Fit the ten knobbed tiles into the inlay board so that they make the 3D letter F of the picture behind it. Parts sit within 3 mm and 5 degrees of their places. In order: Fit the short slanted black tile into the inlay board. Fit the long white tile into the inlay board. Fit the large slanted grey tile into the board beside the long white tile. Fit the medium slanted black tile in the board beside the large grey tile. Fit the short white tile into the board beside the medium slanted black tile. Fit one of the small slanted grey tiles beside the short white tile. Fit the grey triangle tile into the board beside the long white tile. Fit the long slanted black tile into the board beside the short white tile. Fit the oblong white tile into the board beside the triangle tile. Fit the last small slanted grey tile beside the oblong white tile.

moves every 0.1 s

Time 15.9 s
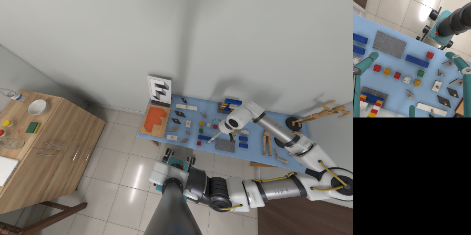C569 R568695295500600500405500532175t500404700i583548700m417548700e633615235

R499499499
R498497499
R498493499e504505498
R498488499e505505499
R499482499e505501499
R499477499e504495498
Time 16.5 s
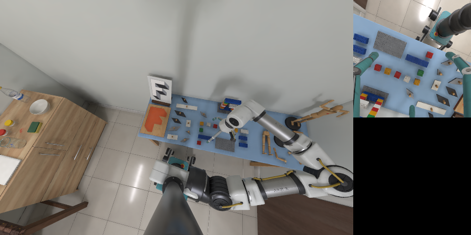C569 R569694297500600500405500532175t500404700i583548700m417548700e635618238

R499472499e503491498
R498468500e502488498
R498470500e502488498
R498473500e502487497
R499476499e502486497
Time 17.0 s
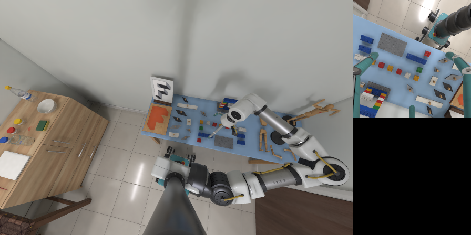C569 R571692304500600500405500532175t500404700i583548700m417548700e637622245

R499474500e502484497
R498473500e502483497
R498474500e501483497
R498477499e502485497
R499475499e502485497
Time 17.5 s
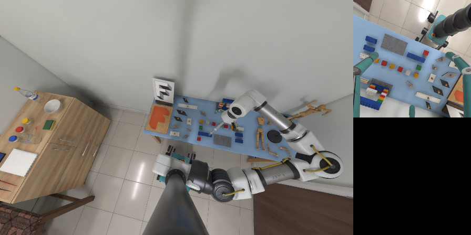C569 R573692309500600500405500532175t500404700i583548700m417548700e639625251

R499474499e502484497
R499474500e502483497
R498475500e502483498
R498474500e502483498
R498473499e502483498
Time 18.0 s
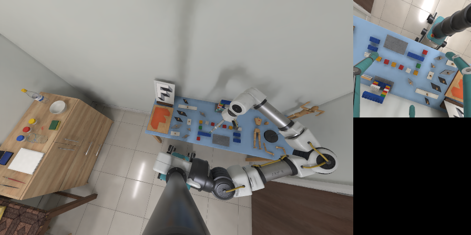C569 R574693312500600500405500532175t500404700i583548700m417548700e640628254

R498473499e502483498
R499473499e502483498
R499472500e502483498
R499475500e502484498
R498475500e502485499
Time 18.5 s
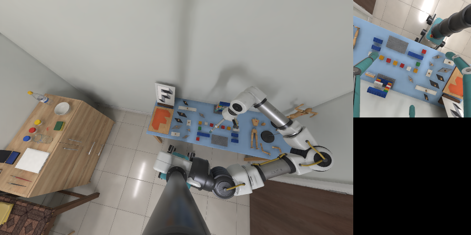C569 R574693313500600500405500532175t500404700i583548700m417548700e640631256

R498474499e502485499
R498474499e502486499
R498476499e502488499
R498480499e503491499
R498485499e503495499
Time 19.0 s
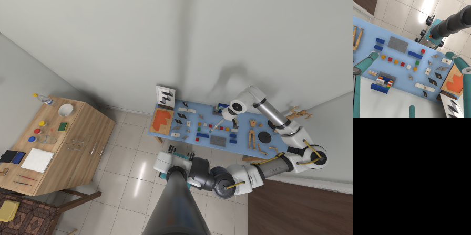C569 R574693314500600500405500532175t500404700i583548700m417548700e641635258

R498491499e502501500
Re502504498
hold
hold
hold
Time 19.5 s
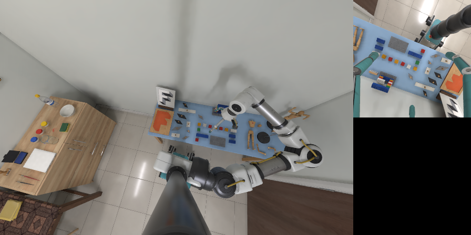C569 R574695314500600500405500532175t500404700i583548700m417548700e641639259

hold
hold
B500500504
B500500515
B500500529
B500500543
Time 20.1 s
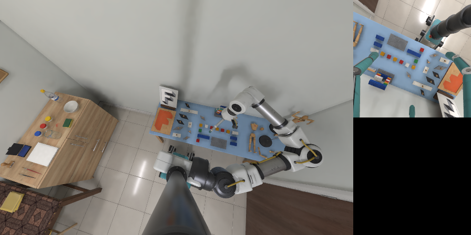C569 R574695314500600500405500532175t500404700i583548700m417548700e641639257

B500500555
B500500565
B500500572
B500500576
B500500576
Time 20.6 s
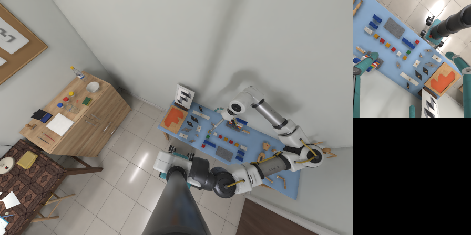C569 R574695314500600500405500532175t500404700i583548700m417548700e641639255

B500500573
B500500567
B500500558
B500500546
B500500533
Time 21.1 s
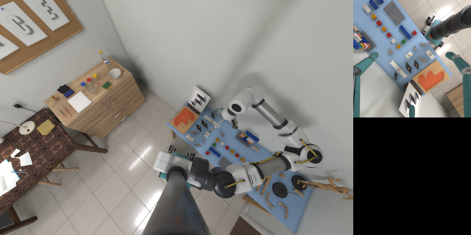C569 R574695313500600500405500532175t500404700i583548700m417548700e641639257

B500500518
hold
hold
hold
hold
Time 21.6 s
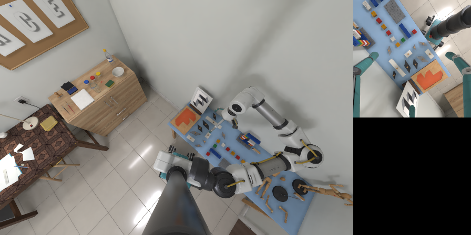C569 R574694314500600500405500532175t500404700i583548700m417548700e641639259

hold
hold
hold
R500508504501499499500t500503500i498499500m502499500
R502519510501498499500t500508500i493496500m507496500
R504533518501496498500t500512500i490494500m510494500
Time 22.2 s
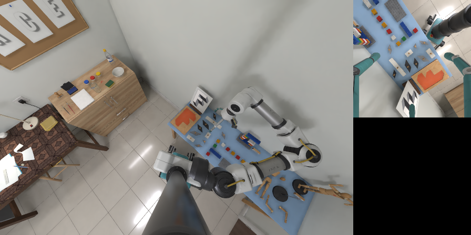C569 R575699316500600501405500531168t500410700i578545700m422545700e641640260

R506542524502495498500t500511500i490494500m510494500
R507547526503494498500t500511500i491495500m509495500
R508549527503494497500t500511500i490495500m510495500
R508549526503494497500t500511500i491495500m509495500
R508549527503494497500t500511500i491495500m509495500e498517508
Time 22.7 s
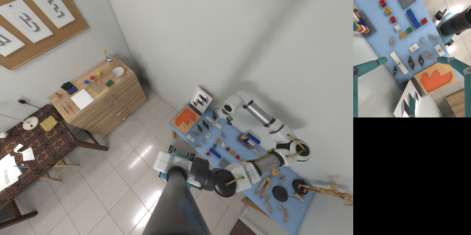C569 R578718327503600503403503523134t500427700i564537700m436537700e640648264

R509549527503494497500t500511500i491494500m509494500
R509548527503494497500t500511500i490494500m509494500
R510548526503494497500t500511500i490494500m510494500
R510548526503494497500t500511500i490494500m510495500
R511548526503494497500t500511500i490494500m510495500
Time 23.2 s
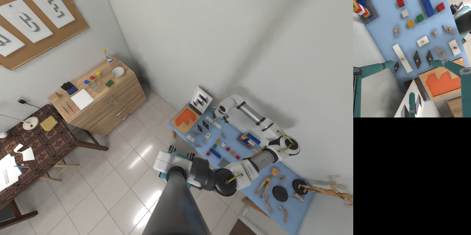C569 R584742340507599508401506513096t500447700i547527700m452528700e638657269

R512548526503494497500t500512500i490494500m510494500e494518510
R513548526503494496500t500512500i490494500m510494500e493518511
R514547527503494496500t500512500i490494500m510494500e492518512
R513547526503494496500t500512500i489494500m511494500e491520512
R514547526503494497500t500512500i489494500m511494500e490521512
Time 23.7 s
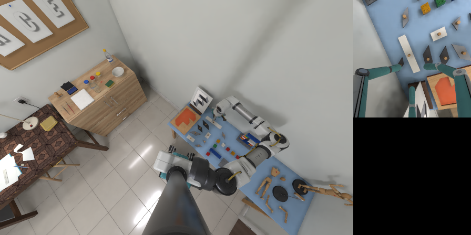C569 R590763353511599512401511504059t500466700i532518700m468519700e633665276

R516547525503495497500t500513500i489494500m511494500e489522512
R517546526503496497500t500513500i489494500m511494500e488522512
R518545525502497498500t500506500i490494500m510494500
R517544524502497498500t500504500i495497500m505497500
R517540522t500503499i497498499m503498499
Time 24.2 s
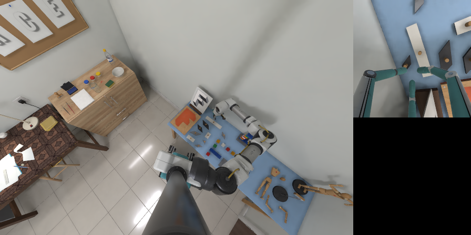C569 R598784364514598515401514499028t500480700i518510700m482511700e627675282

R515535520501499499500t500502500m501499500
R513529517i499500500m501499500
R511524514
R509517510
R505512507
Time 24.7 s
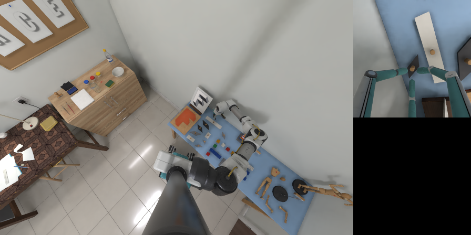C569 R604796371514598515401514499026t500481700i517510700m483510700e621682286

R503506504
hold
hold
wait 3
R498498499
R497497499
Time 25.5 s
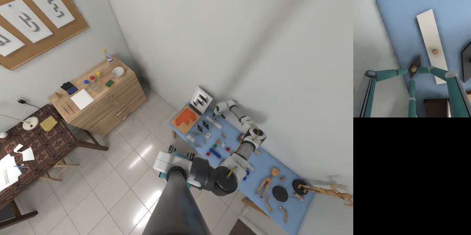C569 R605798372514598515401514499026t500481700i517510700m483510700e620684287

hold
hold
hold
R500504499
R501509500
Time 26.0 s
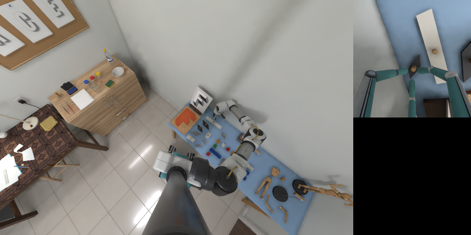C569 R605798372514598515401514499026t500481700i517510700m483510700e620684287

R501515500
R500516500
R499514499
R498510499
R498506499
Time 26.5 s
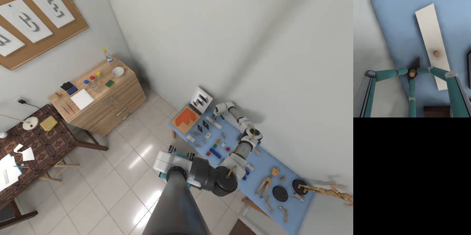C569 R605805372514598515401514499026t500481700i517510700m483510700e618687287

R499503499
hold
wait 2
Rt500504500i498498500m503499500
Rt500506500i496497500m505497500
Rt500506500i496497500
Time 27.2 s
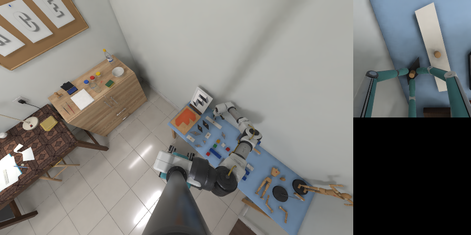C569 R605806372514598515401514499020t500484700i515508700m485509700e617688287

Rt500506500i495497500m505497500
Rt500506500i495498500m505497500
Rt500506500i495498500m505497500
Rt500502499i498499499m502499499
Rt500506497i493495496m507496496
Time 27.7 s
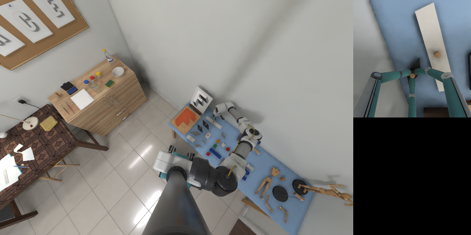C569 R605805372514598515401514499010t500490700i511506700m489506700e617688287

Rt500510495i488492494m513493494
Ri487492495m513492495
R498498500t500509497i488493495
R498495500
R499489500
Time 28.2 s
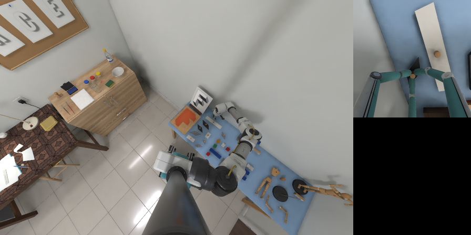C569 R605805372514598515401514499008t500492699i510506699m490506699e617688288

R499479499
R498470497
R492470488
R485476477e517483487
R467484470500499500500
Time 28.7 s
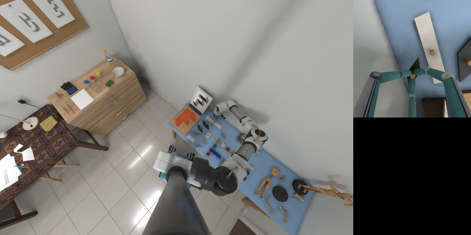C569 R603795369514598516401514499008t500491699i510505699m490506699e623682284

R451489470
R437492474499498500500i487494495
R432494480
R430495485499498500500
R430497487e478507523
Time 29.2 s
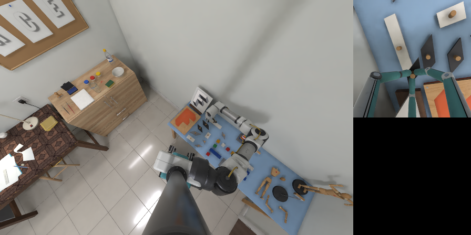C569 R578792358514598516401515496008t500491699i510506699m490506699e621681287

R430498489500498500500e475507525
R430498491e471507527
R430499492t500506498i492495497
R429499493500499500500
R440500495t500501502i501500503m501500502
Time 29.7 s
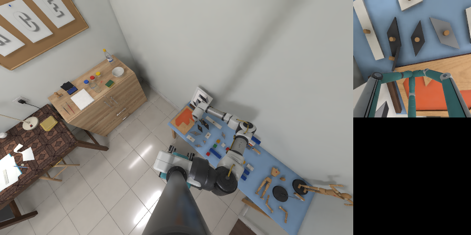C569 R551792354514598516401515495000t500495698i505503697m494503698e607685299

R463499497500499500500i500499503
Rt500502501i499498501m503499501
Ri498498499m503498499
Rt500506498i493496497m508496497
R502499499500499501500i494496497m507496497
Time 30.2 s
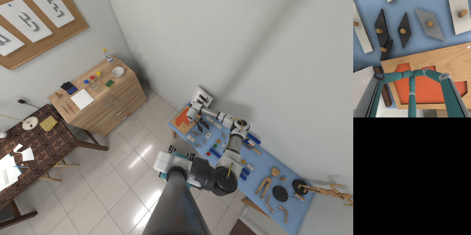C569 R540792353513598516401515494000t500495700i506504700m494503700e603687302

R510500500499495505500t500499498i499499498m501499498
R523502501499491509500t500490499i507503499m493504499
R538503502499487514500t500486500i511506500m489506500
R548503502500483518500t500488501
R553501503502481521500
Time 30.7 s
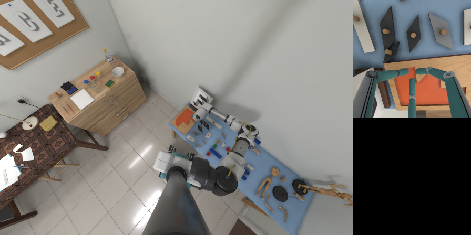C569 R550793353497599515402500479022t500482700i515509699m485509700e616686291

R554500504503480522500i502501500m498501500
R553501505505481521500
R550503505506482520500
R543508504506484517500
R531512503505488513500
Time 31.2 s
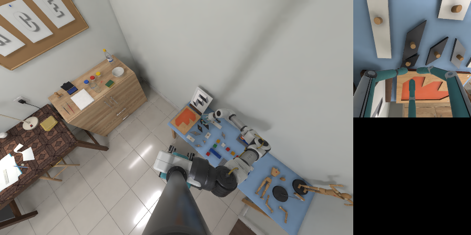C569 R570794356463592514416473453026t500481700i517510699m483510700e628691271

R512517503504493508500
R497518502
R492512501
hold
hold
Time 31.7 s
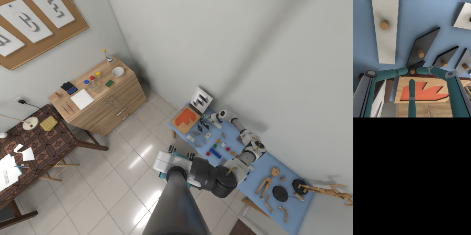C569 R572800357455588514421468447026t500481700i517510699m483510700e625697269

hold
R493506499t500504500i497498500m504498500
R489513500501500500500t500505500i496498500m505497500
R488514500t500505500i496498500
R492509501t500505500i496498500m505497500
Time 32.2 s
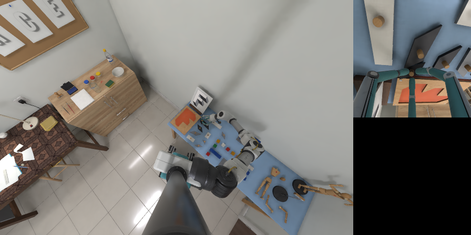C569 R569804357455588515421469447016t500486700i513508699m488507700e624699270

R496503501t500505500i496498500m505497500
Rt500505500i496498500m505497500
R499500499t500501500i500499500m501499500
R499499499t500504498i495497498m507496497
R499496499t500508496i490494495m512493494
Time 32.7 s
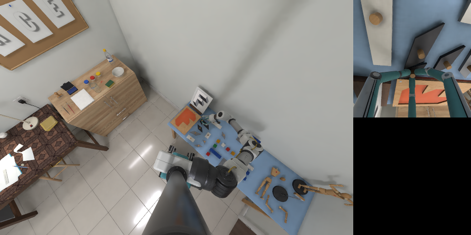C569 R569805358455588515421469447011t500489700i511507700m490506701e623700270

R499490499t500510496i488493495m514492494
R499479499i488493495
R497471499t500507498i490494496m511494496
R486469499500499497500t500505498i492496497m509495496
R471475498500498494500
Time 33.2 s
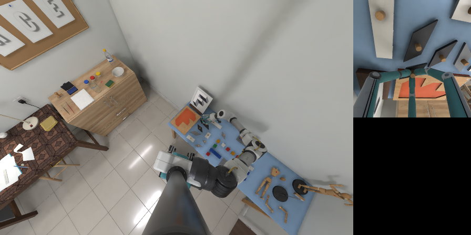C569 R568797358456588515421470447008t500490699i510506699m491505699e626695270

R453482497500496491500e496481525
R440488496499495488500e487483535
R432492495499495487500e478486544
R430494495498495485500t500507498i490495496m510495496
R431496495498495485500t500508498i489494496m511494496
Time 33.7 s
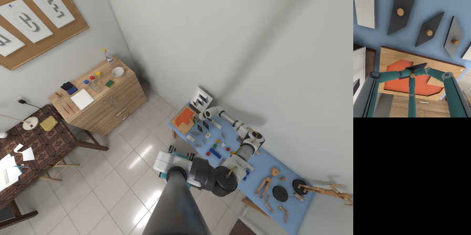C569 R544792355470595513421483442008t500490699i510506699m491505699e619688285

R431497495498495485500t500507498i490495496m510495496
R431499495498495485500t500506499i492496497m509496497
R431500494498494485500
R431501494497494486500
R433502495497495487500
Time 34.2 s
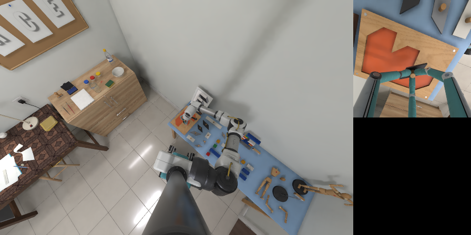C569 R516793352492599508424499435008t500490699i510506699m491505700e594688306

R441504495498496488500
R454507496499497490500
R472513497499498494500
R488517498
R498516499
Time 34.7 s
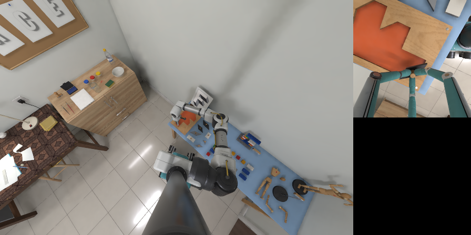C569 R500797350504600505427507432008t500490699i510506699m491505700e573691313

R500511500
hold
hold
hold
R502501500500497508500e517501495
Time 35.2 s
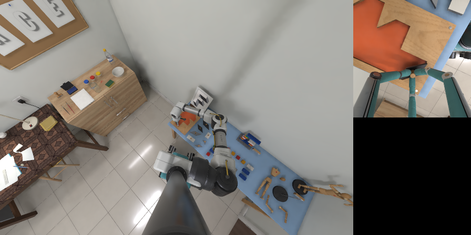C569 R500800350504600505427507432008t500490699i510506699m491505700e572692313

R504502501499495514500
R505504501499495514500
R502504500
R498505499500498503500
R497505499500498500500
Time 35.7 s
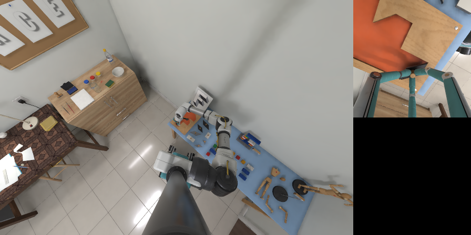C569 R500802351489599504431495428008t500490699i510506699m491505700e580694310

R496504498500496500500
R496502497500494500500
R497502497
hold
R499501499
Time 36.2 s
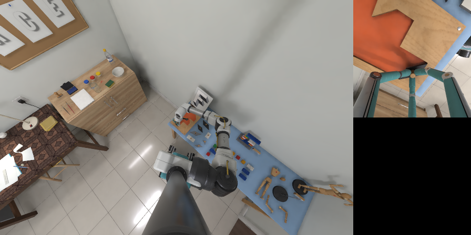C569 R499804350489599503435495424008t500490699i510506699m491505700e579695309

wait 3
Rt500504499i493497498m507497498
Rt500501499i498499499m502499499
Rt500499500i501500500m499500500
Rt500499500i501501500m499501500
Rt500498500i502501500m499501500
Rt500497500i502501500m498501500
Rt500493500i505502500m495503500
Rt500493500i505502500m494503500
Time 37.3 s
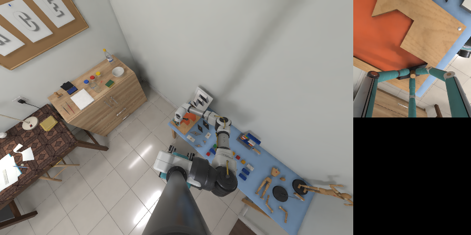C569 R499804350489599503435495424020t500484699i515509699m486508700e579696309

Ri503501500
hold
hold
R499495499
R499491499
R499484500
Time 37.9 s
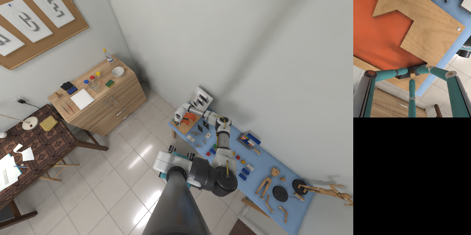C569 R499803350489599503435495424026t500481699i517509699m483510700e580695309

R500481500
R510482500500505499500
R523486500499511499500
R540490500498517499500
R553493501497522499500
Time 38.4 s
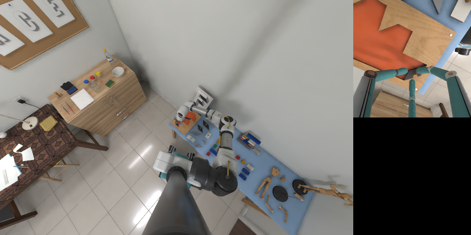C569 R507796350490599504427495431026t500481699i517509699m483510700e587691309

R560495501497526499500
R562496501497528499500
R562497501497529499500
R562497501497529498500
R562498501497528498500e533492478
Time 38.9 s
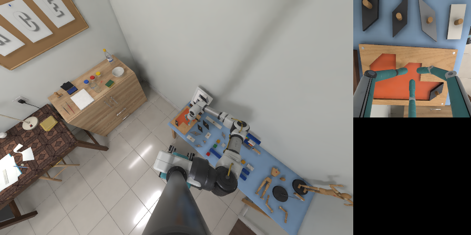C569 R534795352493600503406494467026t500481699i517509699m483510700e604689300

R561498501497528498500e531492478
R561498502498529498500e529493477
R561499502498529498500e527495476
R562499502498529498500e525495476
R562501501498529498500e522496477
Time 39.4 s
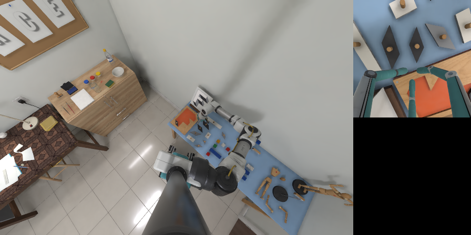C569 R561795353496600501401496511026t500481699i517509699m483510700e617686290

R562502501499529498500e520496478
R561503501499528498500
R562504501499527498500
R560506501499526498500
R552511501500523498500
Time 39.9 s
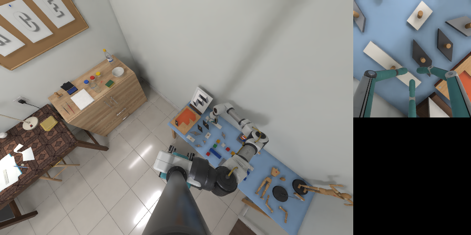C569 R589797354499600500414499551026t500481699i517509699m483510700e624685282

R541514501500518498500
R524511500500511499500
R510505500
hold
hold
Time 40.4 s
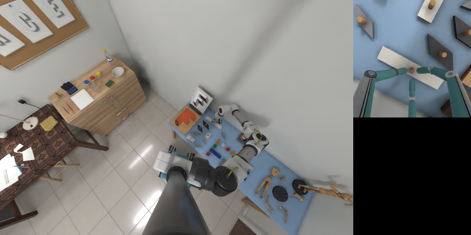C569 R600801355500600500424500565026t500481699i517509699m483510700e624686279

hold
R499506498t500505500i496498500m505497499
R499512498
R499514497t500505500i496498500m505497500
R499509499t500505500i496498500m504498500
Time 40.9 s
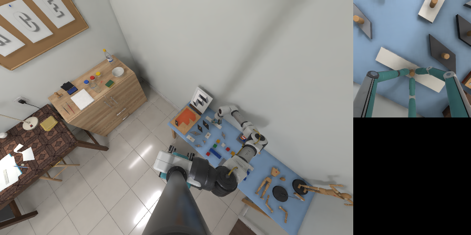C569 R600804354500600500424500565017t500485699i514508699m487507699e623688280

Rt500505500i496498500m504498500
R499501500t500505500i496498500m504497500
Rt500501500i499500500m500499500
R499499499t500504498i495497498m505496498
R498495499t500508496i489493495m511494495
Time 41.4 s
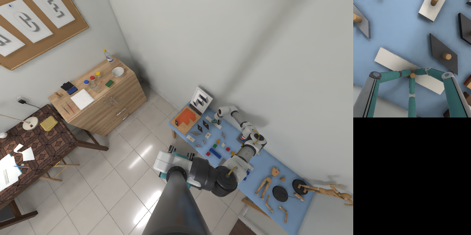C569 R600806355500600500424500565010t500490699i511506699m490505700e623689280

R498490499t500509497i488493495m513493495
R499479499t500508497m512494495
R497470499500499499500
R487469498500494500500
R473475497499488500500i488493495
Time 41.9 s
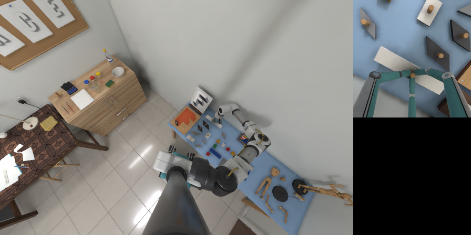C569 R598797354500600501421500562008t500491699i510506699m491505699e626685279

R456483496499481500500
R444488497499476500500e491495516
R436492497500471500500
R435494499500469500500
R434496501500468500500
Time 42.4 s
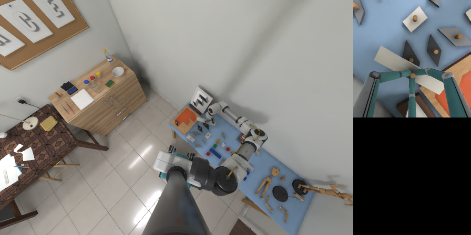C569 R576793353500600500405500531008t500491699i510506699m491505699e621683286

R435497505499469500500
R435498508499468500500
R436499510500468500500
R437499514500468500500
R438499518500469500500m512495495
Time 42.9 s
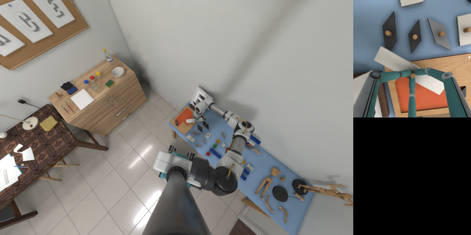C569 R549792356501600500402500483008t500491699i510506699m491505699e607685299

R440500523500469500500e452503532
R442501527501469500500
R444502532501469500500
R448502534500471500500
R457504533500475500500
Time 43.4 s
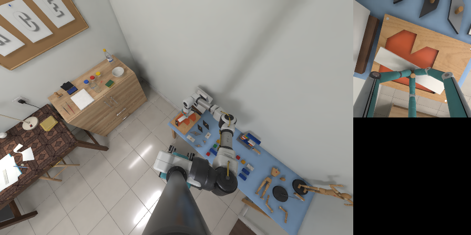C569 R522793369501600499423500437008t500491699i510506699m491505699e583687311

R468506528501480500500
R481512517501488501500
R491516507
R498516501
R500511500
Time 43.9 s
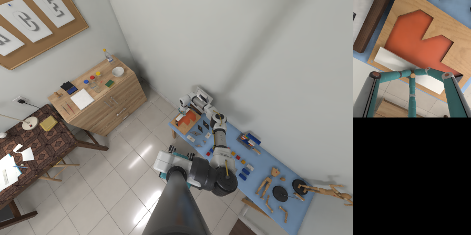C569 R516799375500600499432500426008t500491699i510506699m491505699e571691314

R500506499
hold
hold
hold
R499500500499499500500
R499501500
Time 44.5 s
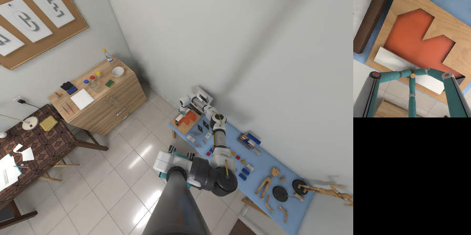C569 R516801375500600500432500426008t500491699i510506699m491505699e570692313

R499502500498499500500
R498503499
hold
R498502498
R499502499
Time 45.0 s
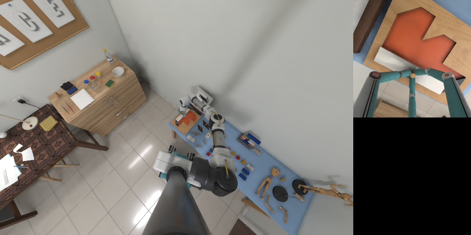C569 R516802375500600498433498426008t500491699i510506699m491505699e568693313

R498503499t500507498m513496495
R498503501
R497502501
R498502501
R498501500
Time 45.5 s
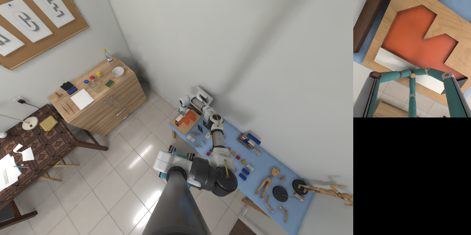C569 R515804375500600498433498426008t500491699i510506699m492506699e566694313

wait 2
R499500499t500505499i490495497m509496497
Rt500502500i497498499m503499499
Rt500499500i501500500m499500500
Ri501501500m499501500
Rt500498500i501501500m499501500
Rt500498500i502501500m498501500
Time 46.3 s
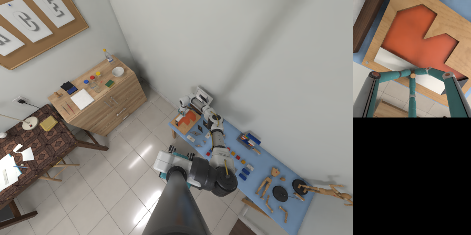C569 R515804375500600498433498426012t500489699i512507699m490507699e566694313

Rt500494500i505503500m495503500
Rt500493500m494503500
Ri503502500
hold
hold
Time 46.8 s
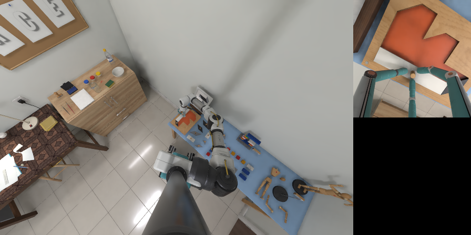C569 R515804375500600498433498426025t500481699i517510699m484510699e566694313

R499495500
R499490500
R499484499t500499500
R500480497
R505480490500505500500
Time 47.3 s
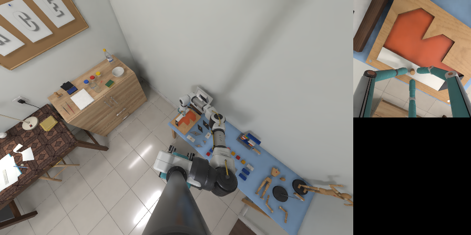C569 R515800375500600498433498426026t500481699i517510699m484510699e568692314

R511484480500512499500
R519490466500519499500
R526493457500524499500
R529495451500528500500
R530497449500530500500
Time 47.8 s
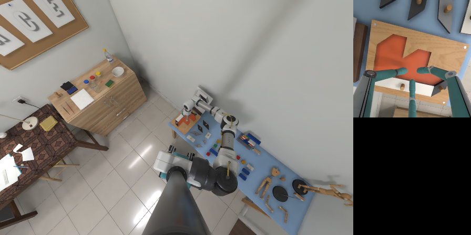C569 R526795360500600499413500451026t500480699i517510699m484510699e587688309

R529498449500532500500
R529499449500532500500
R529500450500532499500
R530502450500531499500e540499469
R529504450500530500500e538500467
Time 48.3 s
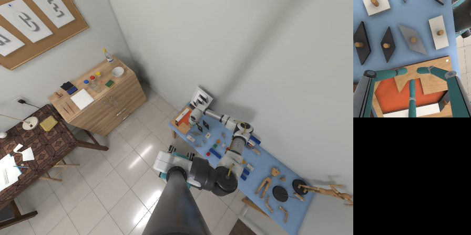C569 R538795340500600500400500492026t500480699i517510699m484510699e608688297

R529507451500529500500
R525513457500525500500
R519517466499520500500
R511514480499512500500
R504507491
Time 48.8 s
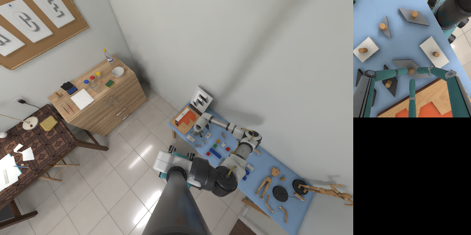C569 R548801323500600500404500528026t500480699i517510699m484510699e619691285

hold
hold
hold
R499504500t500504500i496498500m503497500
R498510500500500499500
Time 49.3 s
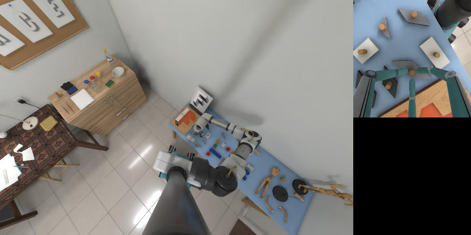C569 R549802323500600500404500528022t500482699i515509699m485509699e619691284

R498512500t500504500i496498500m503498500
R498509499t500504500i496497500m504498500
R499504499t500504500i496497500m504498500
R499501499t500504500i496497500
Rt500504500i496498500m504498500
Rt500499500i499500500m504498500
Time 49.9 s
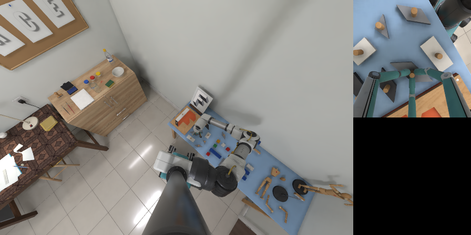C569 R549806323501600500404501528011t500488700i510506700m490506699e618693285

R499495500t500502500i497498499m502499500
R499490500t500506498i492495496m506496497
R499479500t500508497i490494496m507496496
R497471500500499500500e508484501
R492469504500493500500i492494497e503483507
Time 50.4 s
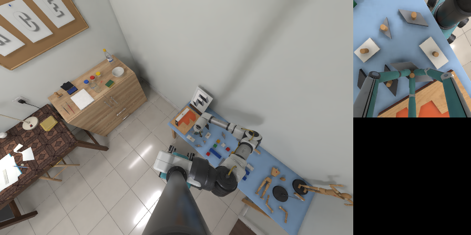C569 R548798324500600500404500528009t500489699i509506699m491505699e619690285

R485474510500486500500t500506498e495485515
R475482518500477500500
R468488525500471500500
R464493528499466500500
R462495529500464500500
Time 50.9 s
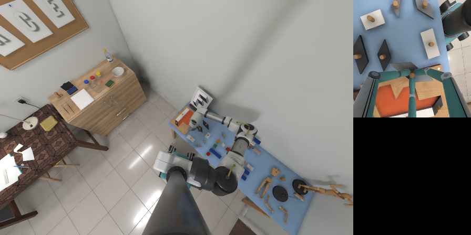C569 R538792331500600500400500494009t500489699i509505699m491505699e611686295

R462497528500463500500
R462498528501463500500
R463500528500463500500
R463501528501463500500
R463502528500464500500e461498523
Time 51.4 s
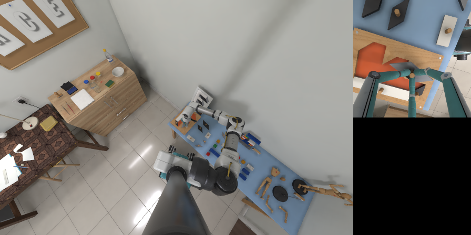C569 R522792343500600500419500442009t500489699i509505699m491505699e595686307

R464502527501466500500
R469504523501471500500
R475507518501476500500
R485513511500485500500
R493517505
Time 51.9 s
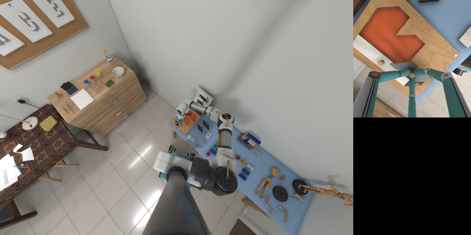C569 R510795353500600500450500414009t500489699i509505699m491505699e581687313

R498516500
R500512499501500500500
hold
R499503499
hold
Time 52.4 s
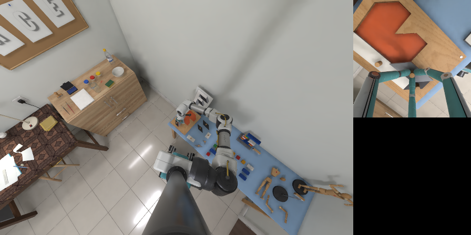C569 R510800353500600500451500413009t500489699i509505699m491505699e579690312

hold
hold
R498500499500502499500i492493496m506495497
R498502500500504498500
R497503500500504499500
R498503500
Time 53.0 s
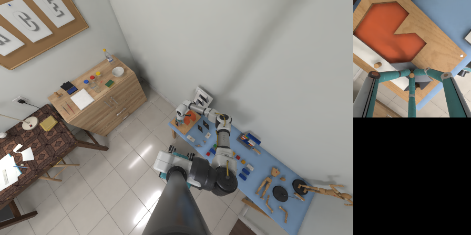C569 R510801353502600500448501414008t500488699i509505699m491505699e578690312

R498502501500501500500
R498502501
R497502501
R498503500
R499504499
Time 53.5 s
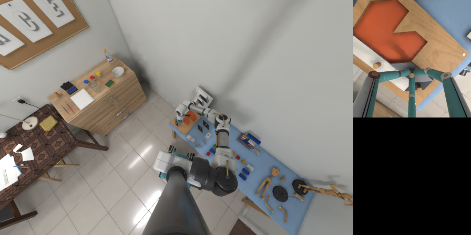C569 R509802354501600500447501415008t500488699i509505699m491505698e577691312

R500504499
R499503499
R499501499
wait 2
Rt500504499i497497499m503498499
Rt500501500i500500501m500501500
Rt500499500i501501500m499501500
Rt500498500i501501500m499501500
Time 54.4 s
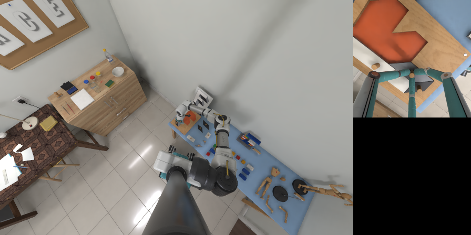C569 R509804354501600500447501415010t500488699i510505700m490505699e577692312

Rt500498500i502501499m498501500
Rt500497500i503501500m498501500
Rt500496500i506503500m495503500
Rt500496500
Rt500497500m496502501
Ri501501500m498501501
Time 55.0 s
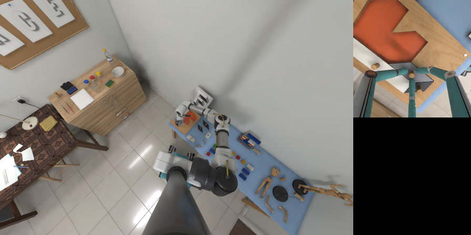C569 R509804354501600500447501415024t500481699i516509699m484509699e577692312

R499497499
R499493499
R499487500
R499481500
R505479498500503500500
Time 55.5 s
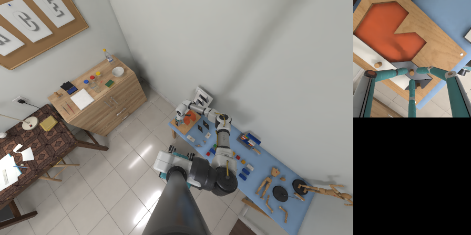C569 R509799354501600500447501415025t500481699i516509699m483509700e578690312

R515482494500508500500
R530487488500515500500
R545491484500521500500
R554494481500525500500
R558496479500528500500
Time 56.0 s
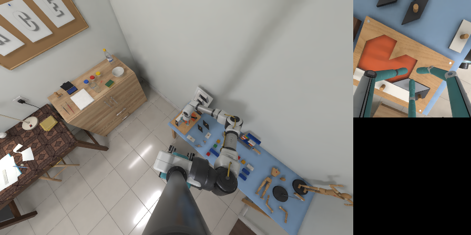C569 R524795349501600500429501429025t500481699i516509699m483509700e593686308

R558498479500529500500
R557499479500530500500e547493468
R557502479499529500500e544494466
R557504479499528500500e542494464
R552509481500525500500
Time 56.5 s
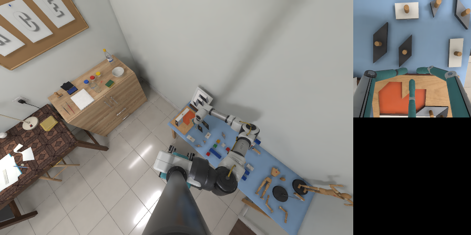C569 R552796340500600500404500470025t500481699i516509699m483509700e614684294

R544516484500521500500
R530517489500515500500
R516512494
hold
hold
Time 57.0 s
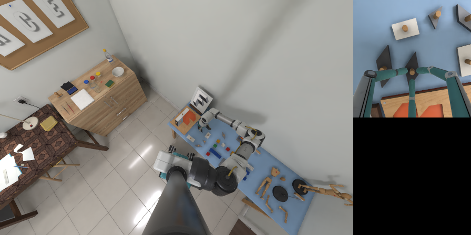C569 R562801337500600500401500487025t500481699i516509699m483509700e620685286

hold
R497505500t500502500i498499500m503499500
R497510501t500504500i496498500m505498500
R497512500t500504500i496498500m505497500
R499509500t500504500i496498500m504497500
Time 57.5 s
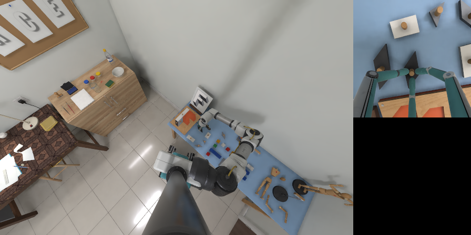C569 R561805337500600500401500487016t500485699i513507699m488507700e619687286

Rt500504500i496498500m504497500
Rt500504500i496498500m505497500
Rt500504500i496498500m505498500
Rt500501499i498499499m502499499
R499496500t500505498i493496497m507496497
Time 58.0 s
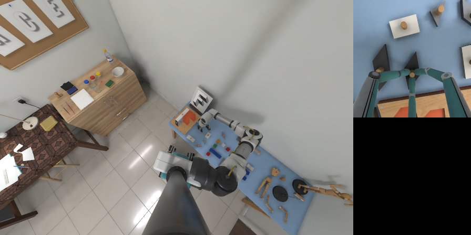C569 R562805337500600500401500487010t500488699i510506700m491505700e619688286

R499490499t500509496i488493494m512493494
R499479500
R497470500t500509497
R488468505i489493496
R477472510
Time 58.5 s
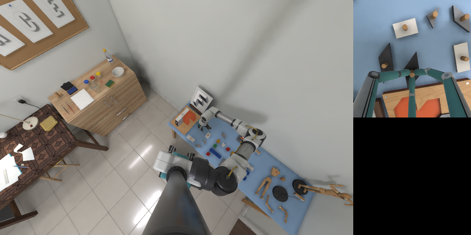C569 R560796338500600500401500487008t500489699i509506699m492504699e621684286

R462480518500500500500e480496525
R452487524e470500532
R445493527e462505535
R444498527e458508533
R444500526
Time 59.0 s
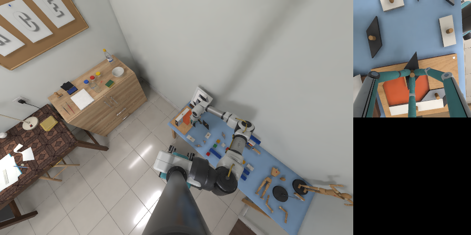C569 R539792348500600500401500487008t500489699i509506699m492504699e607684299

R446502526
R453505522
R463508518
R478513510
R490517504
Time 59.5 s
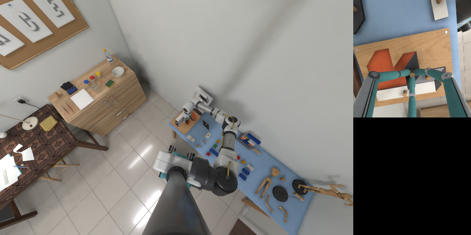C569 R523796356500600499401500487008t500489699i509506699m492504699e590689308

R498517500i489492495
R499512500
R499506499
hold
R499500499
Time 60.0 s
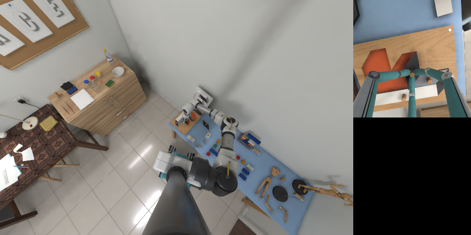C569 R523800356500600500401500487008t500489699i510506699m492504699e588692307

hold
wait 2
R498501501500500501500
R498503502500499501500
R498504502
R498504501
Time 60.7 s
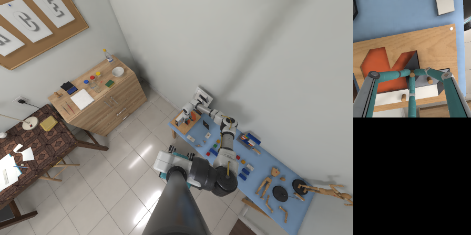C569 R522801357499600500401499486008t500489699i510506699m492504699e588693307

R498504500
R498505499
R498504498
R497503498
R498502498
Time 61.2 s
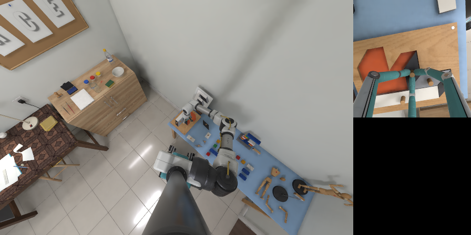C569 R522804356499600500401499486008t500489699i510506699m492504699e587694307

R498502499
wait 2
R499500499t500506499i492494497m508495497
Rt500502499i497498499m503498499
Rt500499500i501500500m499500500
Ri501501500m499501500
Rt500498500i502501500m498501500
Rt500498500i502501500m498501500
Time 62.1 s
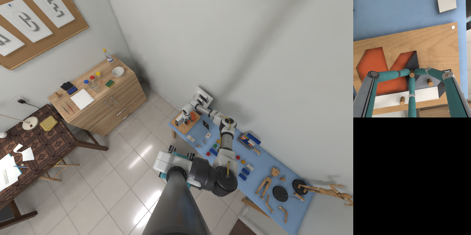C569 R522804356499600500401499486012t500487699i511507699m491505699e586694307

Rt500494500i504503500m494504500
Rt500496500i504503500m494504500
Rm495503500
Rt500499500i502501500
hold
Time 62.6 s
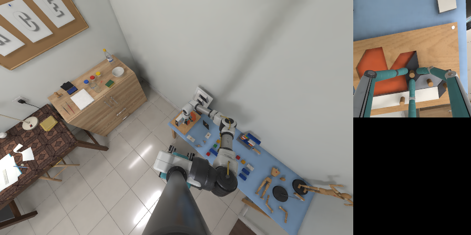C569 R522804356499600500401499486025t500481699i516510699m484509699e586694307

R499495500
R499490500
R499484500
R500480498500501500500
R510481492500505500500
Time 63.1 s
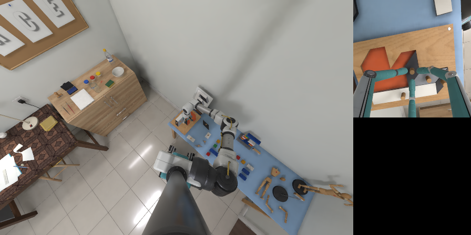C569 R522800356499600500401499486025t500481699i516510699m484509699e588692307

R521485484500511500500
R536490474499518500500
R547493468499523500500e548491473
R554495464499526500500
R555497462500528499500
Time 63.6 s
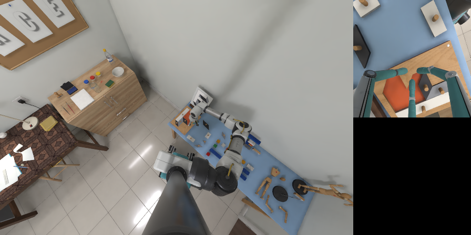C569 R540795345499600500401499517025t500481699i516510699m484509699e606688299

R555498462499529499500
R554498462499529499500
R554500462499529500500
R554502462499529500500e539492451
R551504463500527500500e534504443
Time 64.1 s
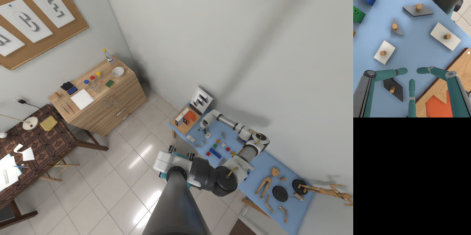C569 R564796329499600500419499558025t500481699i516510699m484509699e625686279

R548505467500525500500e526524430
R542510469500522499500e515539426
R538516473499519499500e505540433
R526515482500513499500e500527455
R514510491e499514476
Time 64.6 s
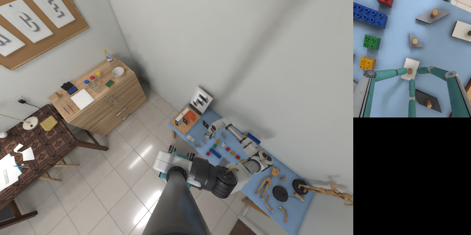C569 R580801319499600500438500578025t500481699i516510699m484509699e632698253

R503502498
R499499500500500499500
hold
hold
R499505499m501500500
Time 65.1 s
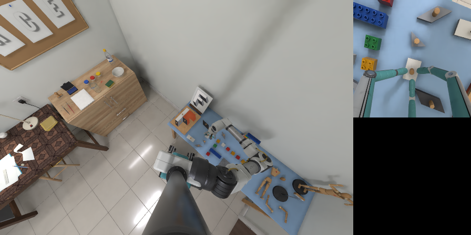C569 R582801318500600500439500579025t500481699i516510699m484509699e632699251

R499510499t500503500i496498500m504498500
R499512499
R499509500t500503500i497498500m504498500
Rt500503500i497498500m504498500
Rt500503500i497498500m504498500
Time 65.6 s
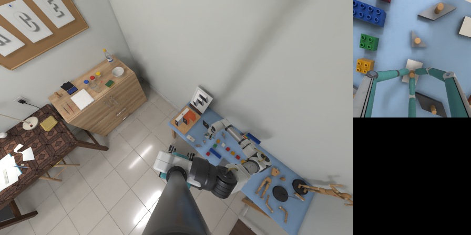C569 R582806318500600500439500579015t500485699i512507699m489506699e631701251

Rt500503500i497498500m504497500
Rt500503500i496498500m504497500
R499495499t500503500i496498500m500499500
R499490499t500501500i497498499m504498499
R499479500t500505498i492495496m509495496
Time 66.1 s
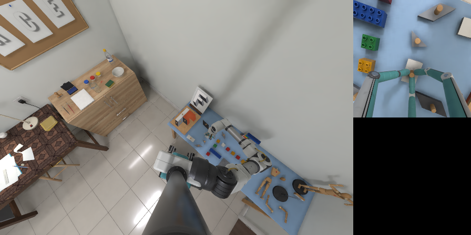C569 R582805318500600500439500579010t500487699i510506700m491505700e631700251

R497471501500499500500t500507497i491494495m512494495e505493495
R490469507500494500500t500506498i493496497m509496496e501496503
R481475515500487500500m508496497
R469482526500478499500m507496497
R461489535500472499500
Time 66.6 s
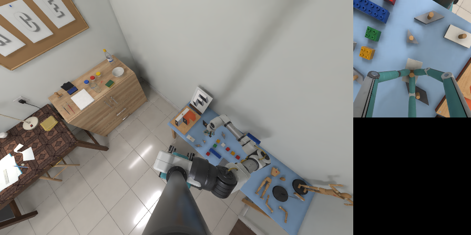C569 R575794324500600500426500567009t500488699i509505699m492505699e630700255

R455493539500468499500
R454495540500466500500
R454496540500464500500
R454497540500464500500
R454498540500464500500
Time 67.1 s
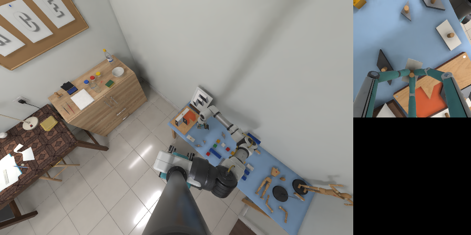C569 R555792341500600500402500521009t500488699i509506699m492505699e617703276

R454499539500464500500
R454500539501464500500
R454500539501464500500
R455501540501466500500
R456502539501468500500
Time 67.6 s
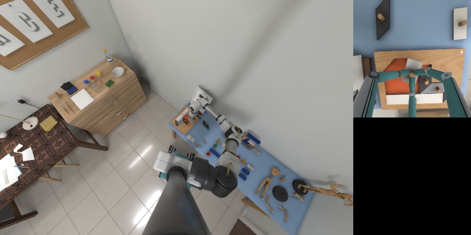C569 R537793357500600499404500472009t500488699i509506699m492505699e599702295

R461504533500472500500
R469506526501477500500
R482512515501486500500
R492517507i493495497m507495497
R498516501
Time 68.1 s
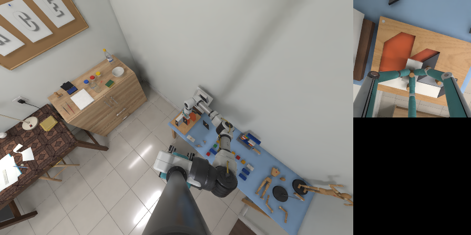C569 R526798367500600500417500444009t500488699i509505699m492504699e585702303

R499512499
R499506499
hold
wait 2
R497500499500498500500
R495502498501496499500
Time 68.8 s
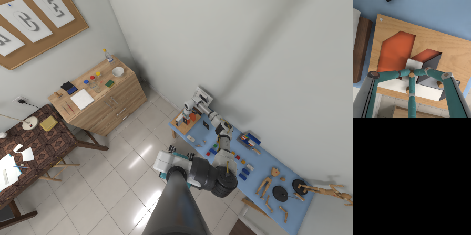C569 R526800367500600500417500444009t500487699i509505699m492504699e583703303

R494503498
R496504498
R497503499
hold
R497502500
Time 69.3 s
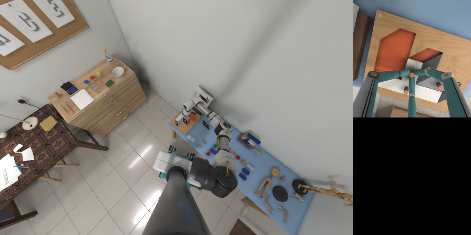C569 R525802367501600501419501442009t500487699i509505699m492504699e582704303

R498503500
R498504499
R499504499t500506498i494495498
hold
hold
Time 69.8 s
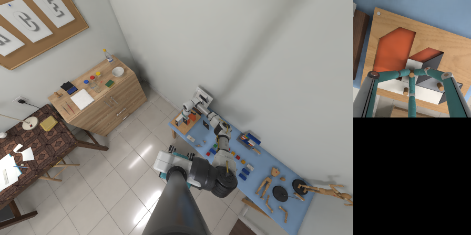C569 R524804367501600501419501442009t500488699i509505699m492504699e581705303

Ri493495497m508495497
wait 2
Rt500503499i497497499m504497499
Rt500501500i500500501m500500501
Rt500499500i501501500m499501500
Rt500498500i502501500m499501500
Rt500497500m498501499
R498499499t500497500i503501500m498501500
Rt500496500i505503500m493504500
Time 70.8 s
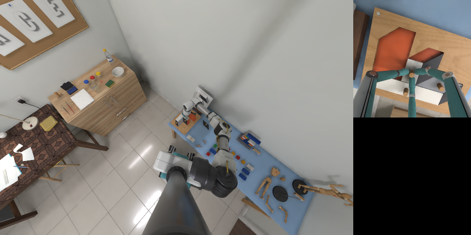C569 R524804367501600501419501442015t500484699i512506699m490506699e581705303

hold
hold
Ri501501500
R499497500
R499493500
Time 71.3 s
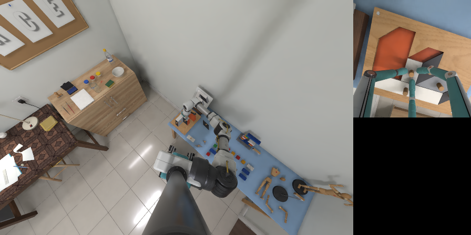C569 R524804367501600501419501441025t500481699i516509699m484509700e581705303

R499487500
R499481499
R505480496500501500500
R517483491500503500500
R533489483499506500500
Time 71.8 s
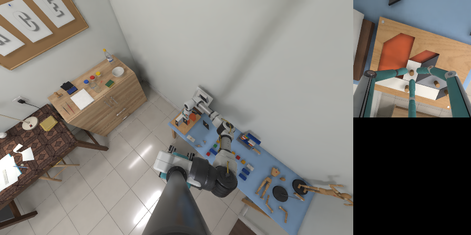C569 R527798366501600501418501443025t500481699i516509699m484509700e586702302

R546492475499509501500
R556495470499511501500
R560496468500512500500
R561496468500513500500e550492463
R560497468500513500500
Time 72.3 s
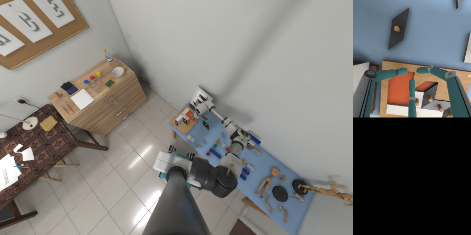C569 R553795353500600501409501458025t500481699i516509699m484509700e608701289

R560497468499513500500
R560498468499513500500
R560498469499513500500
R560499469499513500500
R560499469499513500500
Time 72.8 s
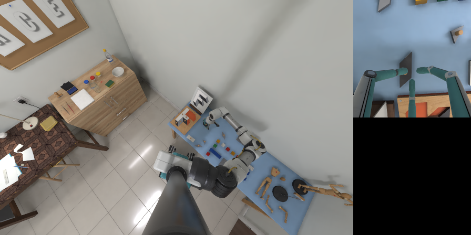C569 R579795340500600500403500477025t500481699i516509699m484509700e625696271

R560501468499513500500
R561502468500513500500
R561502468500513500500
R561503468500512499500e519483460
R560504468500512499500e516483463
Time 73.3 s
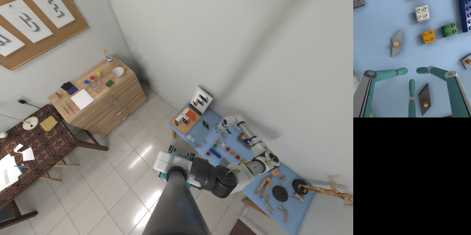C569 R607796327500600500400500497025t500481699i516509699m484509700e636690252

R555508471500511500500
R546514475500510500500
R532514483500507500500
R515509491
hold
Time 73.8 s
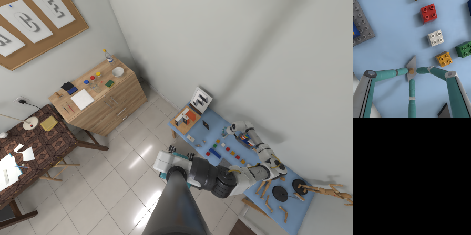C569 R623802319499600500400499508025t500481699i516509699m484509700e639687242

hold
hold
R499504499t500504500i496498500m504497500
R499510499500500499500
R499512499i496498500m504497500
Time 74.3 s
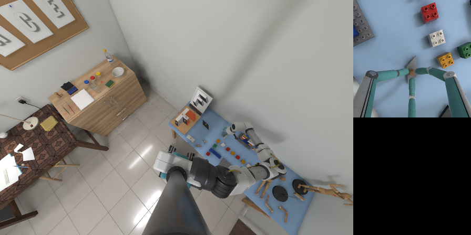C569 R623803319500600500400500508019t500484699i514508699m486507700e639688242

R498509499t500504500i496498500m505498500
R499504500i496498500m505498500
Rt500504500i496498500m505498500
Rt500500501i496498500m501500500
Rt500502499i495497498m505497498
R498495499t500507497i490494495m510494495
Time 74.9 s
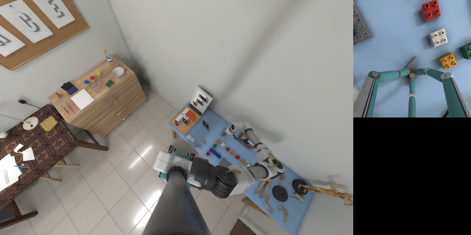C569 R623806319500600500400500508011t500487700i510506700m491506700e638689243

R498489499t500510496i489493495m513492494
R499478499t500509497m512493495
R497470501
R487470505500501500500
R473476510499503500500m511493496
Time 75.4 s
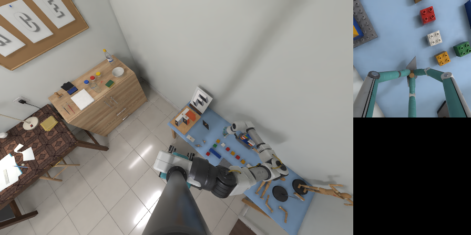C569 R623799319500600500400500508008t500488699i509505699m492505699e640686241

R456483517499506500500
R443489522500508500500
R436492525500509500500e488514534
R434494525500509500500
R434496525500509500500
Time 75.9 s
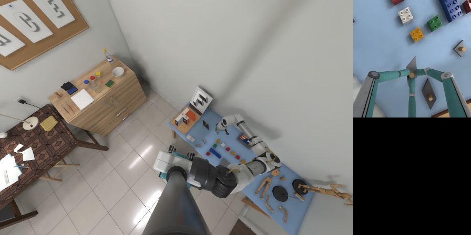C569 R602793327500600500402500518008t500488699i509505699m492505699e635690253

R434497525500509500500
R434498526500509500500
R435499526500510500500
R434500525500510500500m510492495
R435500525500510500500
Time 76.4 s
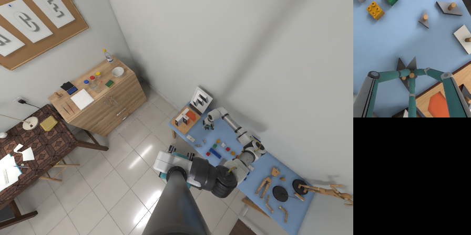C569 R570792339500600499406500534008t500488699i509505699m492505699e623699271

R434500525501509500500e462514541
R435501525501509499500
R434502525501509499500
R436503524500509500500
R444504521500507500500
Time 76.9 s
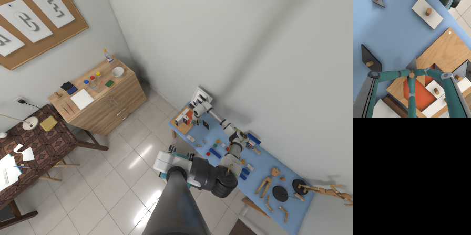C569 R542793350501600499412501547008t500488699i509505699m492504699e604705288

R457507516500506500500
R474512509
R488516504
R498516500
R500512499
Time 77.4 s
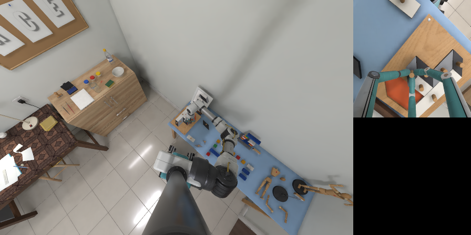C569 R532798354501600499414501551008t500488699i509505699m492504699e594709293

R499506499501500500500
hold
hold
hold
hold
R499500501
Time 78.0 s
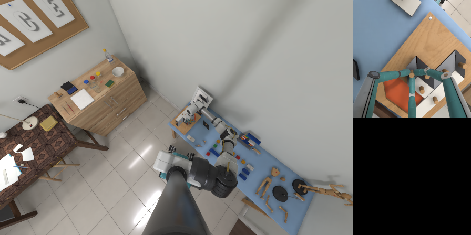C569 R531801354501600500414501551008t500488699i509505699m492504699e593710293

R499501502501500501500
R498503502
R498503501
R498503500
R498502500
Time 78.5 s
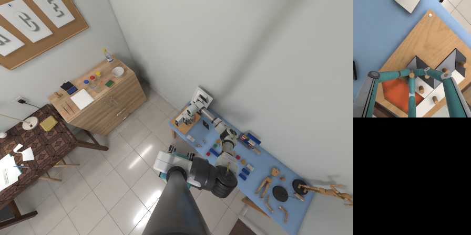C569 R531802355500600500414499551008t500488699i509505699m492504699e593710293

R498502500
R498503500
R499504499
R499504499
hold
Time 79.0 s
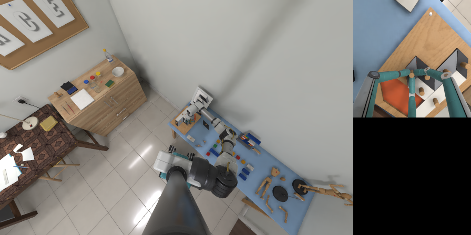C569 R531804355500600500414499551008t500488699i509505699m492504699e592711292

R499501499i491493496
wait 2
Rt500504498i495497498m505496498
Rt500500501i500501500m500500501
Rt500499500i501501500m499500500
Rt500499500i502501500m499501500
Rt500498499i502501500m499501499
Rt500497500i502501500m498501500
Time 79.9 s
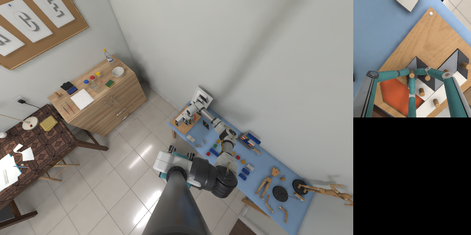C569 R531804355500600500414499551013t500486699i511506699m490506699e592711292

Rt500494500i505503500m494504500
Rt500496500i505503500
Rt500498500m495503500
Rt500500501
R499497500
R499493500
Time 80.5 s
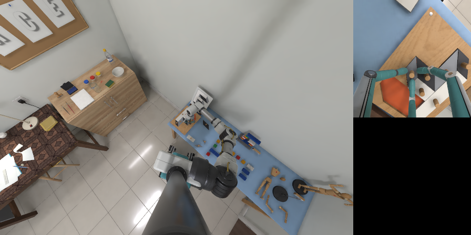C569 R531804355500600500414499551025t500481699i516509699m483510699e592711292

R499487500
R499481499
R503479494500501500500
R509482485500503500500
R518487473500505500500
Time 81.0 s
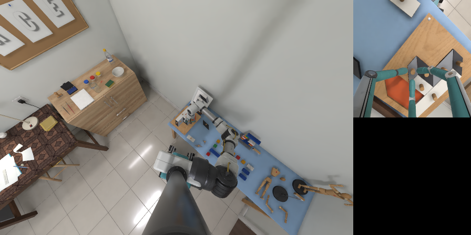C569 R532797353500600501415499552025t500481700i516509699m483510699e596709292

R528491460499507500500
R534494452499509500500
R536496448499510500500
R536497447499511500500e537505448
R536498448499511500500e529515437
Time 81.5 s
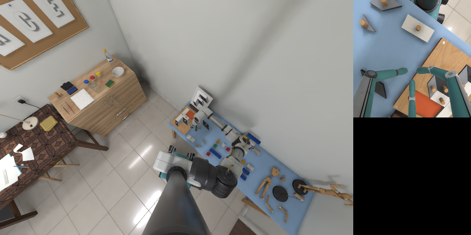C569 R545795336499600501422499562025t500481700i516509699m483510699e613709275

R536499448499511500500e521521429
R536501448500510499500e517519426
R536503449500510499500e515512428
R536505449500510499500e514504430
R533509453499509499500e513498437
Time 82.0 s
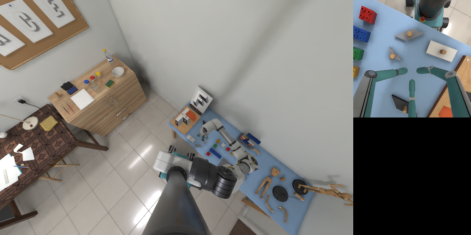C569 R563796312499600500434499575025t500481700i516509699m483510699e621716244

R527516460499507499500e510495448
R519516472500505499500e506495465
R509511486
hold
R499500500
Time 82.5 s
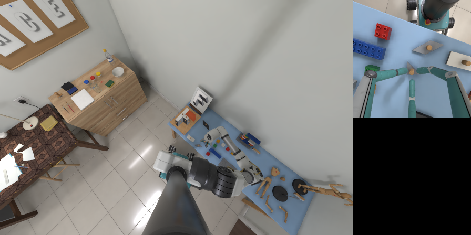C569 R571801301500600500439500580025t500481700i516509699m483510699e624715231

hold
hold
R500505500t500506500i497498500m504497500
R500511500
R500513500499500500500t500506500i497498501m504498500
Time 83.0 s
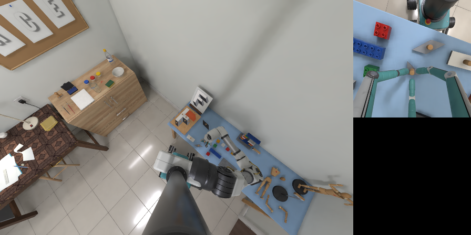C569 R572803301500600500439500580018t500486700i514508699m486508699e623715230

R499509499t500506500i496498501m504498500
Rt500506500i496498500m504498500
Rt500506500i495497500m504498500
Rt500501499i498499499m501500499
Rt500505497i493496497m506496497
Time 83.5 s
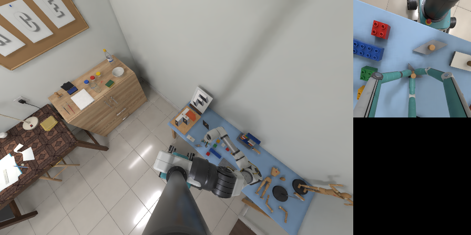C569 R572806301500600499439501580010t500492700i511506700m489506700e623716231

R499496500t500508496i488493495m512493495
R499490500t500510497i487493495m513492495
R499479500m513493495
R498471501500499500500
R495471507500493500500t500508497i487493495
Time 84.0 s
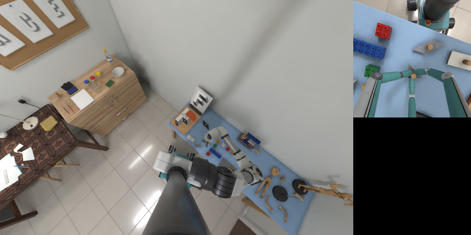C569 R572800301500600500439500579007t500493699i510506699m490506699e624715231

R491478514500485500500
R485486523500477500500
R482490530500470500500
R479493535500466500500
R479494536500463500500
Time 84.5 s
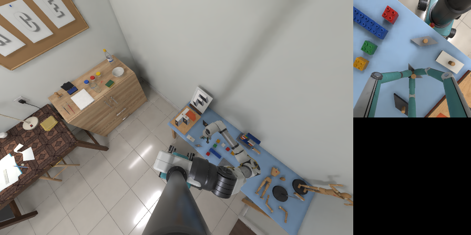C569 R567794310500600500419500558007t500493699i510506699m490506699e622716243

R478495536500462500500
R479496535500462500500
R479497535500462500500
R479497535501462500500
R478497536501461500500
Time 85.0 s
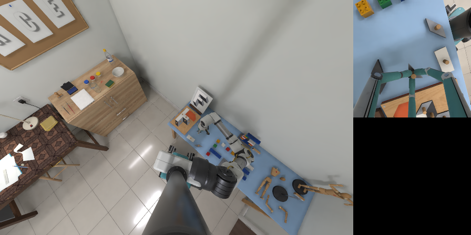C569 R558792325500600499400500505007t500493699i510506699m490506699e615716261

R478498535501461500500
R479498536500461500500
R479499535500462500500m513494495
R479499536500462501500
R478500535500462501500
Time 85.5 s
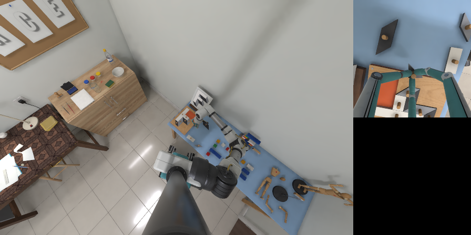C569 R548792342500600499418499443007t500493699i510506699m490506699e607713277

R479499536501461500500
R479500535501461500500
R479500535501461500500
R479500535500462500500
R479500536501462500500
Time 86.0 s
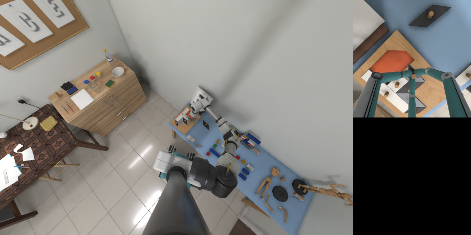C569 R539793358500600499463499407007t500493699i510506699m490506699e597708292

R479501535501462500500i486494494
R479501535501463501500
R479502534500465501500
R482503530500470500500
R485506523501475500500
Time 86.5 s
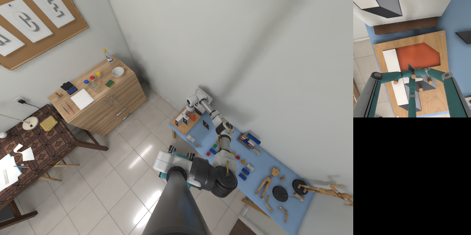C569 R530794373500600498517499401007t500493699i510506699m490506699e582702304

R491510513501485500500
R496515505501493500500
R499516501
R500513499i487494495m513495495
hold
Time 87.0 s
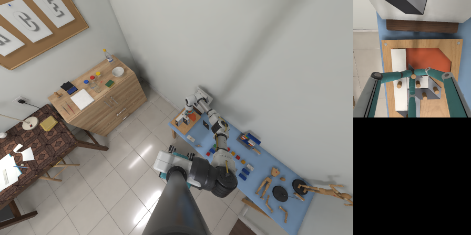C569 R528800376500600499530499405007t500493699i510506699m490506699e577703305

hold
hold
hold
R496500500500498500500
R494502501500497499500
R494503501
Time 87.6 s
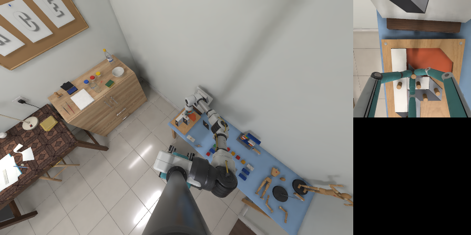C569 R528801377500600499531499405007t500494699i510507699m490506699e576703306

R496504501
R498504500
R498505499
R497505499
R497504499
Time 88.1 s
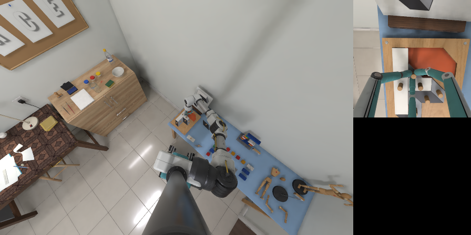C569 R527803377501600499532499405007t500494699i510507699m490506699e573704306

hold
R498501499t500506498i486494495m514494495
R499500499
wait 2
Rt500503499i493497498m507497498
Rt500501500i500500501m501500500
Rt500499500i501500500m499500500
Rt500498500i501501500m499501500
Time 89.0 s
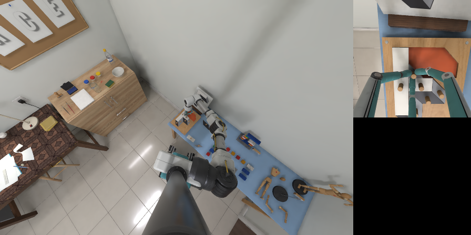C569 R526804377501600499532499405010t500493699i512507700m489507699e573704306

Rt500497500i501501499m498501500
Rt500497500i502502500m498502500
Rt500491500i506503500m494503500
Rt500491500i505502500m495502500
Ri503501500m497501500
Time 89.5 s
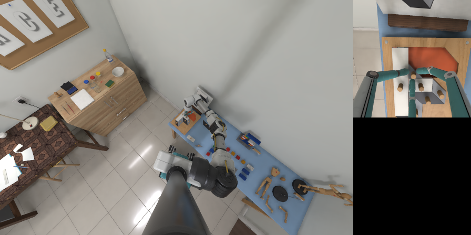C569 R526804377501600499532499405024t500483699i517510700m484510699e573704306

hold
R499497499
R499493499
R499487499
R499481500
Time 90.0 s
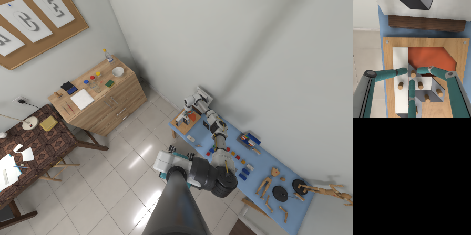C569 R526803377501600499532499405026t500481699i517510700m483510699e574704306

R504479497500503500500
R513482491500510500500
R525487484500519500500
R536492477500526500500
R544494473500532500500
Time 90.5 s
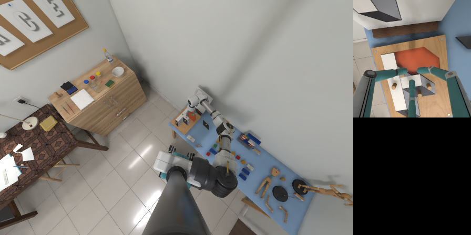C569 R536796371501600500509500400026t500481699i517510700m483510699e585703302

R547496471500535500500e545509467
R548497470500537500500
R547499470500537500500
R547499471500538500500
R547501471499538500500
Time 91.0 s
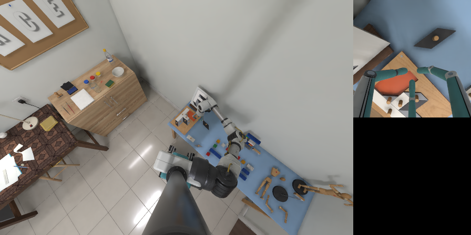C569 R557795359500600500455500411026t500481699i517510700m483510699e604706287

R547503471499537500500
R547505471500535500500
R543509473500532500500
R536515477500527500500
R524516484500519500500
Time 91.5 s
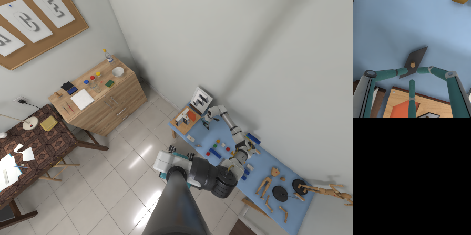C569 R575799349500600500420500440026t500481699i517510700m483510699e616707272

R512511492
hold
hold
hold
hold
R498505499499500500500t500504500i495497500m504497500
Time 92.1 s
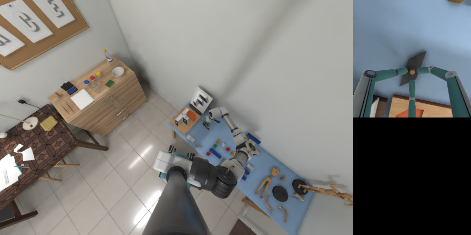C569 R578802348500600500415500447026t500481699i517510700m483510699e617708270

R498510499
R498512498t500504500m504498500
R499508499500500499500t500504500i495497500m504498500
R499504499t500504500m504498500
Rt500504500i495497500m504498500
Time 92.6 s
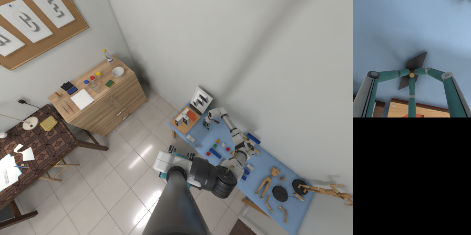C569 R578806347500600499415500448012t500487699i510506700m489506699e616710270

Rt500504500i495497500m504498500
Rt500501500i497498499m503498499
R499495500t500505498i492495496m508495497
R499490500t500509496i487492493m512493494
R499479500
R497470500i488493495
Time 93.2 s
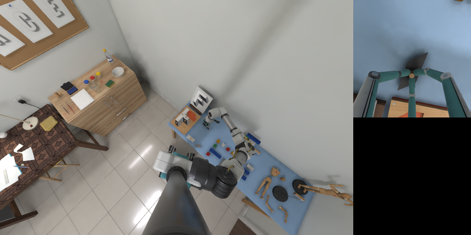C569 R578803347500600499415500447008t500489699i508505699m491505699e616709270

R489468505
R477472511500499500500m511494496
R461480520500498500500i489493495
R451487527500497500500
R445494530499496500500
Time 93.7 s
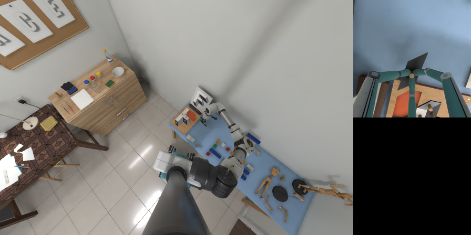C569 R567793353500600500416500446008t500489699i508505699m491505699e612707278

R443497531500496500500
R443500530500496500500
R445501529501497500500
R452505525501497500500
R462508520
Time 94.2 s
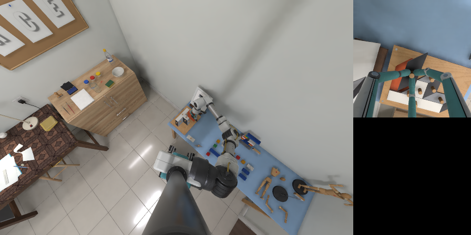C569 R544793366500600499419499441008t500489699i508505699m491505699e594708293

R477513512500498500500
R490517505
R498516500
R500512498
R499506499501500500500
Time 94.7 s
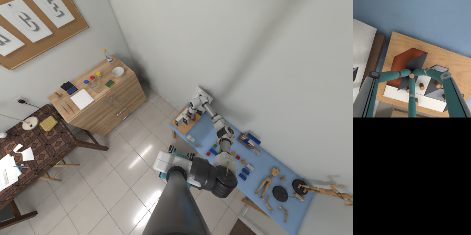C569 R538799369500600499420499440008t500489699i508505699m491505699e587710296

hold
hold
hold
R499500499501499500500
R498502500501498499500
R498504500
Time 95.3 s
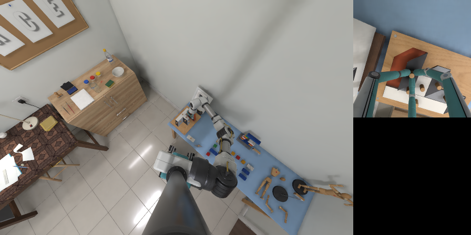C569 R538801369500600500421500439008t500489699i508505699m491505699e587710296

R497504500500498500500
R497504500500499500500
R497504499
R497504499
R498504498
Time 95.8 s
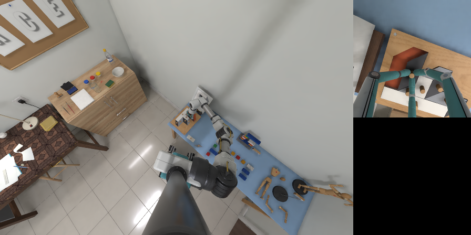C569 R538803369500600500422500438008t500489699i508505699m491505699e586711296

R498503499
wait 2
Rt500506498i492494497m508495497
Rt500502499i497498499m503498499
Rt500499500i501500500m499500500
Rt500499500i501501500m499501500
Rt500498500i501501500m498501500
R499499499t500498500i502501500m498501500
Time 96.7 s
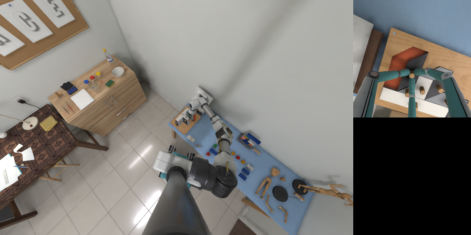C569 R537804369500600500422500438012t500487699i510506700m489506699e585711296

Rt500494500i506503500m495503500
Ri506503500m495503500
Rt500497501
Rt500499501i502501500
hold
R499495499
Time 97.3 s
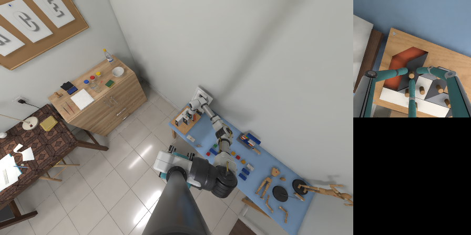C569 R537804369500600500422500438025t500481700i517509700m484509699e586711296

R499490499
R499483500
R499479498
R498480487500501500500
R498484473500502500500
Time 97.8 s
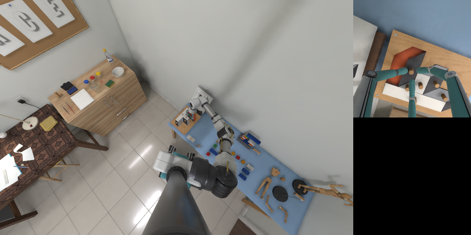C569 R537798368500600500421500438025t500481700i517509700m484509699e589710295

R498489455500503500500
R498493442499503500500
R497495434499504500500
R497497432499504500500e527513461
R496499432499504500500
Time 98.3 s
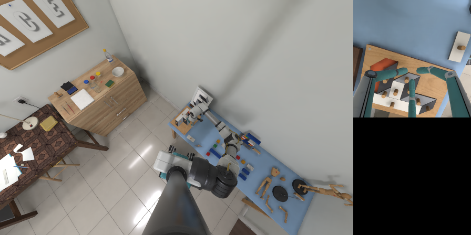C569 R537795344500600501418501442025t500481700i517509700m484509699e602714282

R496501432499504500500
R496503433499504500500
R497506435499504500500
R497513443
R497518455499502500500
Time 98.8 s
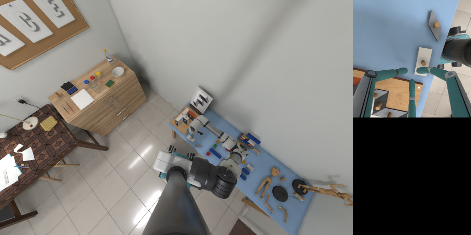C569 R536797316500600500415500447025t500481700i517509700m484509699e610718266

R497516472
R498508488500501500500
hold
hold
hold
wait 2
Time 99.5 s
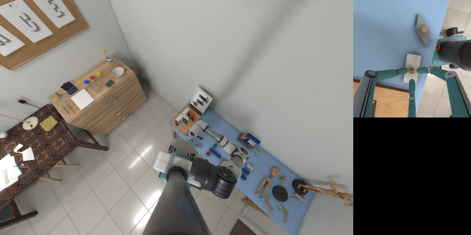C569 R536801309500600500414500448025t500481700i517509700m484509699e611720262

R500500500
hold
hold
R499499500
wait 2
R498505499t500506500i495497500m504498500
R498510499
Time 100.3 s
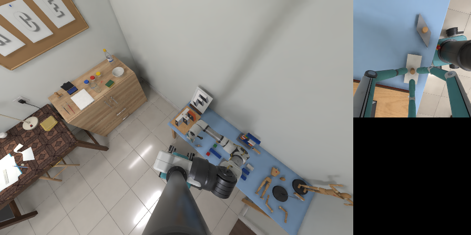C569 R536802309500600500414500448023t500482700i516509700m484509699e611720261

R498512498t500506500
R498509499t500506500i495497500m504498500
R499505499t500506500i495498500m504498500
Rt500506500i495497500
R499500499t500503499i497498499
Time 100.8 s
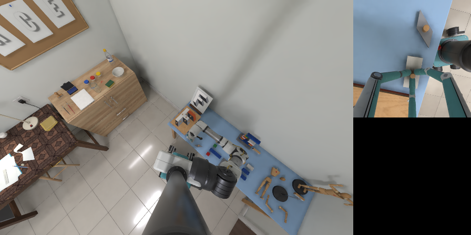C569 R536806309500600500414500448010t500491700i510506700m489507700e610721261

Rt500506497i492495496m508495497
R498496499t500510495i487492493m513492494
R498490499i487493494
R499479500i488493495m512493495
R499471502t500509497
R500470513
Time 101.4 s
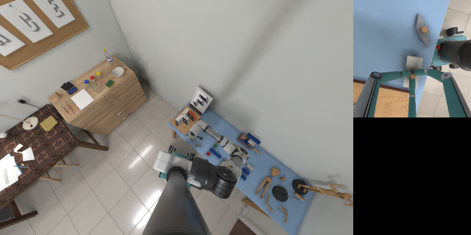C569 R536800309500600500414500448008t500492699i509505699m490506699e611720262

R501474526
R503481544499501499500
R503488556499502500500
R504492564500502500500
R504495566501502500500
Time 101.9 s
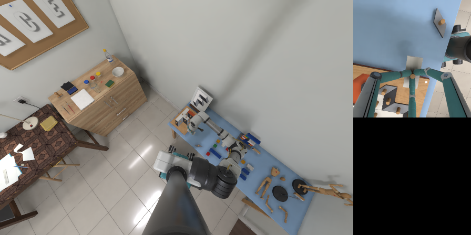C569 R537793327500600499414499450008t500492699i509505699m490506699e607717273

R504496566501502499500
R504498565501502500500
R504500566501502500500
R505501566501502500500
R505501566501502499500
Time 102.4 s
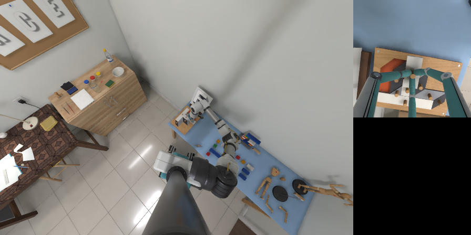C569 R539792354500600499412499452008t500492699i509505699m490506699e596712289

R504502564501502499500
R503504555501502500500
R503507543
R502512525
R501516511
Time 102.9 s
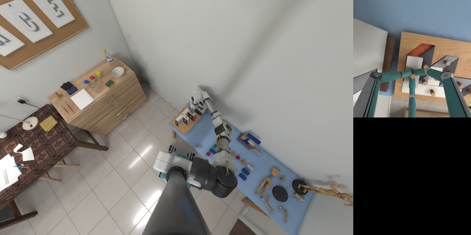C569 R541795379500600499411499454008t500492699i509505699m490506699e582706301

R500516501
R499512499
R499506499
Rt500508497i488494495m512493495
hold
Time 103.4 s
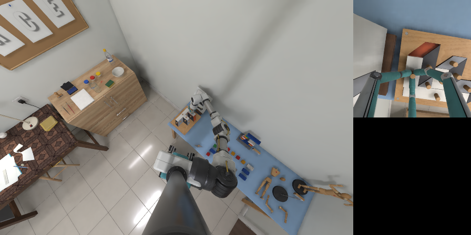C569 R541800380500600500411500454008t500492699i509505699m490506699e580707301

hold
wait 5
R499500498
R500502498501500500500
R499503498
R499504499
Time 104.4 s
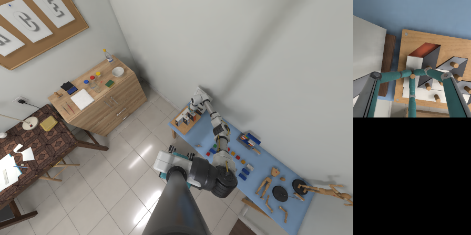C569 R541801379500600500411500454008t500492699i509505699m490506699e580708301

R497502499
R496502499
R497502499
R498503499
R499504499
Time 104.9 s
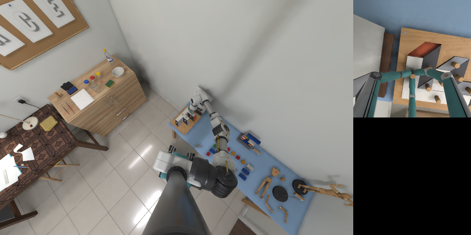C569 R541803379500600501411500454008t500492699i509505699m490506699e579708301

R499504499
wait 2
Rt500507498i489495496
Rt500505499i491497497m509495496
Rm510495496
Rt500505499i492497498m508496497
Rt500502499i497499499m503498499
Rt500500499i501500500m499500500
Rt500499500i501501500m499501500
Rt500498500i502501500m499501500
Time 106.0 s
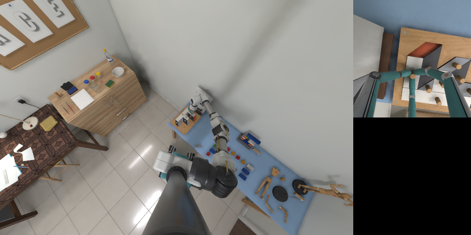C569 R541804379500600501411500454011t500490699i510506700m488507699e579709301

Rt500497500i502501500m498501500
Rt500493500i505503500m495503500
Rt500493500i505503500
Rt500494500m497501500
hold
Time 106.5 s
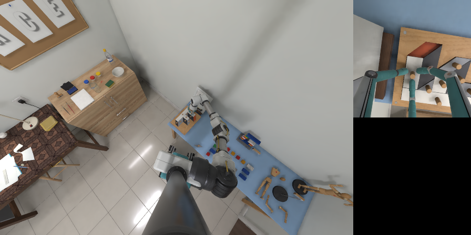C569 R541804379500600501411500454025t500482699i516509700m483510699e579709301

R499498500
R499495500
R499490500
R499484499
R499480497500501500500
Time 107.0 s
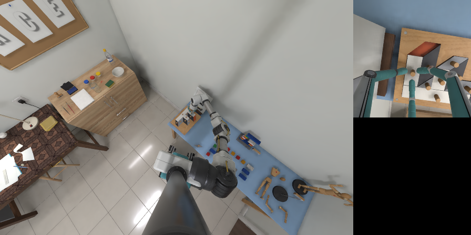C569 R541802380500600501411500454026t500481699i516510700m483510699e580708301

R501481487500503500500
R503485474500506500500
R506491457500510500500
R508494445499512500500
R508496439499514500500
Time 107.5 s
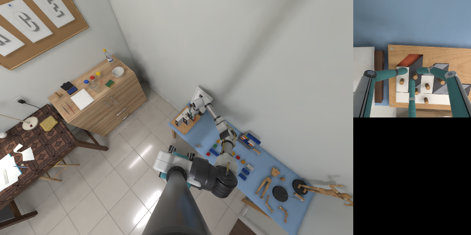C569 R543796364500600501406500466026t500481699i516510700m483510699e592711292

R508496437499515500500
R508497436499516500500
R508497436499516500500
R508498436499516500500
R508499437499516500500
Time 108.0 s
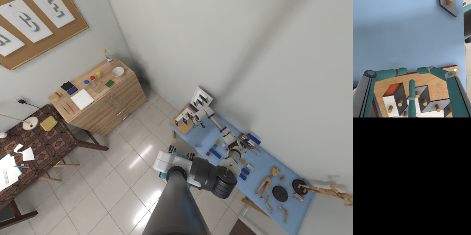C569 R548795337500600501401500489026t500481699i516510700m483510699e607716273

R508500437499516500500
R508501436499515500500
R508502436499515500500
R508503436499515500500
R508505437499515500500
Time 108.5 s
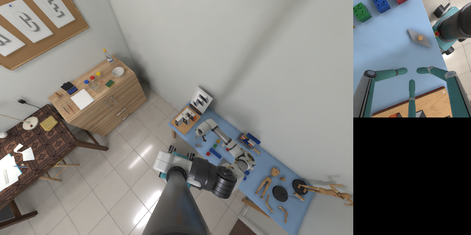C569 R552796309500600501401500513026t500481699i516510700m483510699e618717252

R507507439499515500500
R506512447499513500500
R504515458499510500500
R503512474
hold
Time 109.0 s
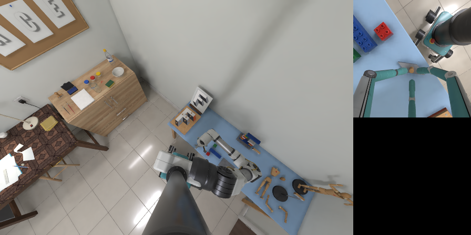C569 R555801291500600500404500528026t500481699i516510700m483510699e623716235

R499501497500501500500
hold
hold
R500505500t500502500i498498500m502499500
R500511500t500504500i496497500m504498500
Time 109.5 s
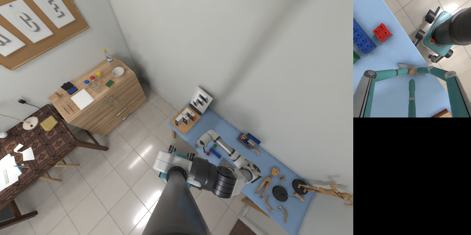C569 R555802291500600500404500529025t500481699i516509700m483509699e623716234

R500513500i496497500
R499509500t500504500i495498500m504498500
R499505499t500504500i495498500m504498500
R499501499t500504500i495498500
Rt500504500i496497500m503498500
Rt500499500i500499500m499500500
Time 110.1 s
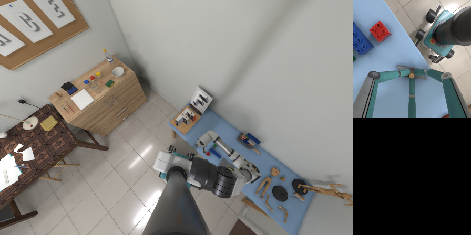C569 R555806291500600500404500529011t500488699i509506700m489506699e622717234

R499495500t500503498i495496497m505497498
R499490500t500507497i489494495m510494496
R499479500t500510497i488493495m512493496
R499471501500499499500m511494496
R498470511500493499500
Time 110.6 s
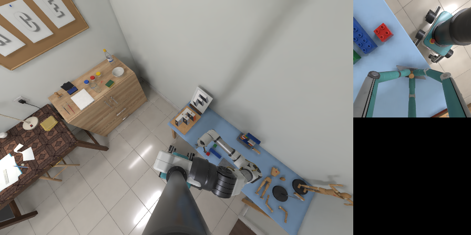C569 R555800291500600500404500529008t500489699i507504699m490506699e623715234

R497475523500486499500m511493496
R495483539500477500500e499496536
R495489551500471500500
R495493558499467500500
R495494560500465500500
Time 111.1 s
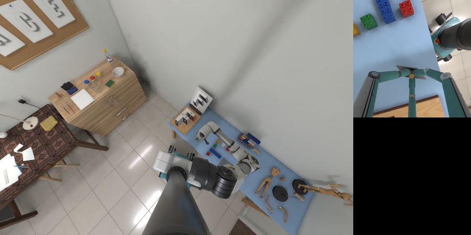C569 R554793307500600500400500495008t500489699i507504699m490506699e621714250

R494496560500464500500
R494497560501463500500
R494498560500463500500
R495499560501463500500
R495500559501463500500
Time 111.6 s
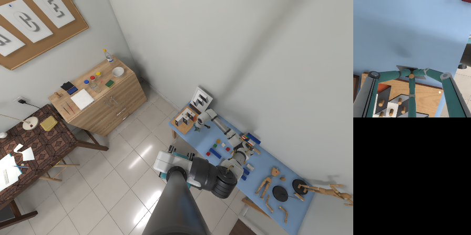C569 R552792331500600499415500448008t500489699i507504699m490506699e614711271

R495500559501464500500
R495501559500465500500
R495501559501466500500i489494496m510492495
R495504550501471500500
R496506539501477500500
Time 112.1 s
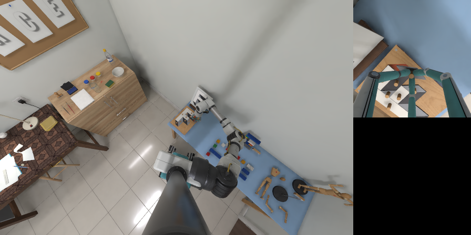C569 R550793359500600499457499410008t500489699i507505699m490505699e602706289

R497512522501486500500
R499516510
R499516502
R500512499
R499506499
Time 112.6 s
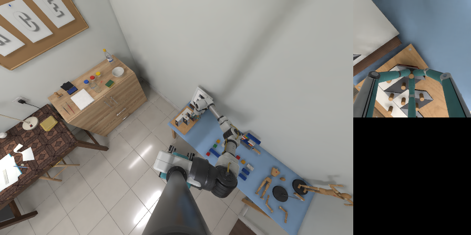C569 R549799365500600500469500405008t500489699i507505699m490505699e597707293

hold
hold
hold
R499500498500499500500
R499502497500498500500
R499504497
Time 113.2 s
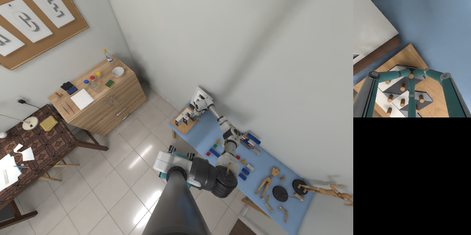C569 R549801365500600500469500405008t500489699i507505699m490505699e597707292

R498504499
R498503500
R497501501
R498502500
R498503500
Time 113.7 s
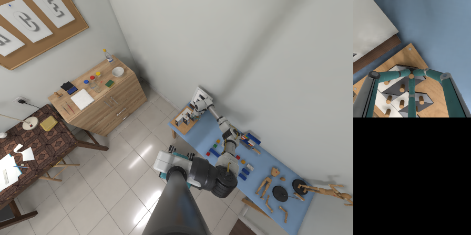C569 R549802365500600500470500405008t500489699i507505699m490505699e596708292

R499504499
R499504499
hold
hold
hold
Rt500504499i495497498m505496498
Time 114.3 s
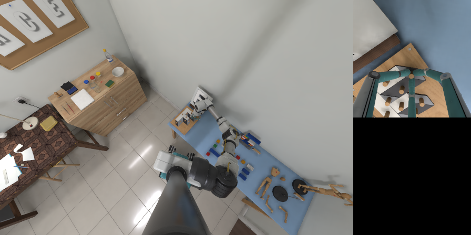C569 R549804365500600500470500405008t500489699i507505699m490505699e596708292

Rt500499500i500500501m501500500
Ri501500500m499500500
Rt500498500i501501500m499501500
Rt500498500i502501499m498501500
Rt500497500i502501500m498501500
Rt500492500i510505500m493504500
Rt500489500i513507500m490506500
hold
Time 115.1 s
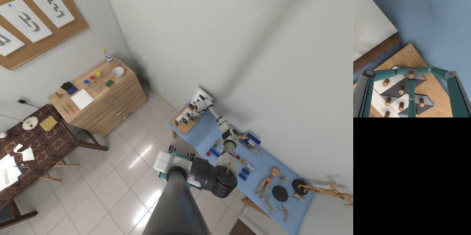C569 R549804365500600500470500405033t500476699i519511699m480511699e596708292

hold
hold
hold
R499497499m500501500
R499493499
R499485500
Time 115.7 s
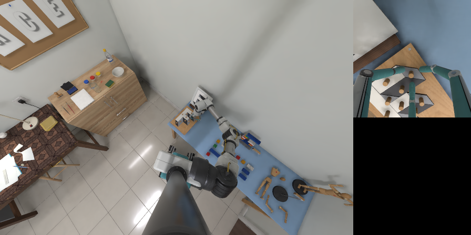C569 R549804365500600500470500405039t500474699i523513699m478513699e596708292

R498476500
R500464497
R502451492
R507448486
R510457481
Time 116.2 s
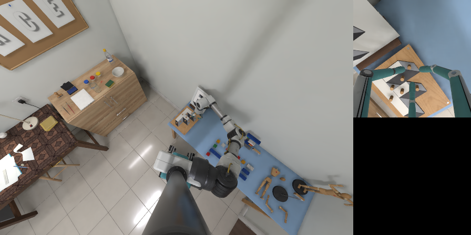C569 R550788363500600501470501405039t500474699i523513699m478513699e603702291

R512472477
R513483475
R512489475
R513493475
R513496475
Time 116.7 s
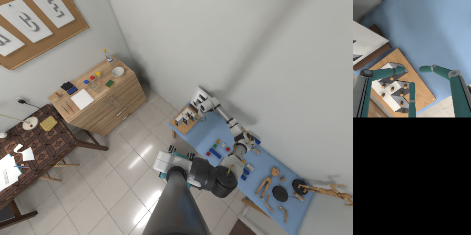C569 R557779352500600500470500405039t500474699i523513699m478513699e613700284

R513498476
R512498476
R512496476
R513492475500500499500
R513486475
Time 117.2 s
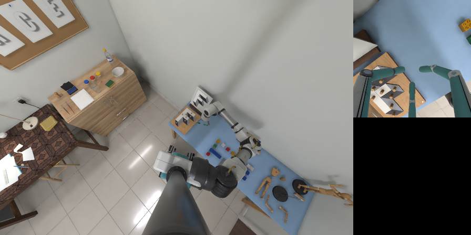C569 R563778342500600501470501405039t500474699i523513699m478513699e621698276

R512484477
R509485481
R506489487
hold
hold
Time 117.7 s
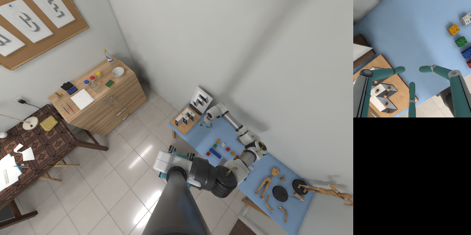C569 R567773336500600501470501405039t500474699i523513699m478513699e626695270

hold
hold
hold
hold
hold
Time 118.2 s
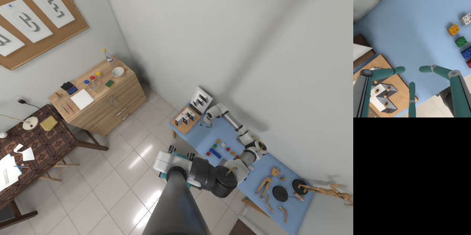C569 R567773336500600500470500405039t500474699i523513699m478513699e626695270

hold
hold
hold
hold
hold
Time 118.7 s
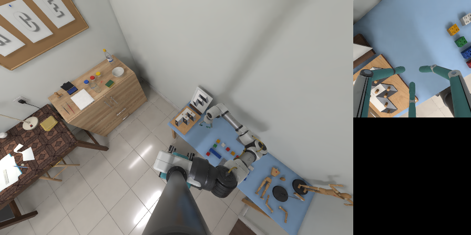C569 R567773336500600500470500405039t500474699i523513699m478513699e626695270

done
